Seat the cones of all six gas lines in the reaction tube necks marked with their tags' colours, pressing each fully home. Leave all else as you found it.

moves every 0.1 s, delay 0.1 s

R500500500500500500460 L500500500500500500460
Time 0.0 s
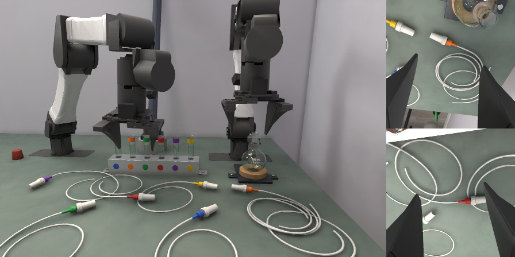C514 R469543377499600502600501493075 L531534373500600503600500493075

R498499498500499499460 L497502496500502500460
R496498496499496498474 L493506489501506499468
R494499493499492496500 L488510481501512498500
R491498491499489495500 L484513475501516498500
R489497487498486494500 L481515473502518498500
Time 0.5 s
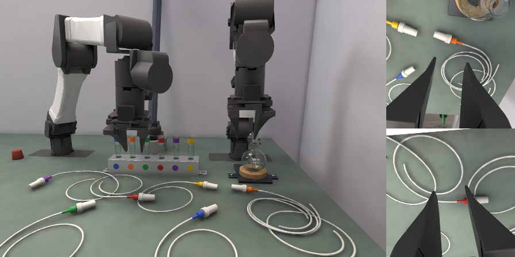C514 R467544375501600502600499500034 L528537369502600505598499482034

R488497485497483493500 L480516472502519498500
R487498485497481492500 L479517472502519497500
R486499486497480492500 L478516472502519497500
R486499486496480493500 L478517473502519498500
R486499485496480493500 L478518473502520498500
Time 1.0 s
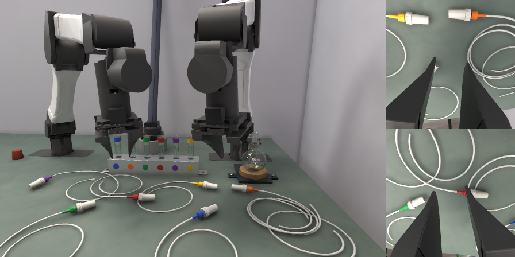C514 R461545368511599500595490531034 L518544357508599508588497453034

R486499484497480492500 L479518474502520498500
R485499484497480492500 L479518475503520497500
R486499486496481493500 L481516477503518498500
R486499486496481493500 L482515479502516498500
R486499486496481493500 L485513483501512498500
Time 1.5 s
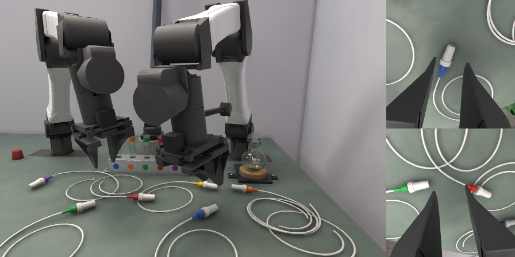C514 R455547361520598500580484558034 L510551347513599510571497430034

R486499486496481493500 L488513486501509499500
R486499486496480492500 L492510490500506499500
R486499486495480492500
R485500487495481493500 L498503497500502500500
R485502488496481493500
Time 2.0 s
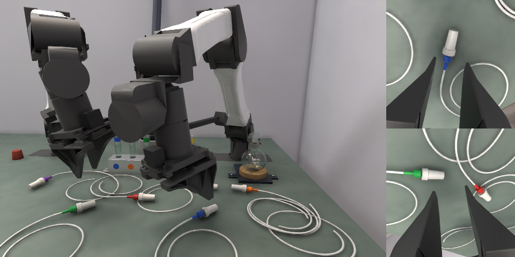C514 R447549354531595503551481584034 L505555342516598509562497421034

R485504488497481493500
R484506489498481493500
R484507490498481494500
R485506489497481494500
R486507487497481493500
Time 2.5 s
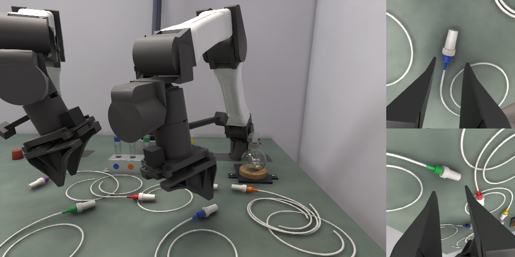C514 R440550348539592508519484597034 L505555342516598509561497421034

R486507486497481492500
R485506486496481492500
R485505486495482492500
R485505486495482492500
R486506487496482492500
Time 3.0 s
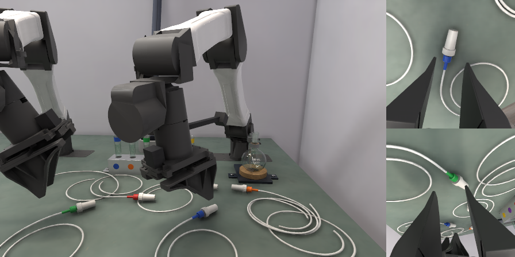C514 R432552342546588514486491599034 L505555342516598509561497421034

R487506489497483493500
R489505491497486494500
R491504493497489495500
R493503495498492496500
R496503497500495497500
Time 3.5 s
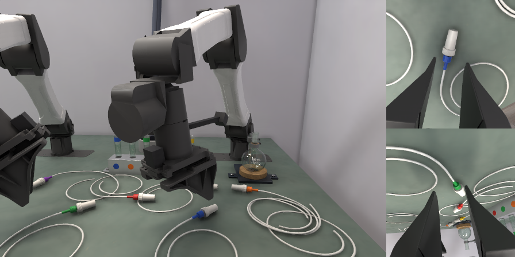C514 R426554337549585521461500592034 L505555342516598509561497421034

hold
hold
hold
L501504499502500500500
R500502499 L502506499505500499500
L502510500508500499500
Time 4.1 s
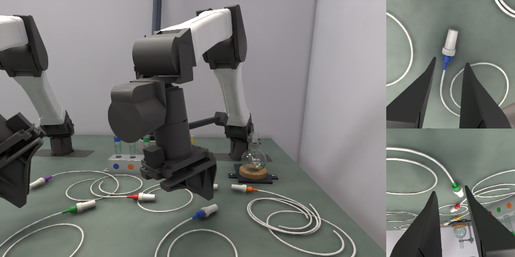C514 R426554337550584522458501591034 L506556342516598510562498421034

L502514499509501498500
L502518499507501498500
L501520499505501499500
L500518500
L499515501
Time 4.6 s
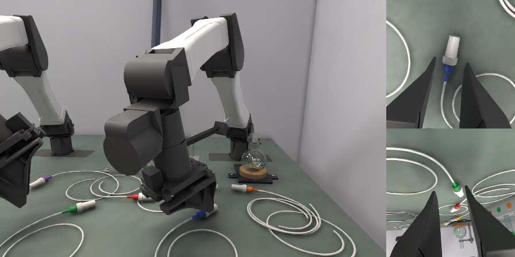C514 R426554337550584522458501591034 L506561342519596520561504421034

L499512502
L500510502
L500508502
hold
L500506502502500500466
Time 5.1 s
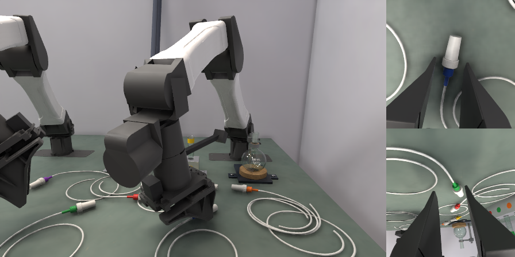C514 R426554337550584522458501591034 L505565342519596520561504421034

hold
hold
L500505501501500499500
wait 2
L501493502500500501500
L502481504498501504500
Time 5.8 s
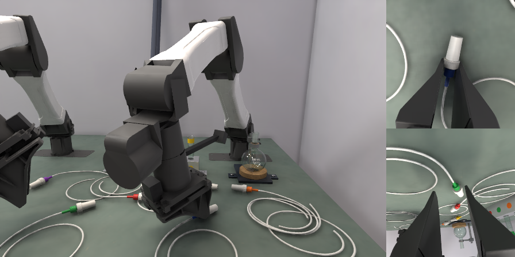C514 R426554337550584522458501591034 L505565342518596520561505421017

L500472504495502508500
L499468503492504512500
L493469506491506515500
L488472513492509517500
L483477518495510517500
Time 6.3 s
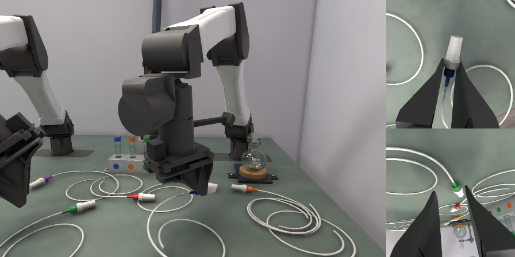C514 R426554337550584522458501591034 L503554345503599511554507416017

L478481522498512516500
L473485523499512516500
L471487524499512517500
L471488524498512517500
L472489523498512517500
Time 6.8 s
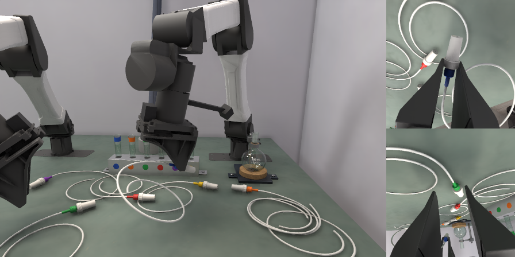C514 R426554337550584522458501591034 L492547355477597510535518408017

L472489523498512517500
L472489524498512517500
L471489526498512517500
L471489526498512517500
L472488525498512516500
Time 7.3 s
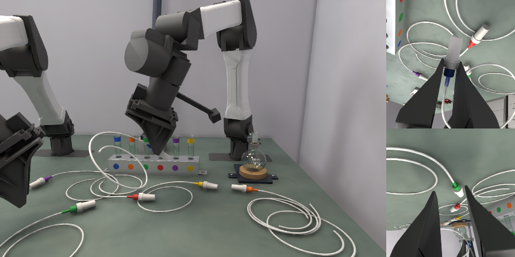C514 R426554337550584522458501591034 L480543365456589514513522403017

L472488524498512517500
L473488524498512517500
L474488525499513517500
L473487525499513517500
L474487525498513517500
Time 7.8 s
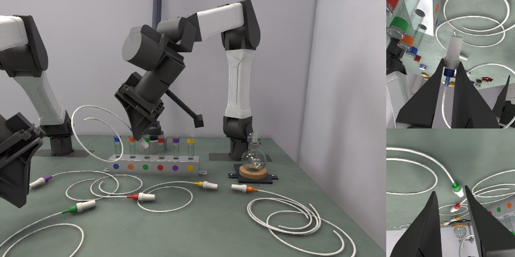C514 R426554337550584522458501591034 L466537378436573525486521403017

L474486525498513517500
L475486525498513517500
L475486525499512517500
L477486525499512517500
L480488523499511515500
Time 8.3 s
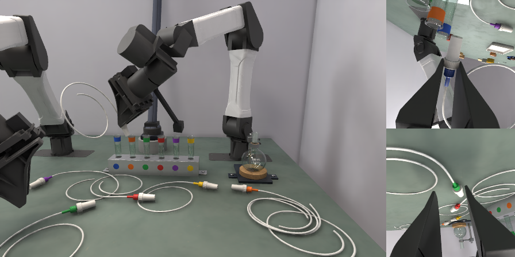C514 R426554337550584522458501591034 L454532390426555538462512408017

L484492519500509512500
L488498514500506508500
L492503510501504504500
L495505506
L496506504
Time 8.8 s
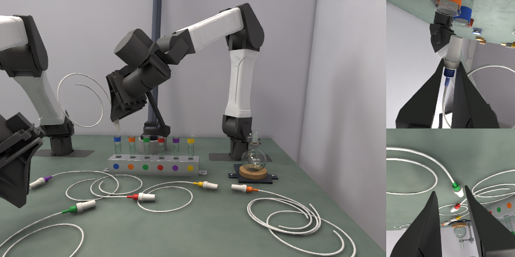C514 R426554337550584522458501591034 L448531396424545546451506413017

hold
hold
hold
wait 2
L501502499502500504500
L502501497502500507500
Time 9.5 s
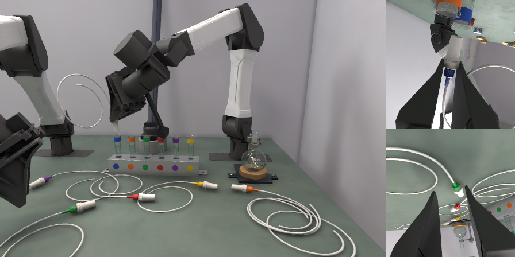C514 R426554337550584522458501591034 L447531396423544546451505413017

L503503499
L502503499501499502500
L501504500501499500500
L502506500501499499500
L504510500501499498500
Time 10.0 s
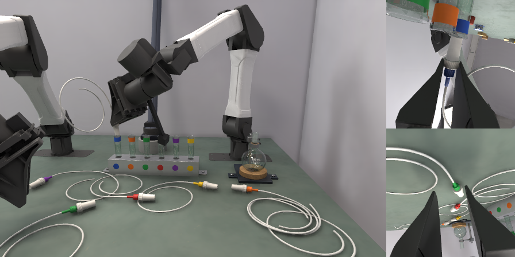C514 R426554337550584522458501591034 L448534396421540547451505413017

L505512501502499498500
L504509502503499500500
L504506502505498503500
L504506501506499507500
L505507501507500509500
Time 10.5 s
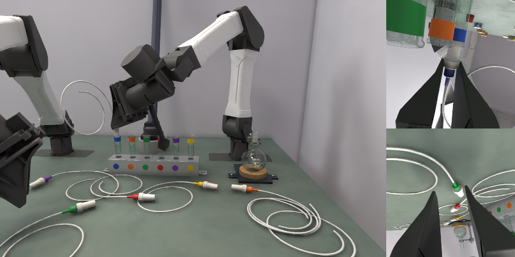C514 R426554337550584522458501591034 L448536395419535546452505412017

L504510501507500508500
L504512501507499506500
L504511502506500503500
hold
hold
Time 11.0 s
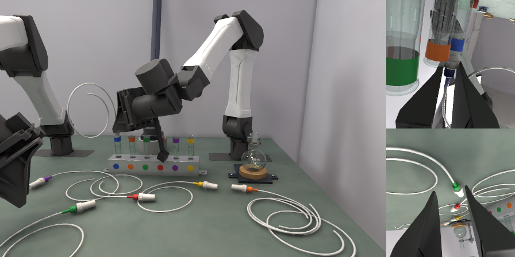C514 R426554337550584522458501591034 L448538395415521548451504413017

hold
L507522504503498490500
L511537505504497483500
L518547504509494482500
L523555505514491482500
L523555508512491478500
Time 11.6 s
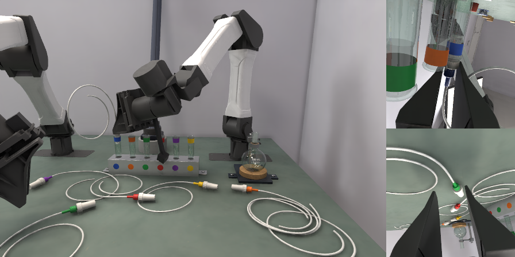C514 R426554337550584522458501591034 L448540394415523548451503413017

L523555509508492472500
L525557509510492472500
L526559507513491475500
L523555507512492477500
L519548507509493478500
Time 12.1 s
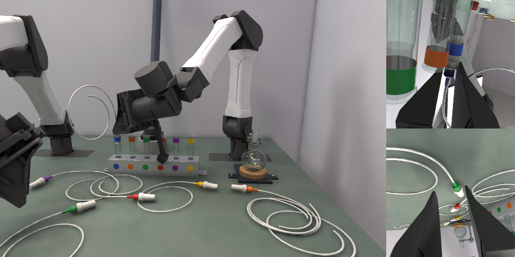C514 R426554337550584522458501591034 L448540394415522548451504413017

L514533505506495484500
L508517503503497491500
L503502502501499497500
L500491501499501502500
L499489500498501502500
hold
L499489500498501502500
hold
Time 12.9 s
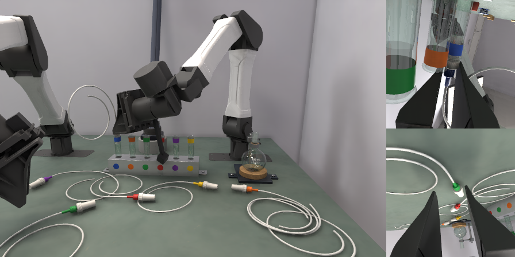C514 R426554337550584522458501591034 L448539395416522550450503414017

L499490500
L501494500499500502500
L503497500501500501510
L503498501501500501500
hold
hold
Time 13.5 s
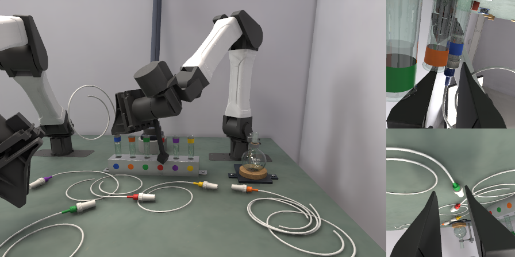C514 R426554337550584522458501591034 L449539395416522549450503413027

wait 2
L507493496
L512489490502499500500
L516484483504496498500
L516481479507493497500
L517482476509490495500
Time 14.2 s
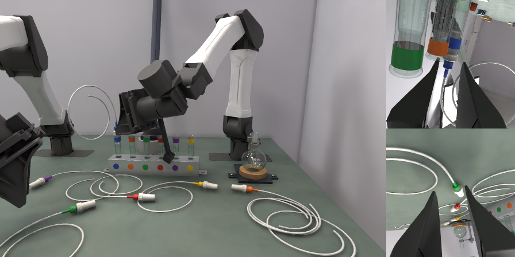C514 R426554337550584522458501591034 L453538392415522548453508412027

L517486474512489493500
L517490476513488492500
L518493477514487491507
L520496480514486492500
L520497482513486492500
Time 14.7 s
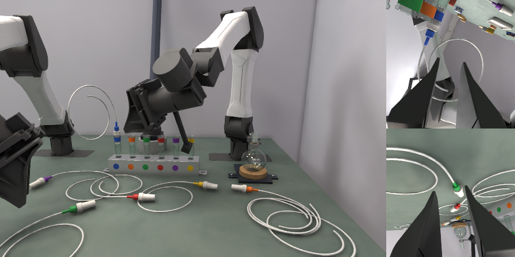C514 R426554337550584522458501591034 L461533380410525536472530409033

L520501486513487492500
L521503490514487492500
L520502491514487492500
L520503492513487492500
L519505494514487492500
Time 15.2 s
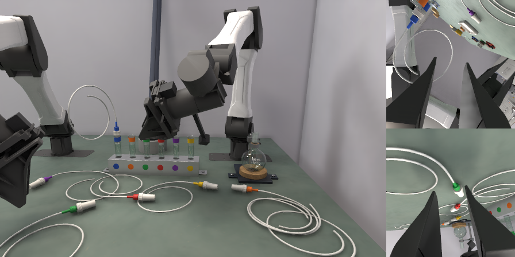C514 R426554337550584522458501591034 L471534373407531522497553415034

L519505494514486492500
L518506496515487492500
L518506497515487492500
L518506497514487492500
L518507497514486492500
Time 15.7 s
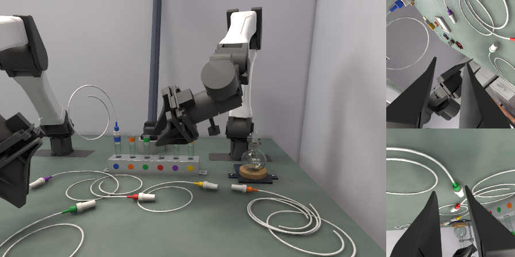C514 R426554337550584522458501591034 L479536370408539510522570432034

L518507498515486492500
L518507499515487492500
L518507500515487492500
L518507499515487493500
L518508499515486493500
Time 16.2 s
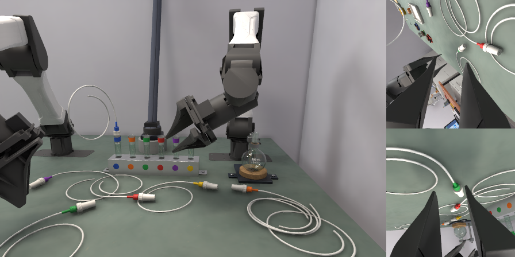C514 R426554337550584522458501591034 L486539368412548501542578454034

L517509499516486493500
L516509499516486492500
L517509498515487492500
L517508498515487492500
L516506498515486493500
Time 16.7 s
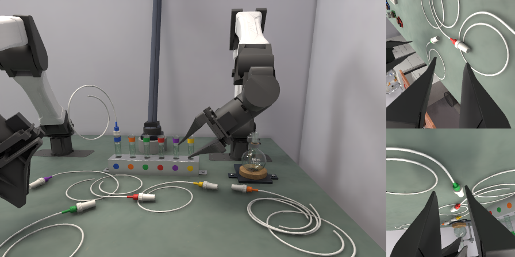C514 R426554337550584522458501591034 L495543367420559494559579487034

L515505497514485493500
L515505496514486493500
L516505497514486493500
L517505497514486493500
L517505497514486493500
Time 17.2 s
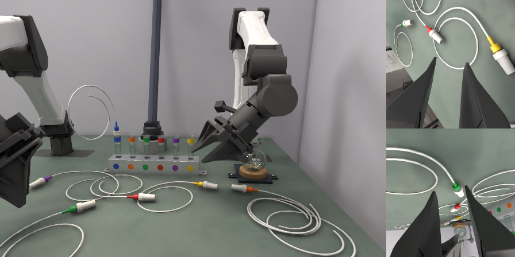C514 R426554337550584522458501591034 L501545366427568492567573517034

L516505496514486493500
L515505497514486493500
L515505497513486493500
L516505497513486493500
L516506497514486493500
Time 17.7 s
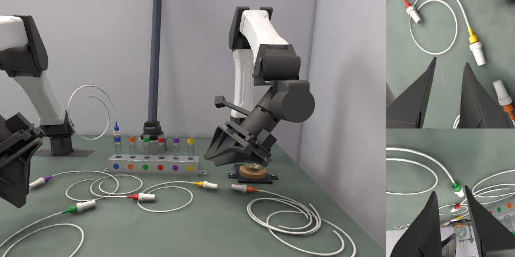C514 R426554337550584522458501591034 L509548366438579494566556550034

L517506498514486493500
L517505498514486493500
L517504498514485493500
L517504498513486493500
L517504499514486492500
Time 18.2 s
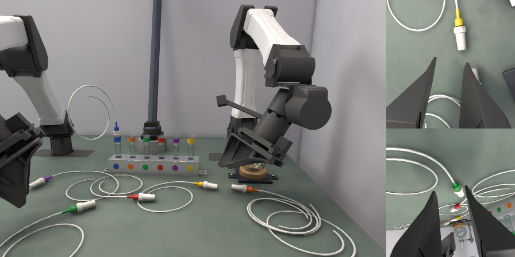C514 R426554337550584522458501591034 L516551365448586500557534575034

L518504498514486492500
L519504498514486493500
L519505498513486493500
L517506498512488494500
L514506499510490494500
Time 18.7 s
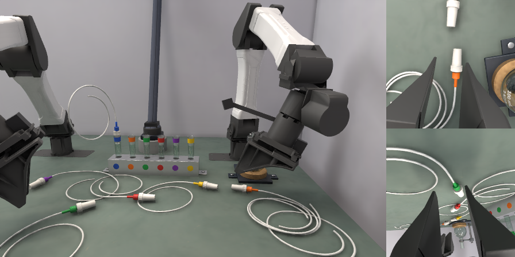C514 R426554337550584522458501591034 L525553365458590509540509591034

L511505499508492496500
L508505499506494497500
hold
L503502499
hold
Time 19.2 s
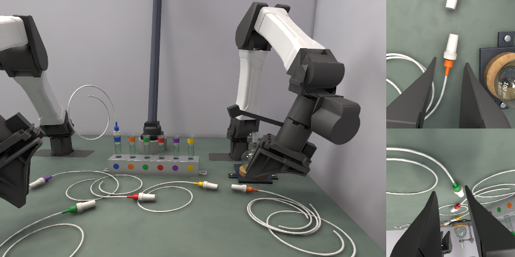C514 R426554337550584522458501591034 L529555365462591515530497595034

hold
L501509501501500499500
L500518502
L499523503501500499500
L499522503
L499517502
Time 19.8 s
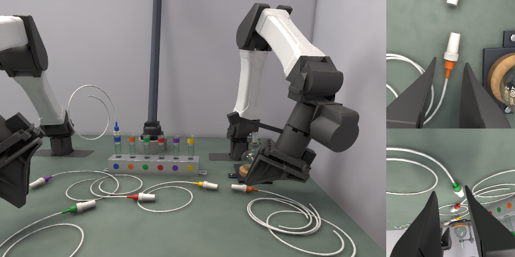C514 R426554337550584522458501591034 L529560365462592515530497595034

L498513502
L498510502
L499508502
hold
L499504502
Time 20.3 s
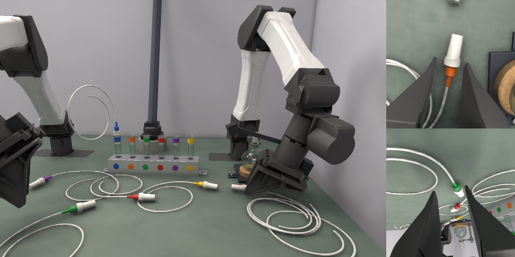C514 R426554337550584522458501591034 L528565365463592515530497595034

L499503502501500499466
hold
hold
L499502502501500500500
hold
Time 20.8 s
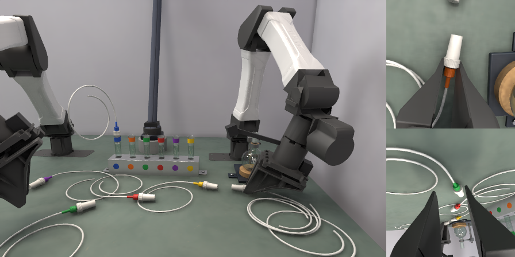C514 R426554337550584522458501591034 L528565366463592515530496595017

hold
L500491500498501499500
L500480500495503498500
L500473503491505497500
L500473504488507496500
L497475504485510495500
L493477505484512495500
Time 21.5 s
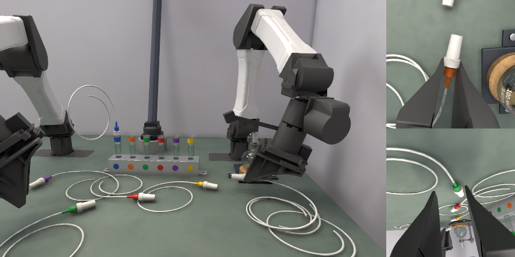C514 R426554337550584522458501591034 L528557366467594508535504594017

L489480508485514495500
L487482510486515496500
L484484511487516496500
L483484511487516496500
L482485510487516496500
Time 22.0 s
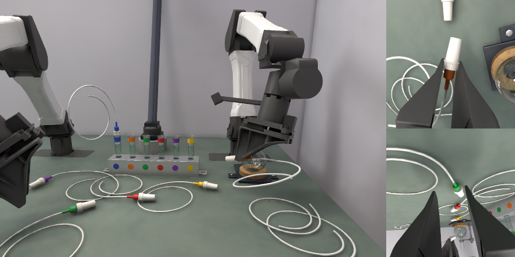C514 R426554337550584522458501591034 L524548368473596491553523582017

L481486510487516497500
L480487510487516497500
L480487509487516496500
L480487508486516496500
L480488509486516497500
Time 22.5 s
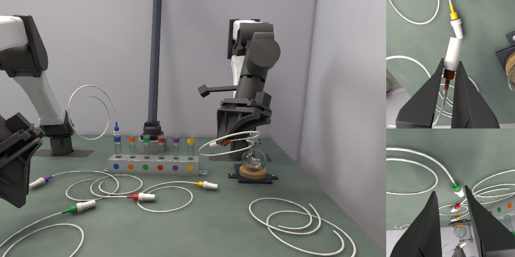C514 R426554337550584522458501591034 L514540373474593476575536555017

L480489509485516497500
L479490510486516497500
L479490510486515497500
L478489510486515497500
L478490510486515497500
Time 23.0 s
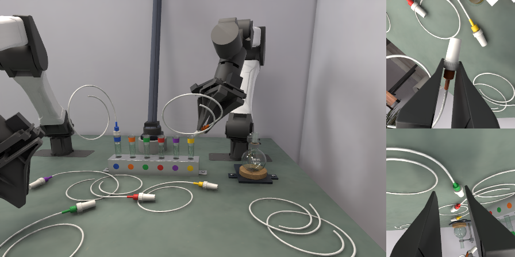C514 R426554337550584522458501591034 L504535378470588462588541524017

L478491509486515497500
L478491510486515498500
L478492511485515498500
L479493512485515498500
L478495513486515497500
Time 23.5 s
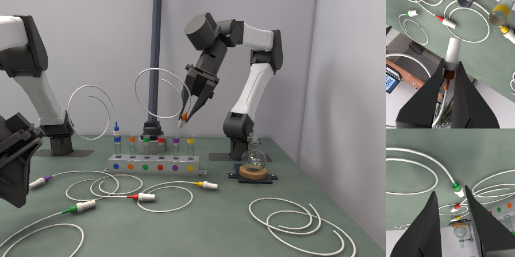C514 R426554337550584522458501591034 L493530383462579452592538490017

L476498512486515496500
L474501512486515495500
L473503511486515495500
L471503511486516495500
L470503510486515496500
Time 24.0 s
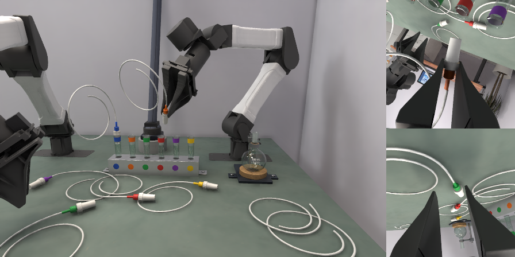C514 R426554337550584522458501591034 L481529390453570446587527459017

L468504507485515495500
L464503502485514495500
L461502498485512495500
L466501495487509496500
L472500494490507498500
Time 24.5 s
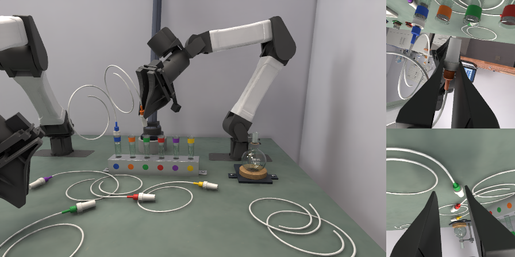C514 R426554337550584522458501591034 L467530393446562443577509437017

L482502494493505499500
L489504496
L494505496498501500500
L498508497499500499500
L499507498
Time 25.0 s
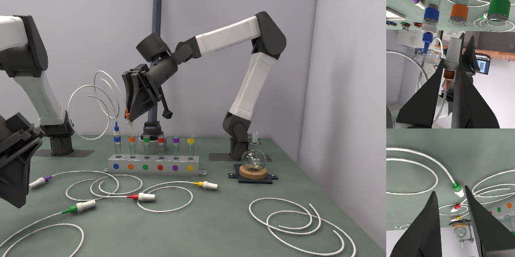C514 R426554337550584522458501591034 L458532390443557441571498430017

hold
hold
hold
L501506501500500499500
L502508503500500498500
L501507502
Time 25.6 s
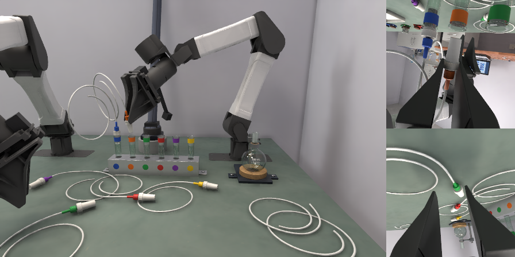C514 R426554337550584522458501591034 L458534391443558441571498429017

L499506502
L500508502
L503509501500500499500
L504508501500500498500
L506508502500501498500
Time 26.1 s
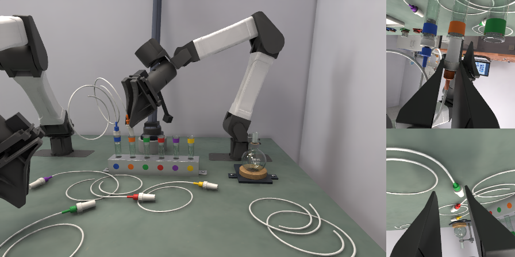C514 R426554337550584522458501591034 L458536391444558441571497429017

L506510502498501500500
L506511502496501501500
L506512502493501503500
L506510503492501505500
L505510503491501505500
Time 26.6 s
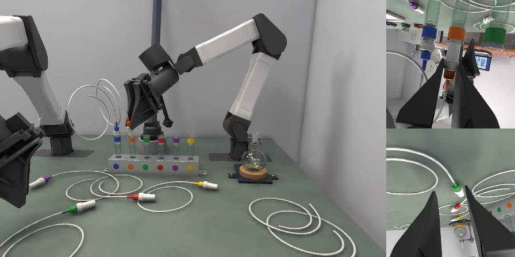C514 R426554337550584522458501591034 L458538391441552439570497429017

L505511502492501504500
L505510502
hold
hold
hold
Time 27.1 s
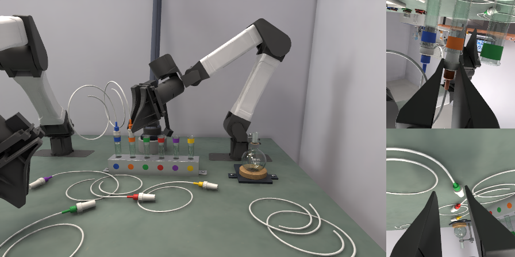C514 R426554337550584522458501591034 L458540392436540435571497429017

L512523503502501490500
L519538505505502483500
L523546506506502479500
L528553508507503476500
L538563511504504475500
L547570515501505473500
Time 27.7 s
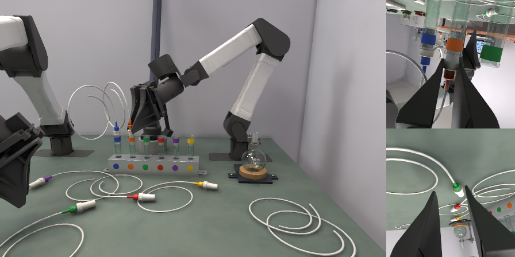C514 R426554337550584522458501591034 L459541391437542434571495429017

L550575515506505468500
L551575514512504462500
L551573515511505462500
L551569517507506467500
L548569515507505468500
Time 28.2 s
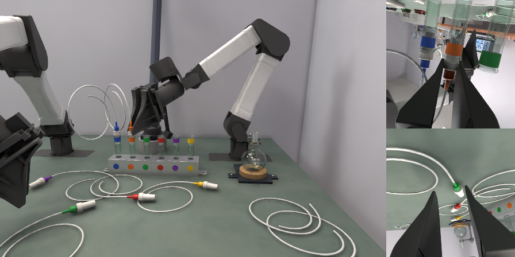C514 R426554337550584522458501591034 L459542391437541434571494430017

L545567513508504468500
L535552511507503474500
L525535509506503482500
L518527506504502486500
L511517505503502490500
L504501501501501497500
L497487500500500503500
L495484499499500504500
L496483498499500504500
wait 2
L498489499499500502500
L500494500500501500510
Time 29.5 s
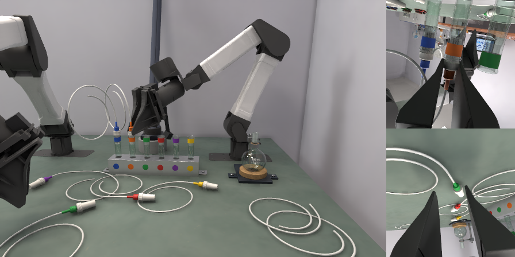C514 R426554337550584522458501591034 L458541392436539434571498430017

L500495500
hold
hold
hold
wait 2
R510499504499498497500 L505490504500501500500
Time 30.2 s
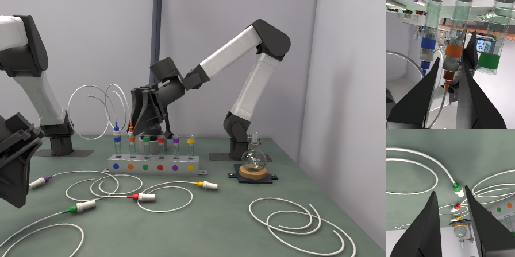C514 R426554337550584522458501591034 L459542392436540434571497429027

R519496508498495494500 L511486507501501499500
R524495512497492492500 L517484505504502495500
R527493513496491490500 L519486500506503491500
R525494511496493491500 L522489493509504487500
R519495508496495493500 L524493485511503484500
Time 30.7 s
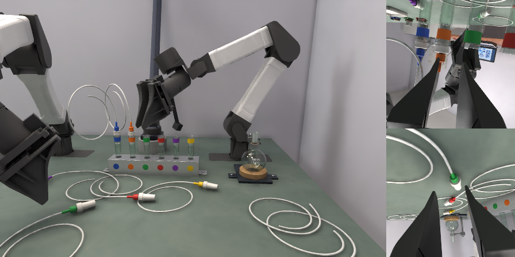C514 R435554341556579525450508586034 L466537393438550439568494427027

R512496505 L526496479512502483500
L527499475512502483507
R503496501499499498500 L527504472512503483500
L526508472512503483500
L526510473512503484500
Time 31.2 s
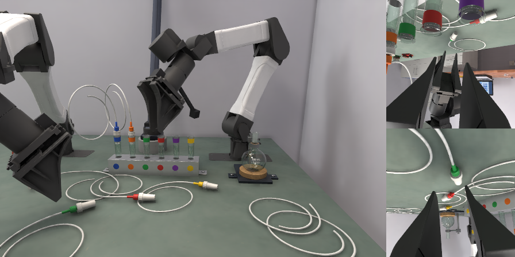C514 R438554342558577525448512585034 L479538381455576454562490423034

L526510473512503484500
L526510472512504484500
L527512471512504484500
L528513472512504485500
L528514472513504485500
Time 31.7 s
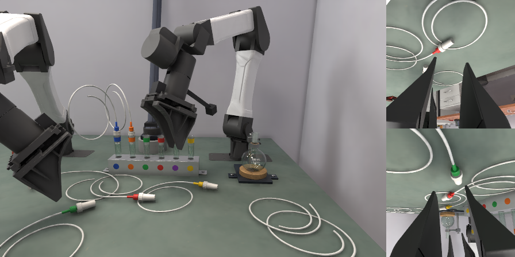C514 R438554342558577525448512585034 L492544368477593472555489418034

L529514471513504484500
L530514470512504483500
L531514471512504484500
L531514471513503485500
L528514473512503486500
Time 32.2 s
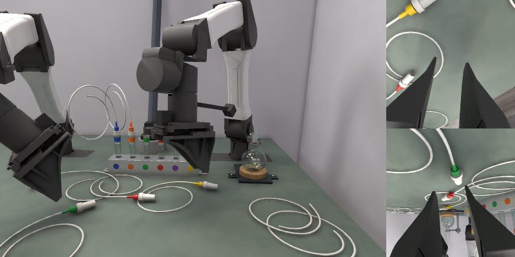C514 R438554342558577525448512585034 L506550354503600493548492412034

L524513478510503488500
L518510483507503491500
L513507487505503494500
L507504491503502497500
hold
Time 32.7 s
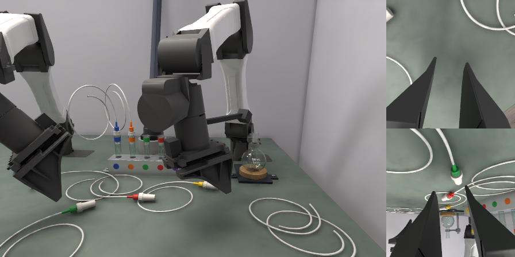C514 R438554342558577525448512585034 L515555346518598505543497410034

hold
hold
R502502503502500501500
R503508504504500503500
R507517506506500505500
R511523507507500505500
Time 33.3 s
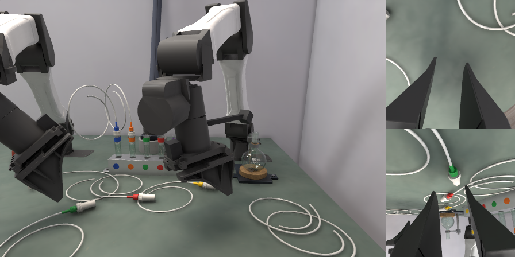C514 R439556343557578527448509585034 L515555345518598506543497410034

R512523510506500503500
R511518509504500501500
R508513508502500500500
R506510507
R504508506
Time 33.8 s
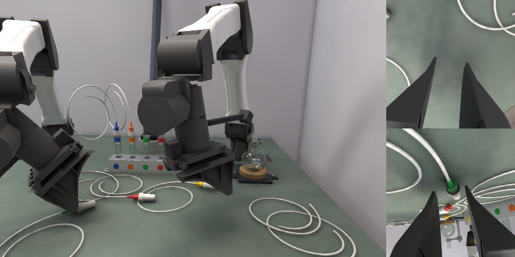C514 R443563346554578531448502585034 L515555345518598506543497410034

R504505504
hold
hold
hold
R502502503500500499466
hold
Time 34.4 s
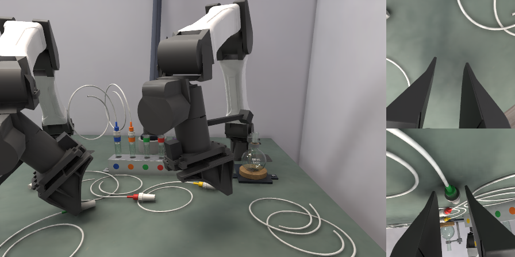C514 R444564347554578531448502585034 L515555345518598506543497410034

hold
hold
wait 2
R504488502501502499500
R506477501501504498500
R511465500502508498500
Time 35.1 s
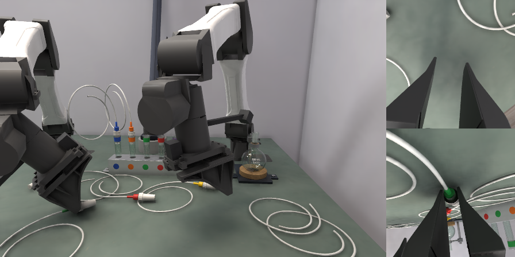C514 R444563348555577532449500586017 L515555345518598506543497410034

R515456499503512497500
R519450499504516497500
R519450500506517497500
R519453501508517497500
R519458503509517497500
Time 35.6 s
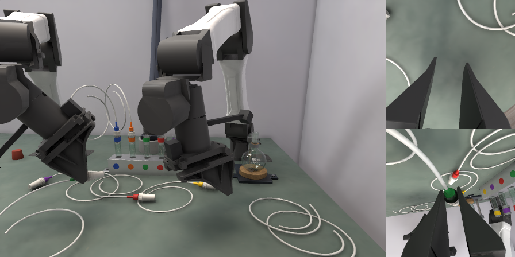C514 R450546347563574525471492595017 L515555345518598506543497410034

R518464504511516498500
R518468505512516498500
R518469504512515498500
R517471505513515498500
R517472505514515498500
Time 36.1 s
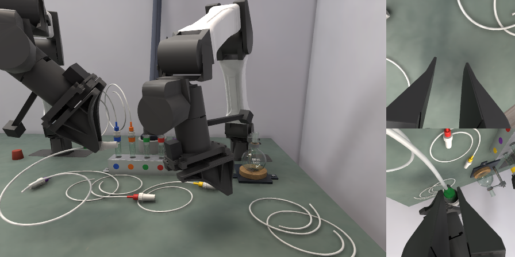C514 R458531349570569519498475597017 L515555345518598506543497410034

R516475506515515499500
R516478507516514500500
R517479508516513500500
R518479508515513499500
R518478509514513499500
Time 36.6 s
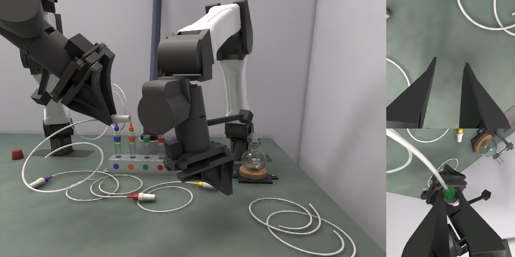C514 R465519351575564516522453586017 L515555345518598506543497410034

R517477510513514500500
R516474511512514500500
R516475512512514500500
R515473514512514500500
R516471515512513499500
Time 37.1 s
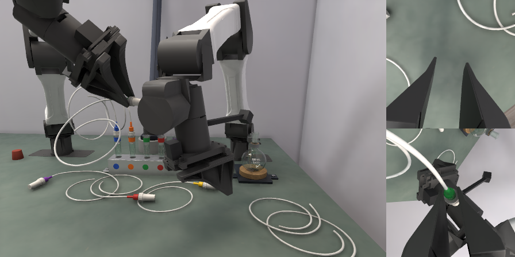C514 R472510356577562513541435564017 L515555345518598506543497410034

R515472516511513499500
R516473515511513500500
R516475516512514501500
R516477516513514502500
R516477516513513502500
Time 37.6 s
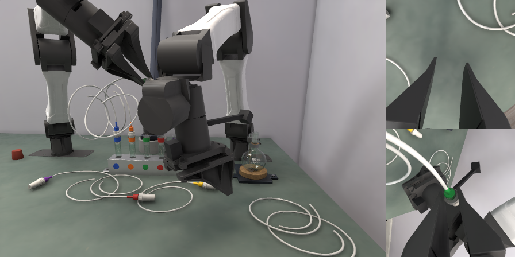C514 R480501363579561510555424535017 L515555345518598506543497410034

R515478517514513502500
R514480517514513503500
R514486517515513504500
R514488518515512505500
R512494518516512506500
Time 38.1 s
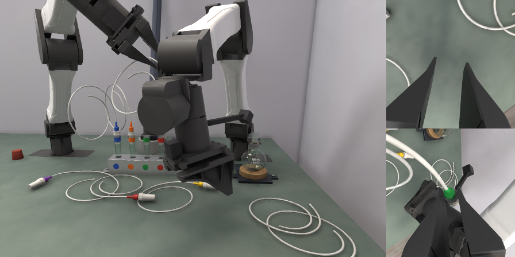C514 R487494370577563509563423502017 L515555345518598506543497410034

R509498518516511506500
R506504518516510507500
R504506520515509507500
R500507522515508506500
R495509523516507506500
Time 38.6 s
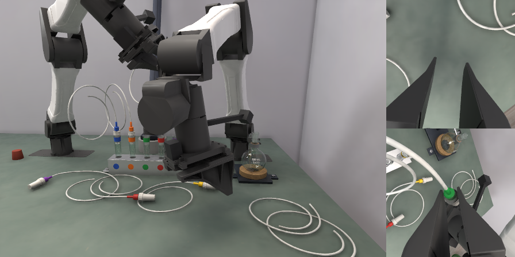C514 R491496377571569514569433472017 L515555345518598506543497410034

R490513522516506507500
R487518521516505508500
R483521519516505509500
R480523517516506510500
R477525518516506510500
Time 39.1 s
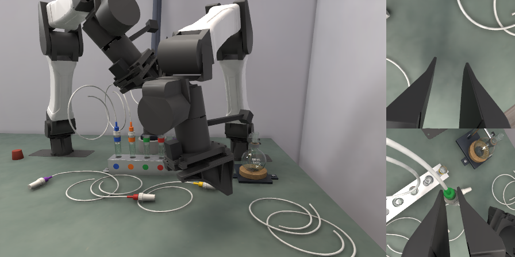C514 R485507387561574528574459447017 L515555345518598506543497410034

R475527517517506511500
R474529516516505511500
R476529514515505511500
R482524512512504508500
R489516509508503505500
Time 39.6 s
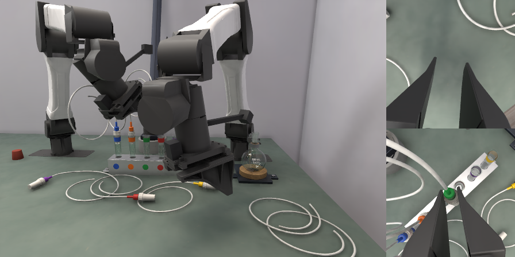C514 R474523395548576544574490434017 L515555345518598506543497410034

R493510506505502502500
R496506504503502501500
R499503504502501500500
R501500504
R501498503
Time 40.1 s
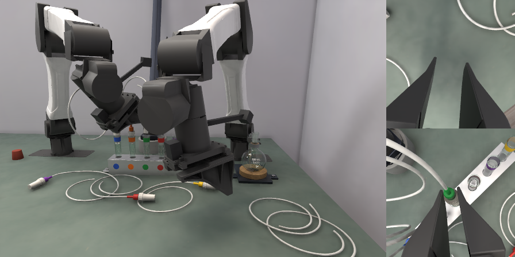C514 R472529397545575548574499432017 L515555345518598505543497410034

hold
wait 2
R500498501502500499500
R500501500503500500500
R500505500
R501509499502499501500
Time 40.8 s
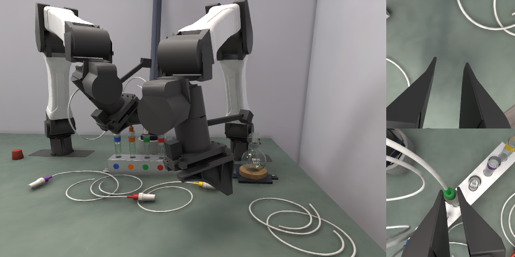C514 R472530397545575548573500432017 L515555345518598505543497410034

R500511499
R499511499
R498510499503500500500
R498509499505500498500
R497508499508500496500
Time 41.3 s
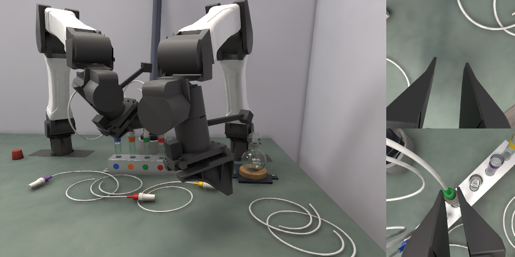C514 R472533397545574550574501433017 L515555345518598505543497410034

R496508499510500494500
R496510498510500494500
R496511498509500494500
R497509499
R498508499503500499500
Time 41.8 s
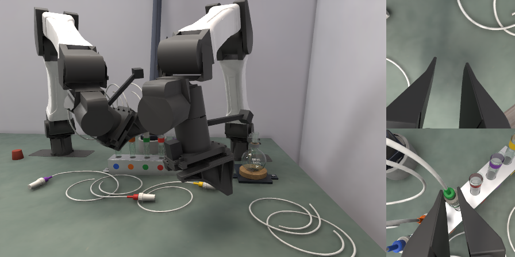C514 R471535397551564558574501433017 L515555345518598505543497410034

hold
hold
R496519500496499508500
R493532500492497513500
R486543494492496513500
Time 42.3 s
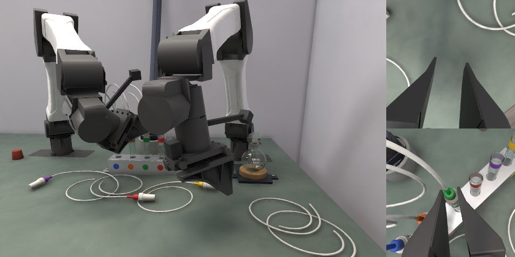C514 R471536397552561560575502434017 L515555345518598505543497410034

R481550490494495512500
R482551493491495516500
R483552495487495519500
R483553493488496519500
R481553490490496517500
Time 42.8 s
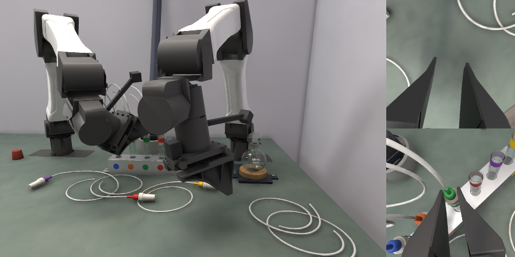C514 R471538397551562560575502434017 L515555345518598505543497410034

R483550492
R486544495489495516500
R491528498492497511500
R496511499496499506500
R500499500499500502500
R502491501500500499500
R502490501501500498500
R502490501
R502490502
hold
hold
R502493501501500499500
R502496500501501500510
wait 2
R501496501
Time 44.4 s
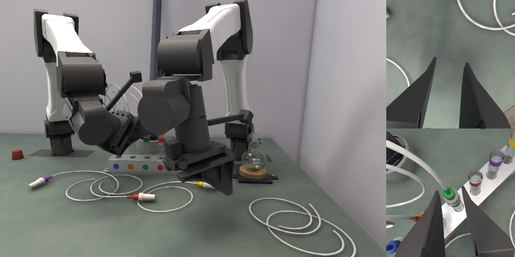C514 R471537397552561560574502433027 L515555345518598505543497410034

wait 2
R497497493499500500500
R492497484497500501500
R491499474493500502500
R490502466489500502500
R488505459485499502500
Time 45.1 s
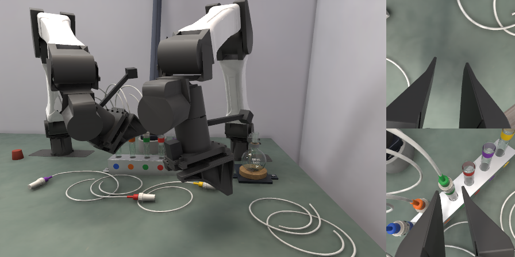C514 R469535392552564557574500433027 L515555345518598505543497410034

R485506455482498503500 L500501499
R482506453481499503500 L491501502501503499500
R478503454480499503507 L480500504501506500500
R471498455479500503500 L466499507501510500500
R464493459479500504500 L458499509501513500500
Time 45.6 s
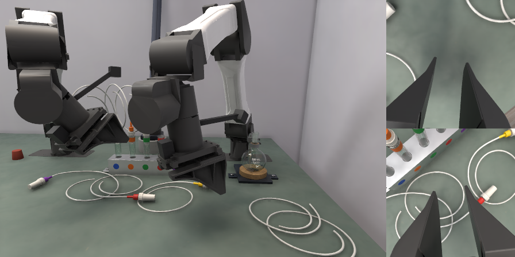C514 R460536369548581533576480438034 L510555346518598505538498407034

R456491469480499505500 L454500511501515500500
R450486480480499506500 L455501511501515500500
R447483492480499508500 L455502511501515500500
R446485503481499509500 L455503512501515500500
R451493512483499511500 L458503511501514499500
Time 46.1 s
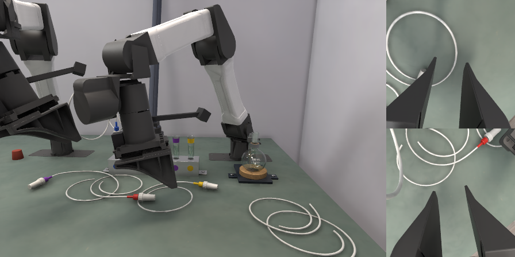C514 R437532358538592507580471447034 L489554351519598500514498401034

R457501517484499512500 L463502510500513499500
R465508518484499513500 L470502508500511499500
R473511518484498512500 L480503506500508499500
R478515517484499512500 L489504503
R483518518484500512500
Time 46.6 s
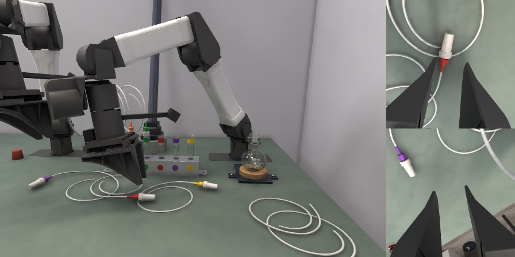C514 R420534367519597483586475456034 L474555355519598497497497400034

R488521519484500512500
R490522519485500512500 L499501499
R492523520485500512500
R493524521485500512500
R494523519487500511500
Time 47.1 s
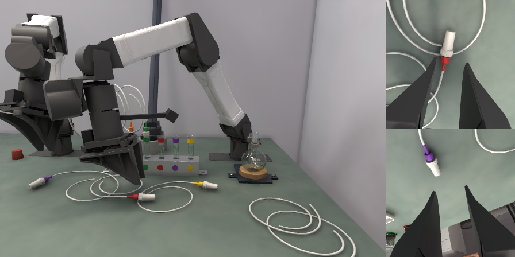C514 R414545377500591459591483461034 L474555355519598497496497400034

R495521516489500509500
R496517510491500507500
R497513506493500505500
R498507501
R499503500
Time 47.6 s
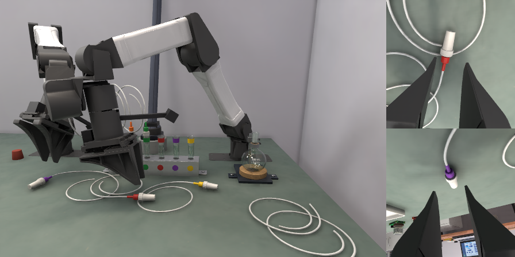C514 R412553383488584447592490463034 L474555355519598497496497400034

hold
R500501500
R499502500 L500502499
R498507498501500501500 L500503499502500498500
R496513496502500501500 L500505500504500497500
R495518492 L500510500505500496500
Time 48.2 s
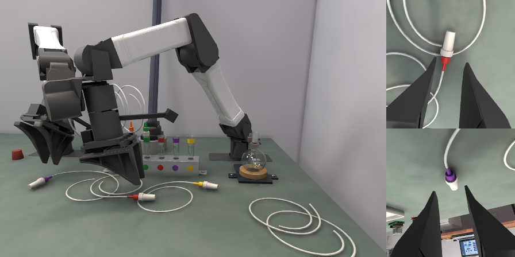C514 R412555382488584447592490463034 L474555355520598498497499400034

R494521490501500501500 L500514500506501495500
R494521489 L498519501505501496500
R495518491 L497521502504501497500
R496513493 L498518501
R498510495 L498515501
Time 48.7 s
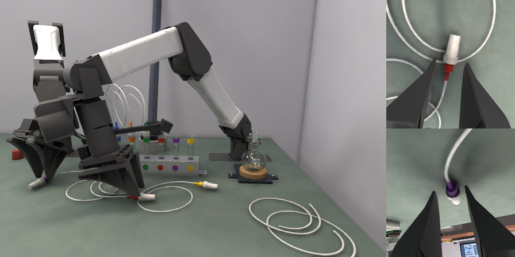C514 R409563377487584447593491463034 L473562356526597504496506400034

R498508497 L499512501
R499507499 L500511502501500499500
R499505501
hold
hold
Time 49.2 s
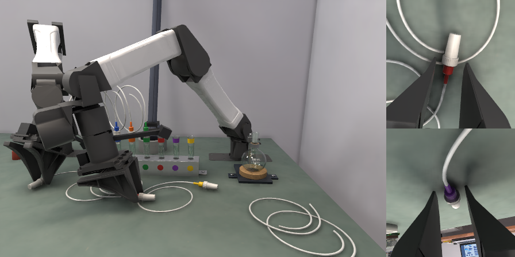C514 R409564376487584447593491463034 L473564356525597504496505400034

R499505501501499500466 L500506503501500499466
hold
L501506502
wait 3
R501499500500500499500 L499498498501499503500
R502494499499500499500 L498492493502497508500
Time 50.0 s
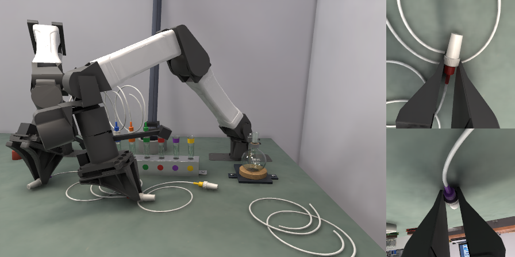C514 R409564375487583446593491464017 L473564356525597504496505400017

R502493499 L496488488501494512500
R502492497 L494486482499491515500
R502493496498501498500 L493485481497489515500
L492485484496487513500
L493488488496485510500
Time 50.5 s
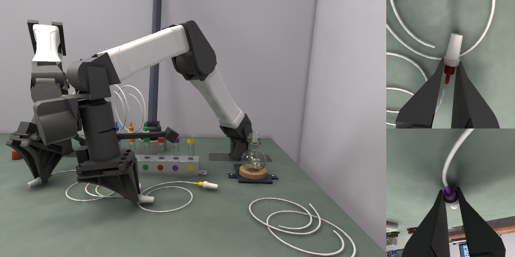C514 R409563376487584447593491464017 L472563351510599509506509401017

R502496497 L494490493497483507500
R502496497499500499500 L494493498498481505500
R502497497 L494493502499481504500
R502498496 L491493505499481504500
R502498496 L489493507498481503500
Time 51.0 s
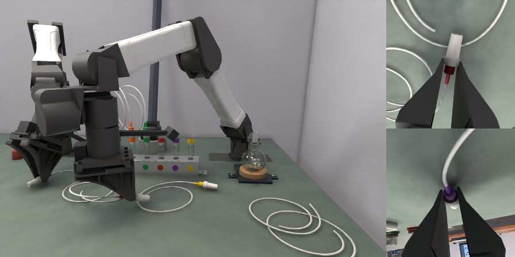C514 R409563376487583446593491463017 L470561350500600508532508406017

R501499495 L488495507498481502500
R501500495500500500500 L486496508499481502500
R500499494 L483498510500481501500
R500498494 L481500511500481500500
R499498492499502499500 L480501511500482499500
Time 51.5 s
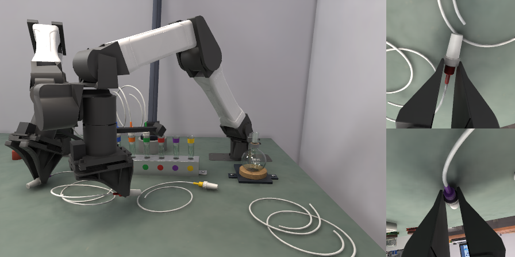C514 R409564375487584447593492463017 L465561354496600507561508421017

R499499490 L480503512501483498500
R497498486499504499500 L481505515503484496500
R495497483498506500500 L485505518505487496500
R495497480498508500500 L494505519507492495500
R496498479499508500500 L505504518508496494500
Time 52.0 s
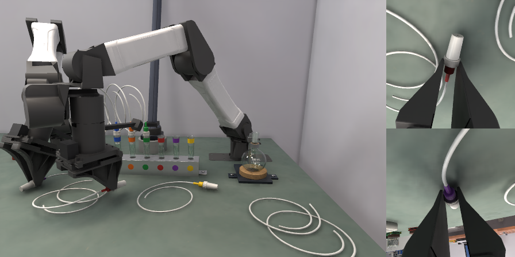C514 R407564371484584447591492459017 L456561361497600508580507441017

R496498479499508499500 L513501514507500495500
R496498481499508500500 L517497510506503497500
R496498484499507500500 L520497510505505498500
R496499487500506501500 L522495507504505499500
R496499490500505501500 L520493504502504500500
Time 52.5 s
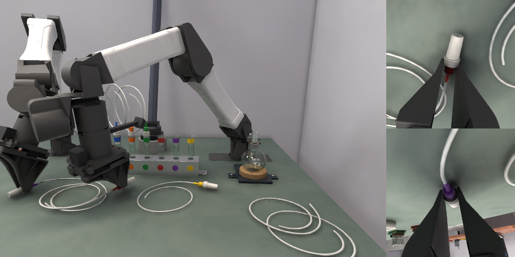C514 R405564363478584450585491449017 L462562367505598519580507441017

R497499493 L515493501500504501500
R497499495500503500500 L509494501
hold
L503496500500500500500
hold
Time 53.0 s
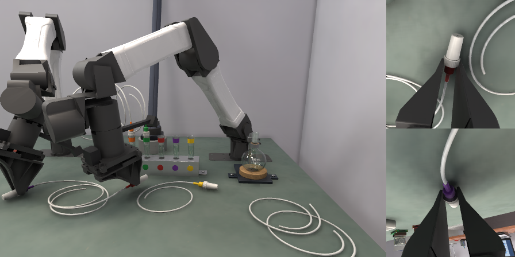C514 R404564361476584451583492445017 L468561368507598520577508437017

hold
R498496495499501499500 L500498501497501501500
R496493493498501499500 L499500503494502501500
R494495494498501499500 L500502503492502501500
R493498497 L500502504492502501500
R493500498499501499500 L500501503493502501500
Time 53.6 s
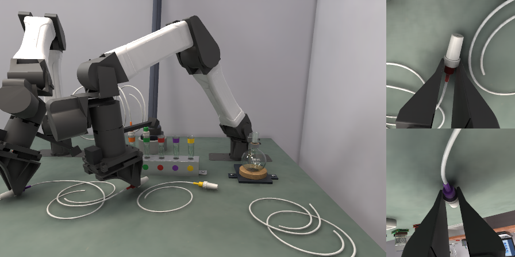C514 R403563360476584451583491445017 L468563368507599515576504436017

R494503500500501499510 L500499503495501501510
R496502500 L500498502
L501497502498500501500
L500497501
hold
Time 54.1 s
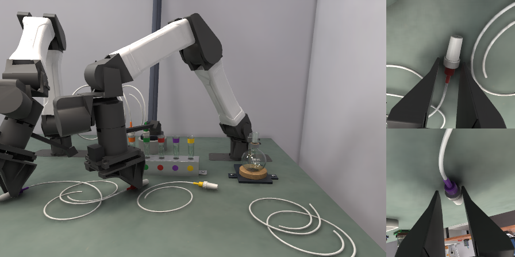C514 R401564360476584451582490444027 L468564369506599508575501434027

hold
R504501502500496500500 L499499499505498496500
R508501504499494500500 L500502498510497492500
R507501504499494500500 L498504498512498491500
R506500504499494500500 L500505499510498492500
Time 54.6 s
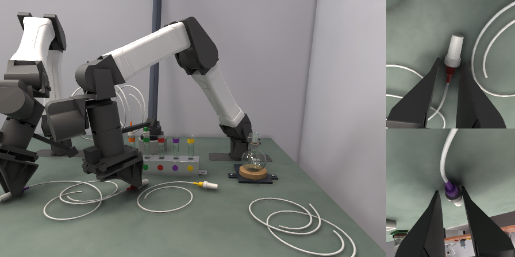C514 R402564360478584450584491447027 L468564369512598516576502435027

L501504499
hold
hold
R502500501499499499473 L500503499501499500473
hold
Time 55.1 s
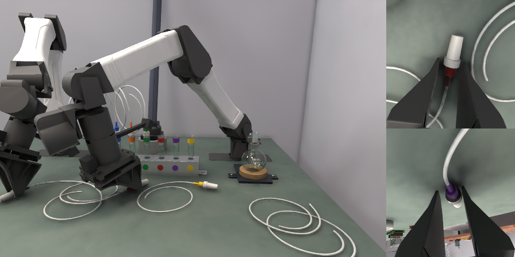C514 R403564361479583449586491450027 L468564369517596522577501436027

hold
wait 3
L497497495498500503500
L494491490495500507500
L489487481490500511500
L487484474487500513500
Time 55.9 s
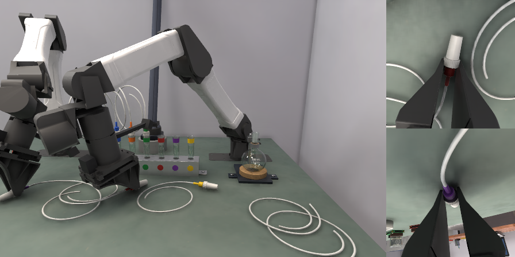C514 R403564361479583448586490450017 L467564367514597520577502436017

L487483472487501512500
L490484473489501510500
L490484473490502509500
L490481472489502510500
L493474476487503511500
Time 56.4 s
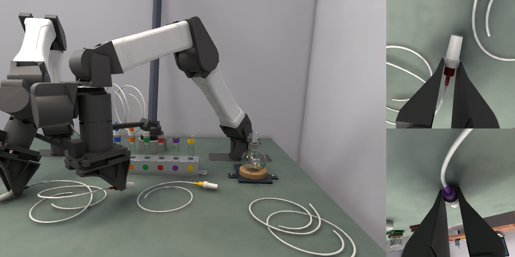C514 R403564361479583448586490450017 L462560356498600504576504435017

L499468481485504512500
L505464489485504511500
L508464495486504510500
L509468499488503509500
L510474500490503507500
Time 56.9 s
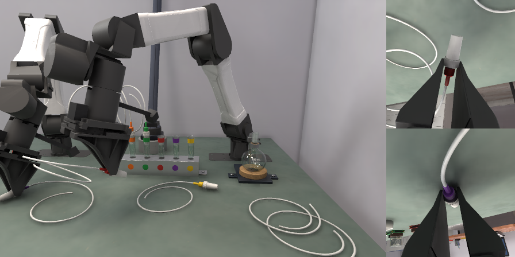C514 R403564361479583448586490450017 L461547349480597484571503430017

L508483500
hold
L502496499498500501500
hold
hold
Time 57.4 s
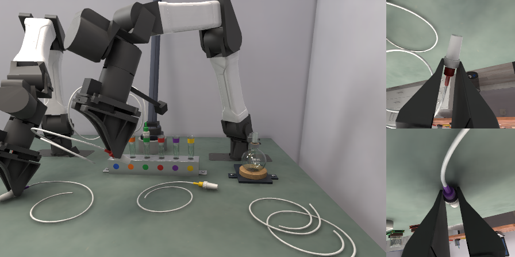C514 R403564361479583448586490450017 L463541349473594477569502428017

hold
hold
L507492497498501503500
L512488497498503507500
L519485499498505511500
L523483503497508514500
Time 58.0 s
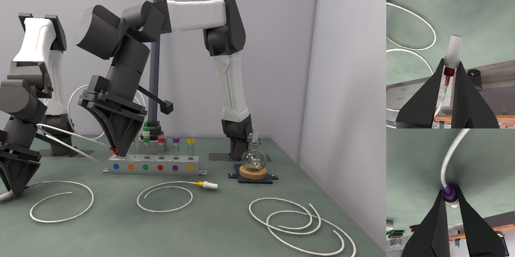C514 R403564361479583448586490450017 L466539349468592477567505426017

L525481509496510516500
L524479515496512517500
L523478520496513517500
L522479523496513516500
L520481527496512516500
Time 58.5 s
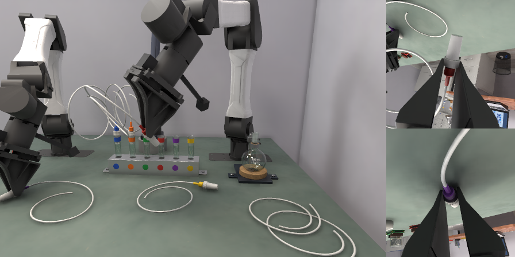C514 R403564361479583448586490450017 L478530355442579482550517415017

L519482530496513516500
L516484534495513516500
L512488537494513515500
L503496543493514514500
L493504546491515512500
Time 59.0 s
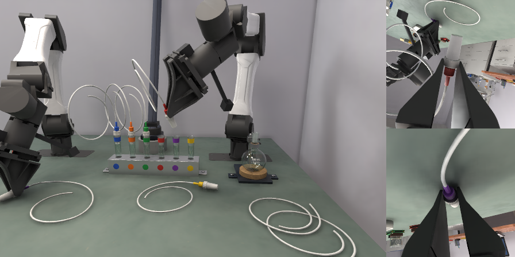C514 R403564361479583448586490450017 L486523371421560491526519405017

L486513546489514510500
L481517544488513509500
L482516534491510507500
L487512522494506504500
L490509512496504502500
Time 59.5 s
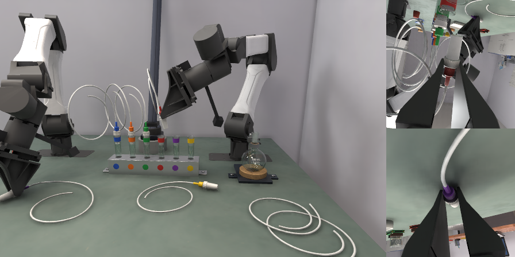C514 R403564361479583448586490450017 L479529390412547500503506400017

L494508507
L496507503
L498505502
L499503501
hold
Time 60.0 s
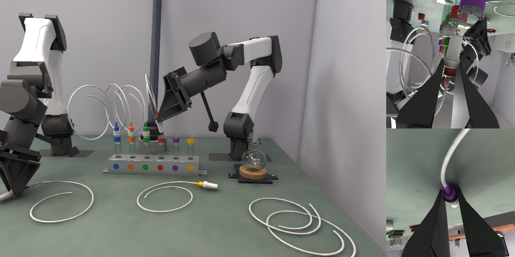C514 R403564361479583448586490450017 L477532393411546501500503400017

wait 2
L499502501498501501500
L498504502498502502500
L500506502499501501500
L501508502500500500500
L502508502501499499500
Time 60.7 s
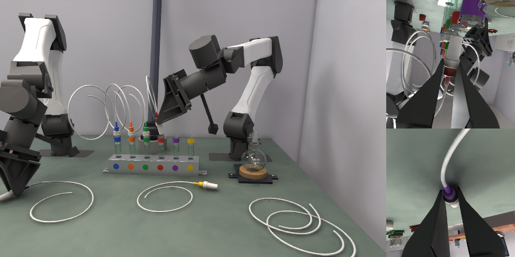C514 R403564361479583448586490450017 L477533393411545502499503400017

L503509500502498500500
L503510501502498502500
L503511503503499504500
L504511503503499507500
L504510502502499510500
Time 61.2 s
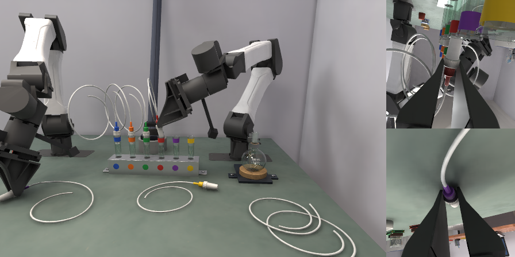C514 R403564361479583448586490450017 L477536393409542500501502400017

L504510502502499511500
L504510502502500509500
L503508502502500505500
hold
hold
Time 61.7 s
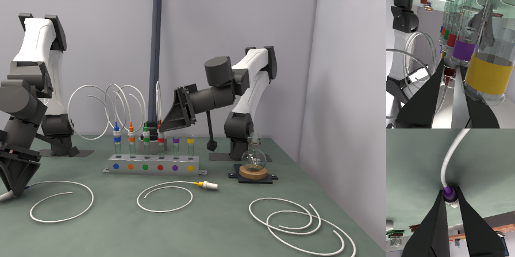C514 R403564361479583448586490450017 L478538393404527500500503400017

hold
L506520507507498493500
L510535511512497488500
L516547515517495489500
L522555520521493490500
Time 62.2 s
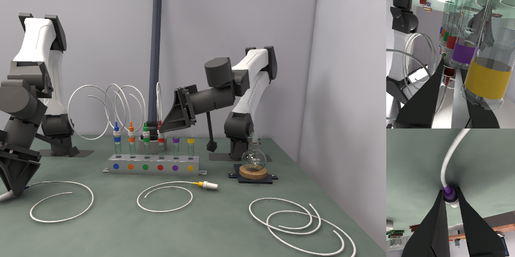C514 R403564361479583448586490450017 L478540393404528500501503400017

L523558524522494484500
L524559527524495476500
L524557526524496478500
L524555525524495483500
L523554525523496484500
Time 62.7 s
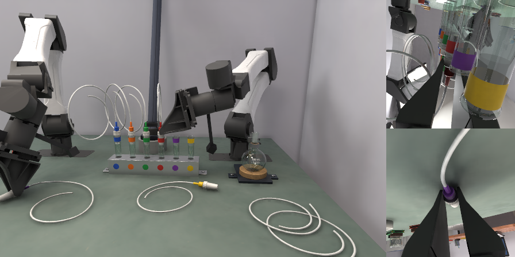C514 R403564361479583448586490450017 L478541392404528498503504400017

L521550523521496483500
L516537518516498486500
L510521511510499492500
L505506506504501497500
L501493501498502501500
L499490499497502502500
L498489499497502502500
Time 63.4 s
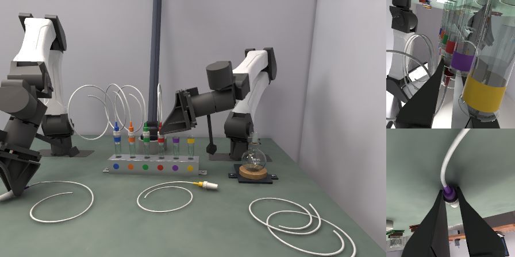C514 R403564361479583448586490450017 L478540393403525499501502400017

hold
hold
L500495498499502500500
L501500498501501499510
L501501499
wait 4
L506496498500499500500
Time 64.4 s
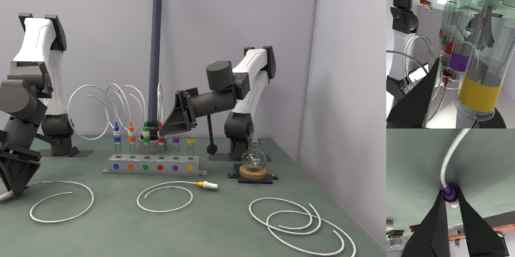C514 R403564361479583448586490450017 L478540392403526500500503400027

L512492497501497499500
L514489494503493498500
L512489491505489497500
L511491489508486495500
L510493489510485494500
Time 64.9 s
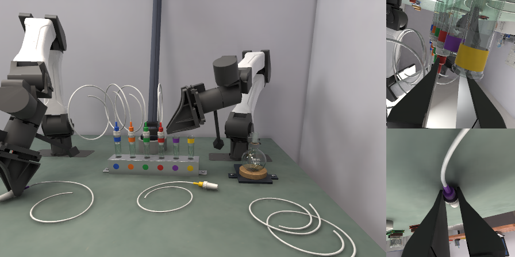C514 R403564361479583448586490450017 L483538390405529493509507401027

L509495489511484493500
L507498489512484493507
L508499488512483493500
L508498487511484494500
L508499487511483494500
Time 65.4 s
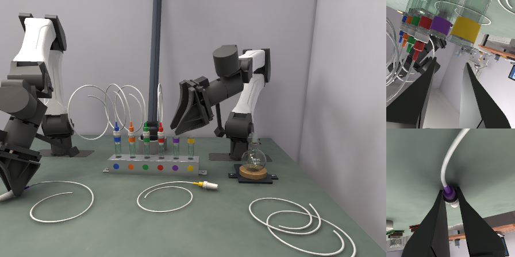C514 R403564361479583448586490450017 L487537385414544474539524411034

L508499486511483494500
L509501486511483494500
L509501486511483494500
L510502486511483494500
L511502485511482495500
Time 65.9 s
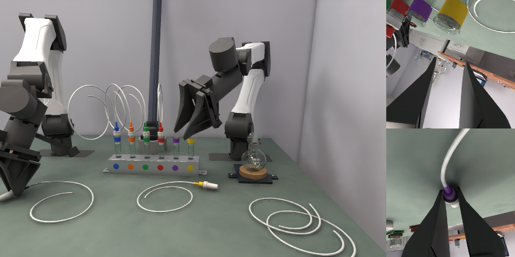C514 R403564361479583448586490450017 L492538378429558461565533432034

L509502487510482495500
L509502488510482495500
L508502488510482495500
L507502488510482496500
L507502488510482496500
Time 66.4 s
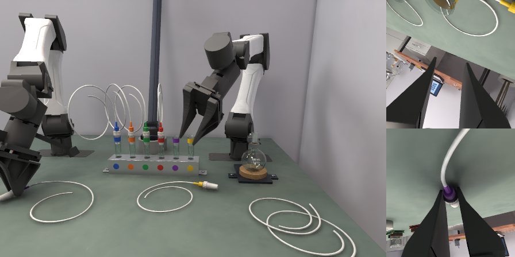C514 R403564361479583448586490450017 L496540372447571453584536460034

L507502489510482496500
L507502489510483496500
L507502489510482495500
L506502490509482495500
L507502490509481495500
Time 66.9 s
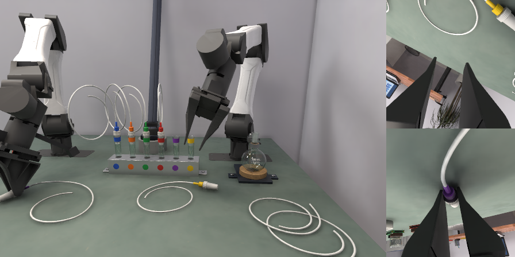C514 R403564361479583448586490450017 L500542367467582453594533493034

L506502491509482495500
L505501492509482495500
L505501492508482495500
L505501493508482494500
L505502494508482493500
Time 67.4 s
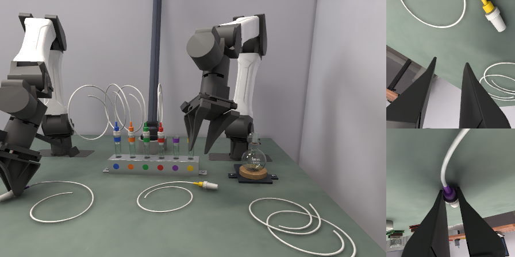C514 R403564361479583448586490450017 L503544363489591459593524527034

L504502495508482493500
L503502496507481493500
L502502498506482492500
L501502500505482491500
L501503501505482490500
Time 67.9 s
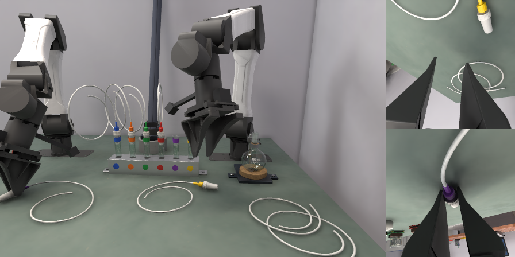C514 R403564361479583448586490450017 L505545362512595471582507556034

L500505504504482489500
L498506506504482489500
L496507508503483488500
L494507509502483488500
L493509512501483488500
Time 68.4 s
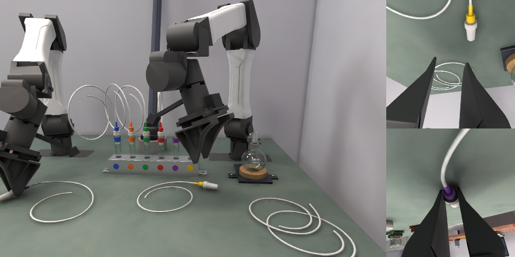C514 R403564361479583448586490450017 L505548365536592484562489578034

L493511513501483488500
L492511513501485489500
L492511513501488491500
L495510512501491492500
L499510510501494494500
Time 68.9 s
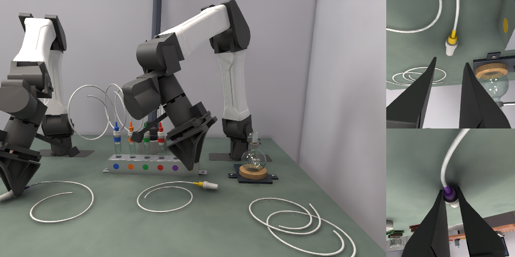C514 R403564361479583448586490450017 L502553372554584497538478590034

L500507506501496496500
hold
R502500501
hold
L501502502
L503504499500500500500
L505506497499500501500
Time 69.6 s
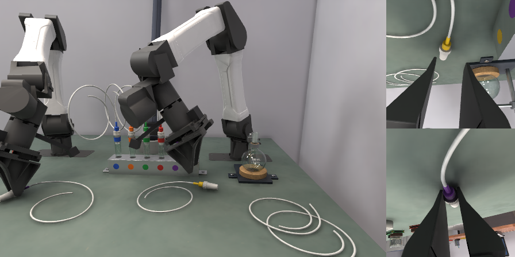C514 R403564361479583448586490450017 L502555373558582500533477592034

L509511496
L512514496499500501500
L513515496
L511514497500501500500
L509512497
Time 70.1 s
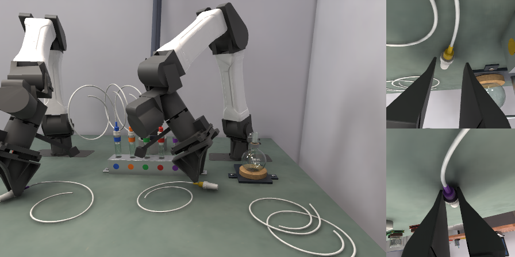C514 R403564361479583448586490450017 L506561372557582500532478592034

L507510498
L506509499
L505507499501500499500
hold
hold
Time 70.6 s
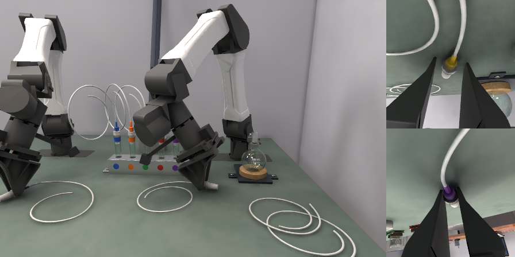C514 R403564361479583448586490450017 L508565371556583500533478592034

L503503500501500499466
hold
hold
L503503500
hold
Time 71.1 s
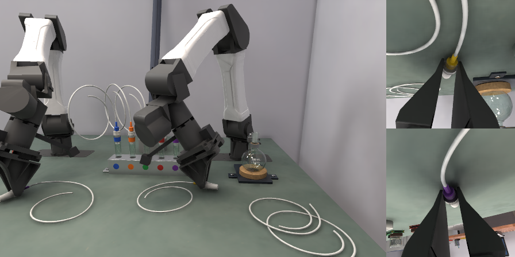C514 R403564361479583448586490450017 L508565371556583500533478592016

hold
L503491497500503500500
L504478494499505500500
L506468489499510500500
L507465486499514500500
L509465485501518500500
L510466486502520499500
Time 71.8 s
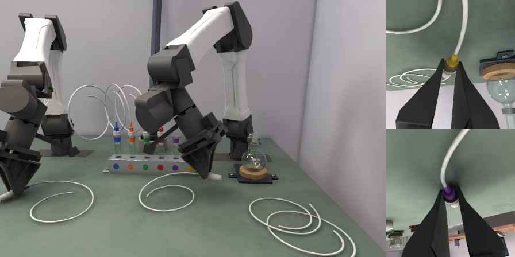C514 R403564361479583448586490450017 L510556368556582494543477587016

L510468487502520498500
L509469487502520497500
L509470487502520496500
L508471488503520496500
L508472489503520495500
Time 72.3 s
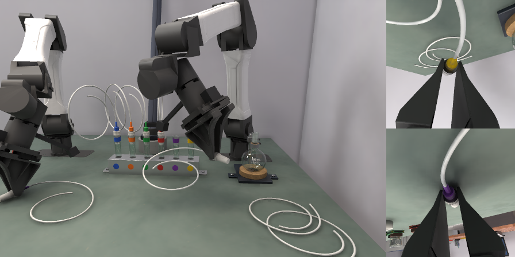C514 R403564361479583448586490450017 L514543362555581480569471566016

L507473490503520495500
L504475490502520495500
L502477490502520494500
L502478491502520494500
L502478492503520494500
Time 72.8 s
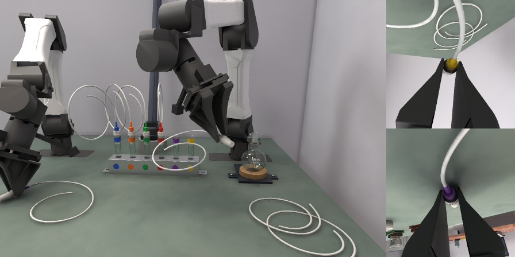C514 R403564361479583448586490450017 L516533357552579467584460538016

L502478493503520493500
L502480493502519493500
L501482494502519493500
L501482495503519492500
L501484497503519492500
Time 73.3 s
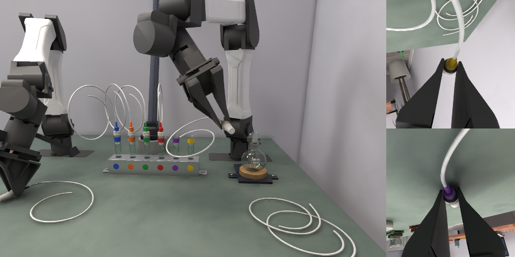C514 R403564361479583448586490450017 L517525355549576457585448506016

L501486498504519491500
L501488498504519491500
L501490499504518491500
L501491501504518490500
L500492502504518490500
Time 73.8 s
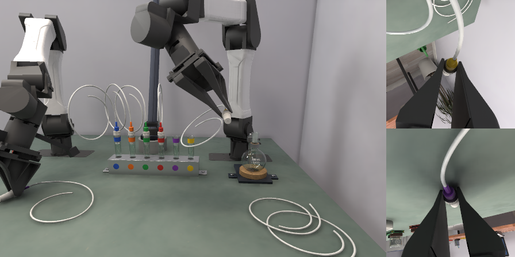C514 R403564361479583448586490450017 L517520354545573449574437475016

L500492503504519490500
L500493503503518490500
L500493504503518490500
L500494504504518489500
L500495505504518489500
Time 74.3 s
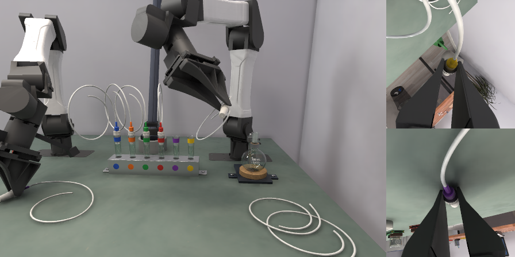C514 R403564361479583448586490450017 L517518355540571442551430450016

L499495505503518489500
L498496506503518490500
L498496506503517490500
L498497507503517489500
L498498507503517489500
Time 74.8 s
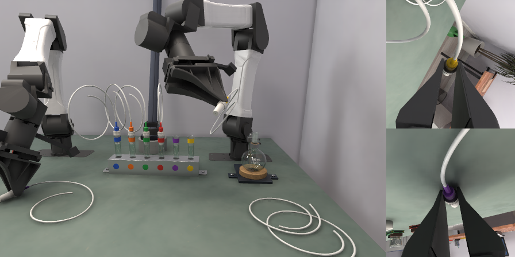C514 R403564361479583448586490450017 L516516358533569436521428434016

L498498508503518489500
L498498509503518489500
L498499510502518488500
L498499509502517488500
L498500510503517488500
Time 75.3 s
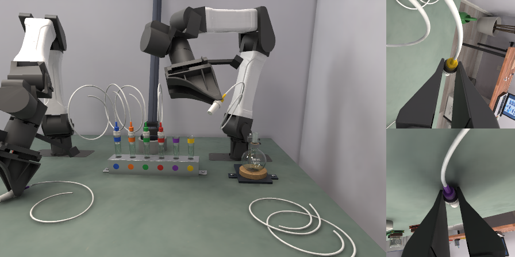C514 R403564361479583448586490450017 L514516362526568432487432428016

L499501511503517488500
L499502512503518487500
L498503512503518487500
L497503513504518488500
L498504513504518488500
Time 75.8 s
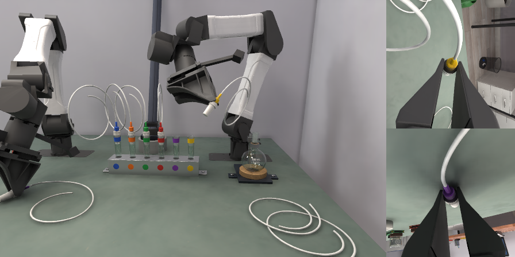C514 R403564361479583448586490450017 L512517367518568429454442433016

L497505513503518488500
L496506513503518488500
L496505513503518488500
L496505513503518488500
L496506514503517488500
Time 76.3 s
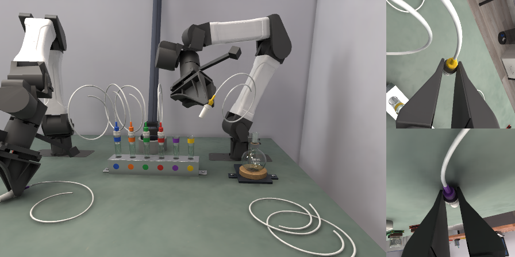C514 R403564361479583448586490450017 L510519373509569429426456448016

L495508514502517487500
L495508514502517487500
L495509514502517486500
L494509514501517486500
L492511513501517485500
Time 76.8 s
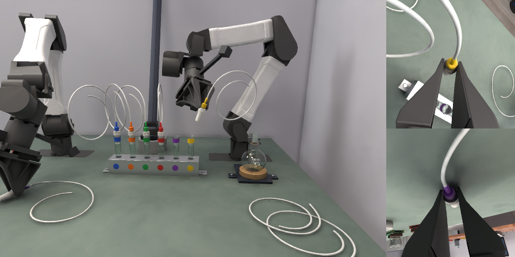C514 R403564361479583448586490450017 L507522379503570429408475471016

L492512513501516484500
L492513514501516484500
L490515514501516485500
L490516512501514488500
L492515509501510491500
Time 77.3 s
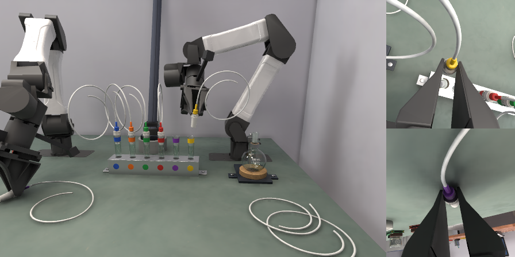C514 R403564361479583448586490450017 L502527386500570429400498498016

L495512505500506494500
L498510502500503496500
L500507499
L500505499
hold
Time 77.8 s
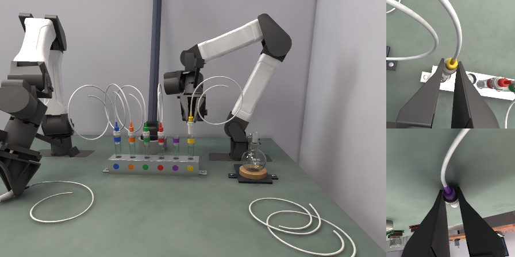C514 R403564361479583448586490450017 L500531387500570429400506507016

hold
hold
L501499501505500500500
L501497501509500500500
L500495502511500501500
L499495501510500501500
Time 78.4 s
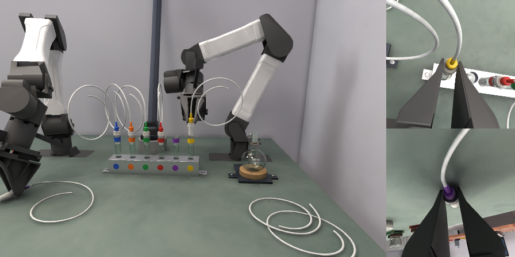C514 R403564361479583448586490450017 L501532388501575433401507507016

L499496501
hold
hold
hold
L499502499500501499500
L499506499499501497500
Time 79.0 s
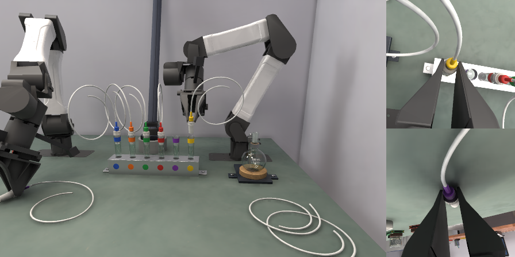C514 R403564361479583448586490450017 L500531388501580440400506507016

L500509499500501497500
L502509500
L501509502
L500509503
L500508502498501499500
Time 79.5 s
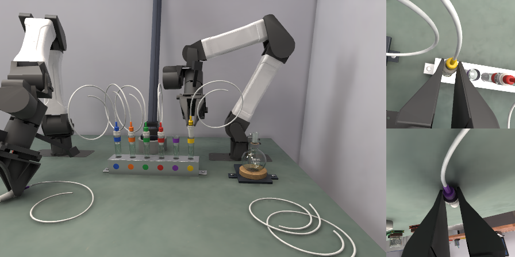C514 R403564361479583448586490450017 L500534388501580439401508508016

L500508502496501499500
L500507502492500500500
L501507502489500500500
L501507502489500500500
L501508502491500500500
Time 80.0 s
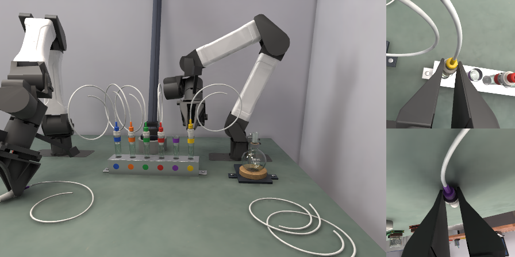C514 R403564361479583448586490450017 L500537389501571430401509508016

L501506502494500500500
hold
L501505501
hold
L501506501502499500500
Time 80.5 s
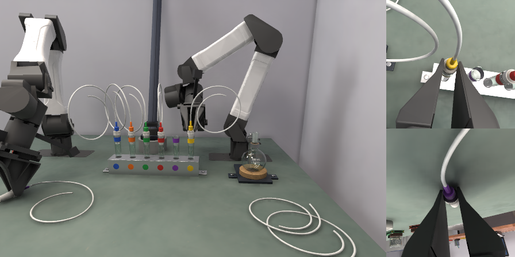C514 R403564361479583448586490450017 L500537389500565424401509508016

L503516504509498500500
L505527509516498500500
L507534514515497499500
L507539518512496497500
L506540518517496498500
L504539518525497499500
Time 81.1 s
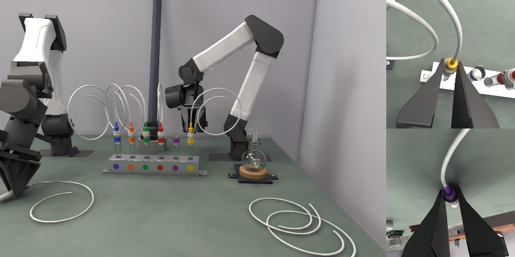C514 R403564361479583448586490450017 L501539389501565424401509506016

L505540519525497498500
L507540519519496497500
L505537518518496499500
L503533516519496501500
L501522510515498501500
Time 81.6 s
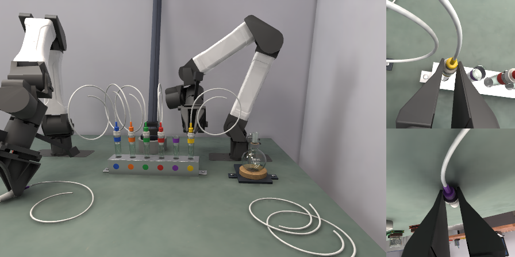C514 R403564361479583448586490450017 L501539389501566425401509507016

L499510504508499501500
L498500500502499502500
L497493497498499502500
L498492497498499502500
hold
L499492497
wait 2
L499496498499498501500
L500499498501498500510
L500499499
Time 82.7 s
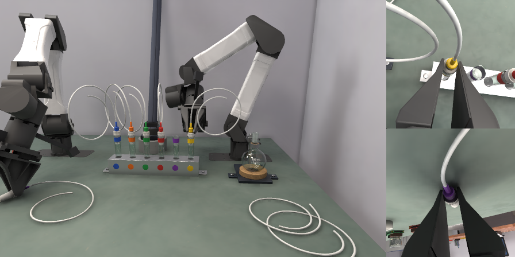C514 R403564361479583448586490450017 L500539389499567425401508508016

L499499499501498500500
hold
hold
hold
R499489498501499498500 L499492505502500502500
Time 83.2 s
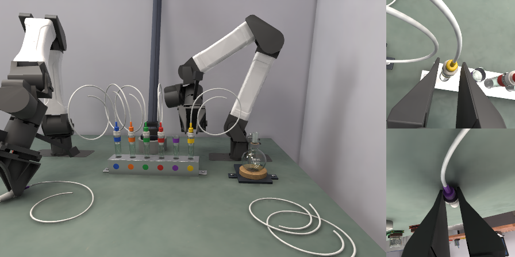C514 R403564361479583448586490450017 L500539388501567426401508506026

R497478496502499496500 L499485509503501504500
R497471493505499493500 L497479512505503508500
R497469491509499490500 L495476513506504511500
R498468489512499488500 L491468509508504515500
R500470487513500487500 L488460503508502516500
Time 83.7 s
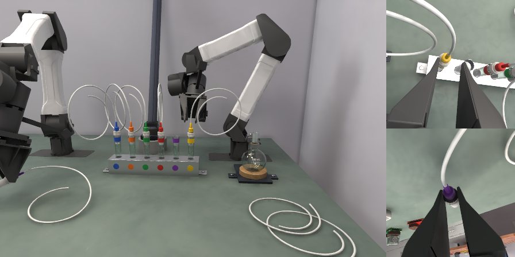C514 R401554359489589456586486451017 L499531393491571430401498511026

R504473487515501486500 L485455493507498514500
R509474486516503486500 L487454482506492510507
R518477485516504487500 L498458471505487507500
R529479485516504487500 L510462464504484505500
R539482489516504487500 L522470461502483504500
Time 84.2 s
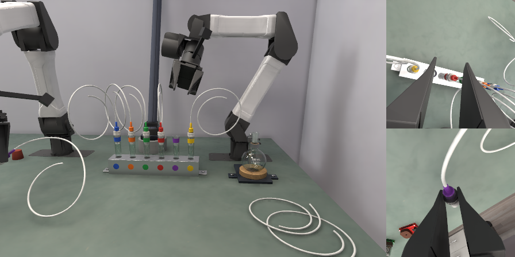C514 R407541352509597479580480444017 L494511385484576437403477497033

R549484496516503487500 L529477460501482502500
R556488506515502488500 L535484461502481500500
R558490513514501489500 L537487464501481499500
R559492519513500490500 L540491468501481497500
R557493521512500491500 L542495472501481495500
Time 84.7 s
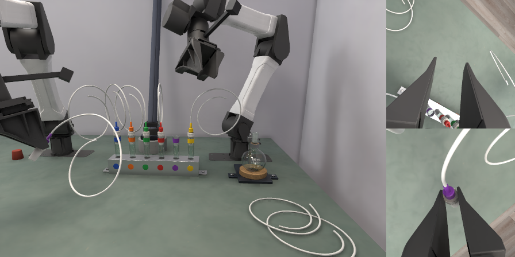C514 R431535353528596502574479436017 L510502367505577437409477465033

R557494525512500491500 L541499475501481494500
R556494527512499492500 L538502479501482494500
R555495528512499492500 L538506483501482494500
R554495528512499493500 L539510487502482493500
R554495530512499493500 L539513490503482492500
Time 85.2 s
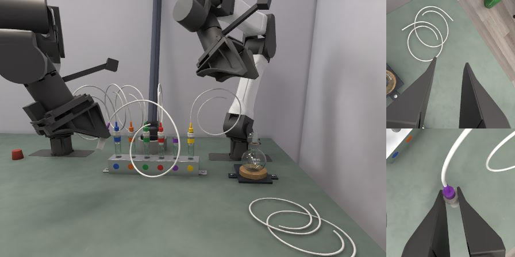C514 R458532365541589519571482432017 L530503357532577445424486437033

R554495531513498494500 L538515492503482491500
R553494535514498494500 L537515494503482491500
R550493537515497495500 L536514497503482491500
R544492543516497496500 L535513499504481491500
R538491545516497497500 L535512501504482491500
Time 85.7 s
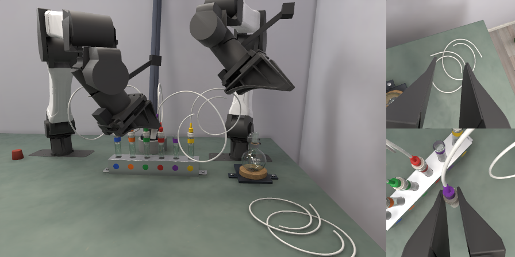C514 R482529381548579539572490432017 L548509354557573462446499416033

R526491539513497497500 L531510501504484492500
R514493529509498497500 L527506500503486494500
R507498521 L521504500502489495500
R503500514503499499500 L515501500501492497500
R502497508 L508499500500496498500
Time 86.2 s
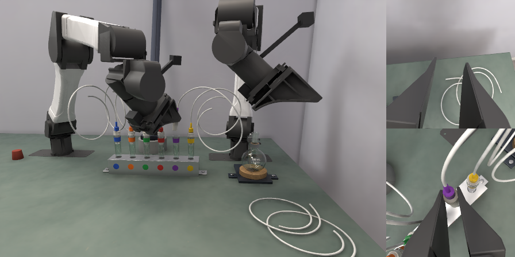C514 R492528395548571552574499433017 L561513354571568481467508406033

R502495505
hold
hold
hold
hold
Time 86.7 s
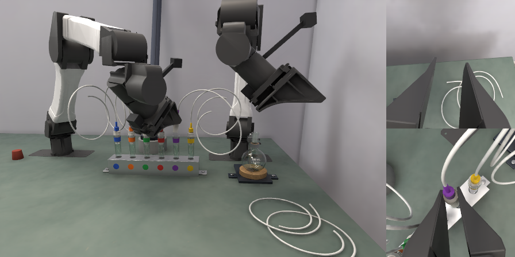C514 R492529396548570552574499433017 L562513355571568483469508405033

R502496505501500497500
R502499505502500497500
R501502504
R500504503501500500500
R498508501501500501500
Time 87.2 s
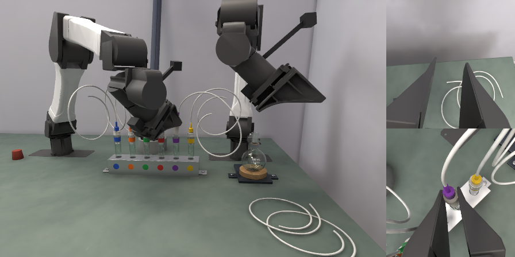C514 R492531397549569553574499433017 L562513355571568483469508405033

R497511498501500501500
R497512498503500500500
R497512498505500498500
R496512498508500496500
R496511497510500494500
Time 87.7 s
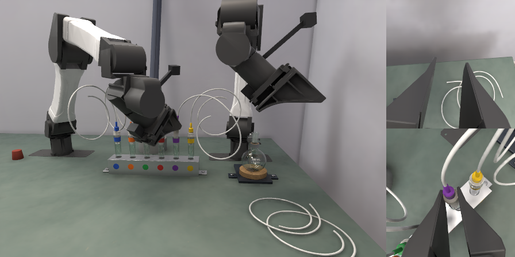C514 R492533396550567555574499433017 L562513355571568483469508405033

R496511497510500494500
R496511497509500495500
R497509498
hold
hold
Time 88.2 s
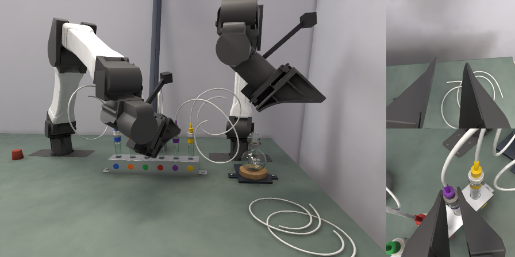C514 R491536395556554562575500433017 L562513355571568483469508405033

hold
R495523500497499507500
R492539500493498513500
R485552497494498515500
R480563494496498516500
R481565497493497520500
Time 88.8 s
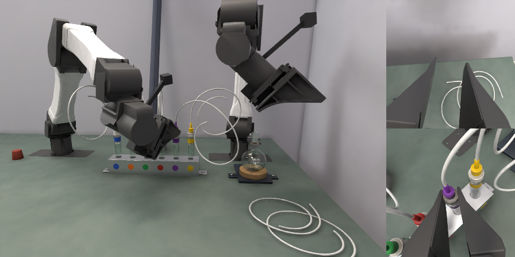C514 R491538395555555562575500434017 L562513355571568483469508405033

R482563498488497523500
R480565496489498523500
R478566493491498522500
R481563496490497521500
R485555498489497519500
R491536498492498513500
R496515498496499507500
R499499498498500502500
R502488499500500498500
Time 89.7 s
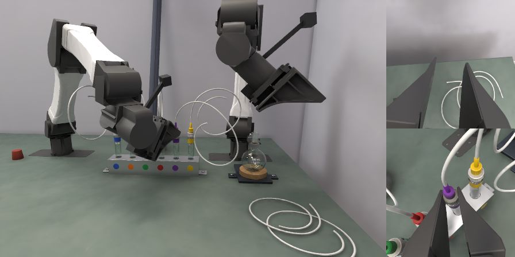C514 R491537396556553563575500434017 L562513355571568483469508405033

R503486500500499497500
hold
hold
hold
hold
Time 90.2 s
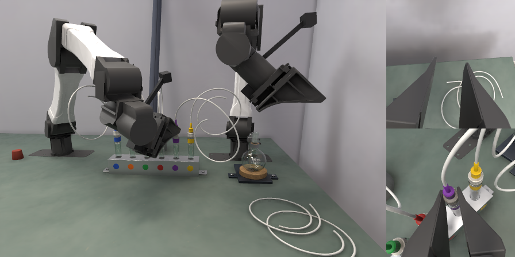C514 R491535396556553563575499434017 L562513355571568483469508405033

hold
hold
R501490500
R501486500
R501482501
R501480500499500498500
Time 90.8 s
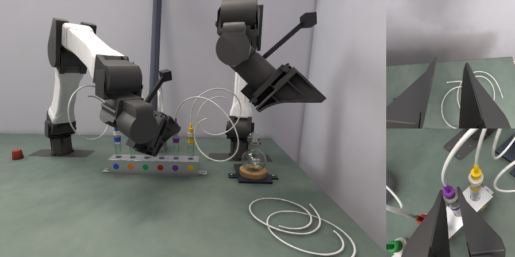C514 R491534395556553564575500434017 L562513355571568483469508405033

R502481501496500500500
R502484502492500503500
R503487503489501506500
R503489503489501506500
R503490503490501505500
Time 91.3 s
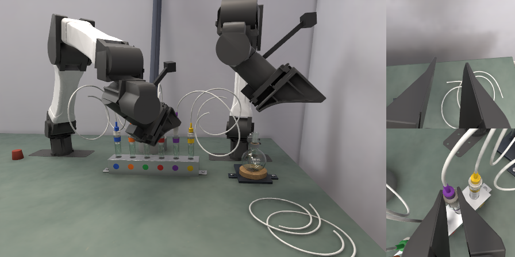C514 R492530396552562558575500433017 L562513355571568483469508405033

R502491502492500503500
R501492501495500501500
R501492500497500500500
hold
R501492501
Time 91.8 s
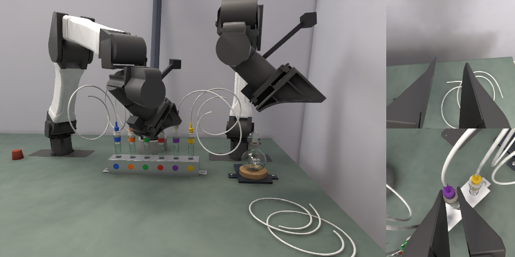C514 R492529396549569553574499433017 L562513355571568483469508405033

hold
R501495501
R501500500501500499500
R500506499502500499500
R500510500
R499513500502500501500
R498514499502500502500
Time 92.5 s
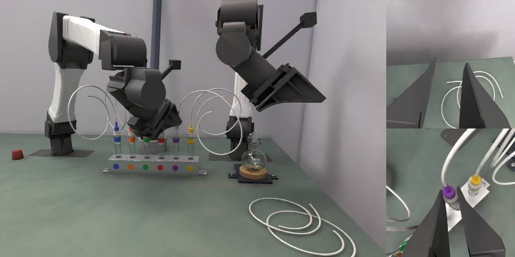C514 R492530396550568553574498433017 L562513355571568483469508405033

R498514498502500502500
R498513498503500500500
R497511499505500498500
R497511498508500496500
R497510497510500494500
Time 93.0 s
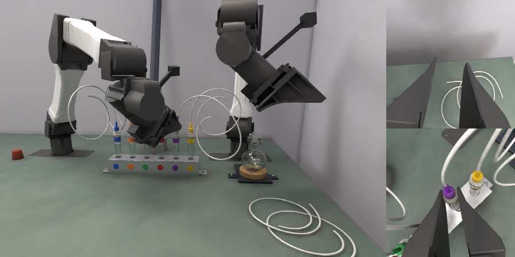C514 R492533396550566556575499433017 L562513355571568483469508405033

R497510498510500493500
R496510498508500494500
R497508498506500497500
hold
R498506499
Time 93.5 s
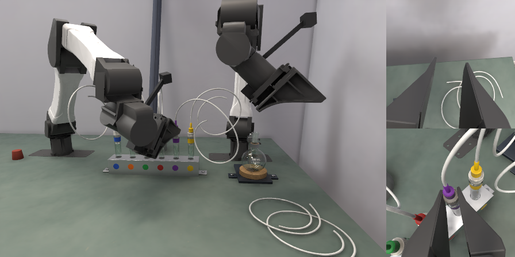C514 R491536395556553564575500434017 L562513355571568483469508405033

hold
hold
R498506499501500501510
hold
R499504499
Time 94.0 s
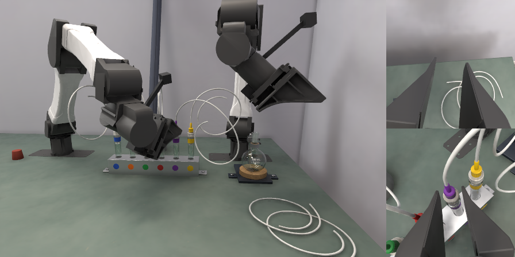C514 R491536395556553564575500434027 L562513355571568483469508405033

R500498501500500501500
R501491502499500500473
R501490500
hold
hold
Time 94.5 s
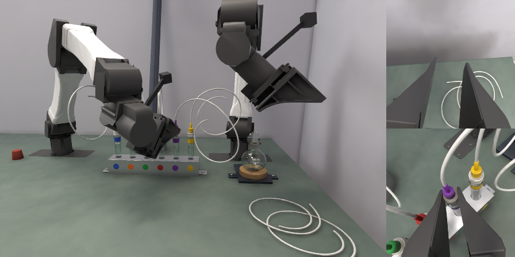C514 R491535396556553564575501434017 L562513355571568483469508405033

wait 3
R498513502494499506500
R494534503491499513500
R486550500493498513500
R479563497494496513500
R482566497492496521500
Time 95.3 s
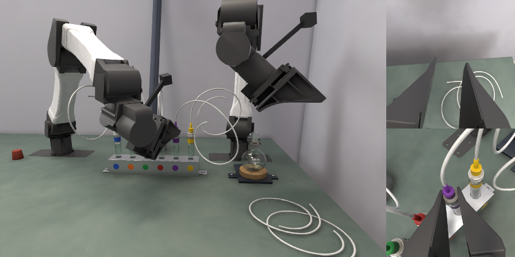C514 R491537396556554563575501433017 L562513355571568483469508405033

R485566499490496530500
R483565496493497527500
R479565494496497521500
R480562497492498519500
R482560500486498520500
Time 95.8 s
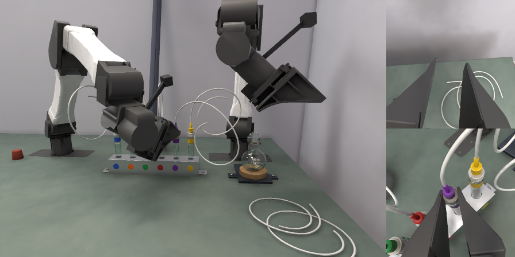C514 R491538396554554565576502435017 L562513355571568483469508405033

R482559497488499520500
R484555493492498519500
R489535495495498513500
R496513497498499505500
R499497498500500500500
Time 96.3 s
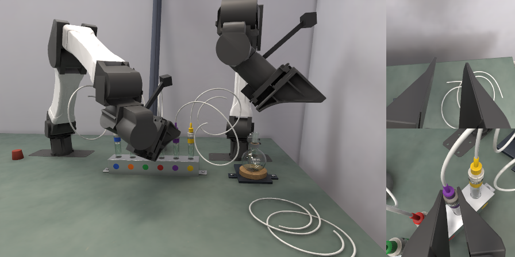C514 R491537395556553564575501434017 L562513355571568483469508405033

R501485499502500496500
R502483500502500496500
R501483500
hold
hold
hold
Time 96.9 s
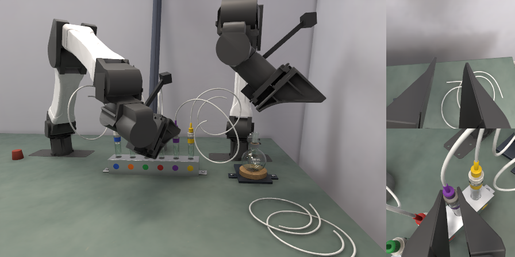C514 R491535395556553564575501434017 L562513355571568483469508405033

R501489500502500496510
hold
R501490500
hold
hold
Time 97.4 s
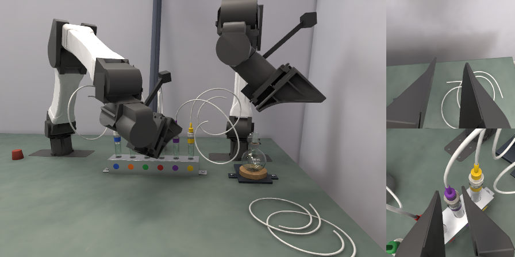C514 R491534395557551565575500434027 L562513355571568483469508405033

R500493500499500499500
R500493501498500501500
R500492501497500501500
R501490501
R501490501497500499500
R501492501
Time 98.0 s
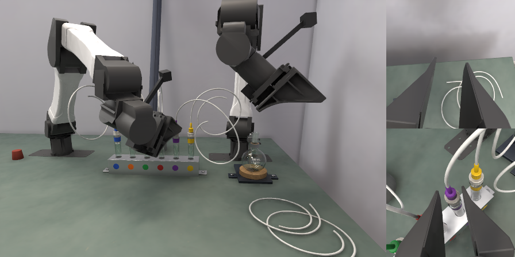C514 R491534396556553564575501434027 L562513355571568483469508405033

hold
R501494501498500499473
hold
hold
hold
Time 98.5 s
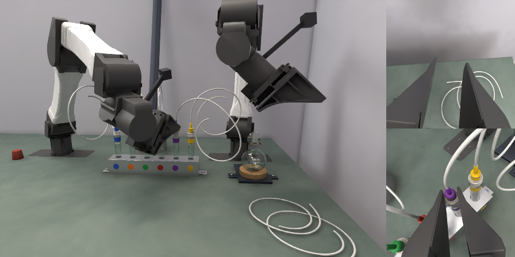C514 R491533396556553563575500433017 L562513355571568483469508405033

hold
hold
hold
hold
hold
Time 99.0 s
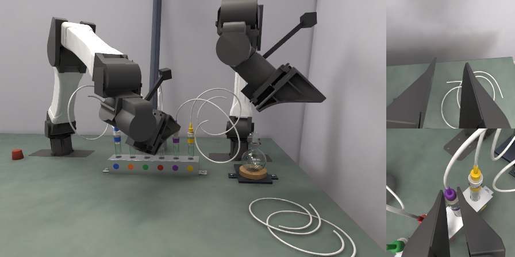C514 R491533396556553563575500433017 L562513355571568483469508405033

hold
R497518501494499507500
R492540499491498513500
R484560496493497517500
R477577493494496520500
R476580496490496525500
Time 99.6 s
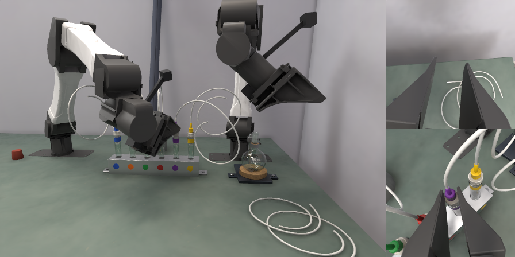C514 R491536395555555563575500434017 L562513355571568483469508405033

R477583496484496530500
R475585494485497530500
R473586492488497528500
R475582494487496527500
R479574496486495525500
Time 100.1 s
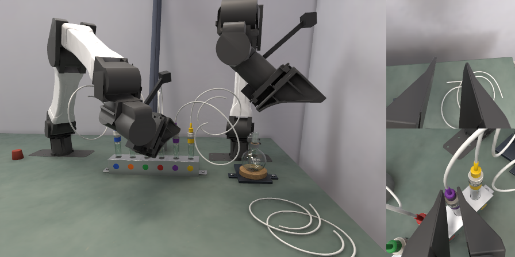C514 R490536395556554563575501434017 L562513355571568483469508405033

R485556496488497520500
R491538496492498514500
R492535496492498513500
R493535496
R493535496492498512500
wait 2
R495527497495498509500
R498518497498499506500
R501504498500499502500
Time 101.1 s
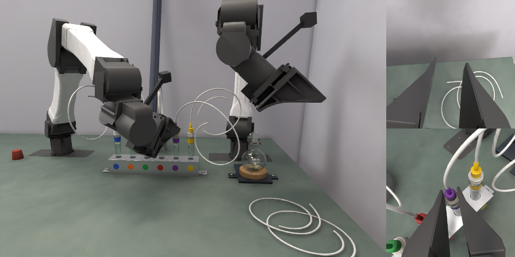C514 R491535395556553564575500434017 L562513355571568483469508405033

R503492499502500498500
R504490500502500497500
R504490500
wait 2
R502493498501501498500
R500495497501501499510
R500495498501501499500
R501495498
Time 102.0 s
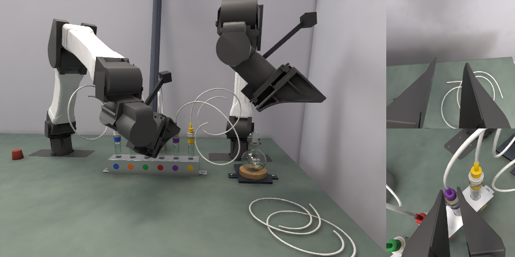C514 R491535395556553564575500434025 L562513355571568483469508405033

hold
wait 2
R497496490500501499500
R494496481500502500500
R491499470500505501500
R487503463500508501500
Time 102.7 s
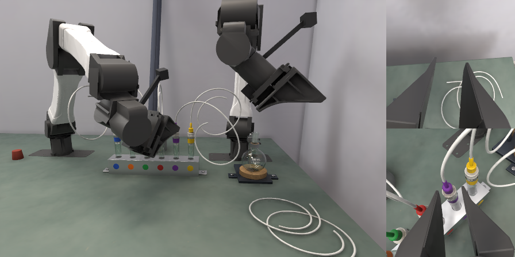C514 R489533391557553563574500433027 L562513355571568483469508405033

R475501459500511501500
R464497457500513501500
R459493456499514501500
R460490458498513500507
R464489463498512500500
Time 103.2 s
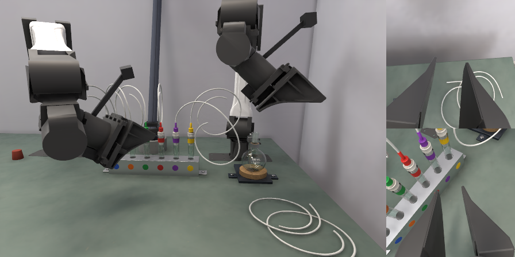C514 R475533370568553550559501419027 L562513355571568483469508405033

R469490469498510500500
R475494475499508500500
R483497483500506500500
R490499490
R496500495
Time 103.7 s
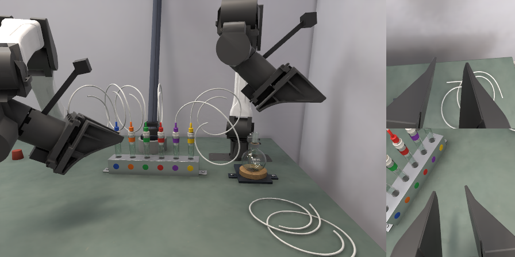C514 R463531358574553541547502412034 L562513355571568483469508405033

hold
hold
hold
hold
hold
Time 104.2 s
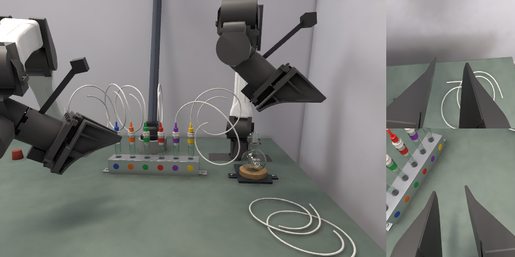C514 R462531358575553540547501411034 L562513355571568483469508405033

hold
hold
hold
hold
hold
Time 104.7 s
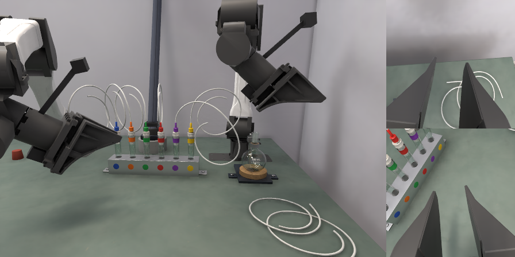C514 R462531358575553540547501411034 L562513355571568483469508405033

done
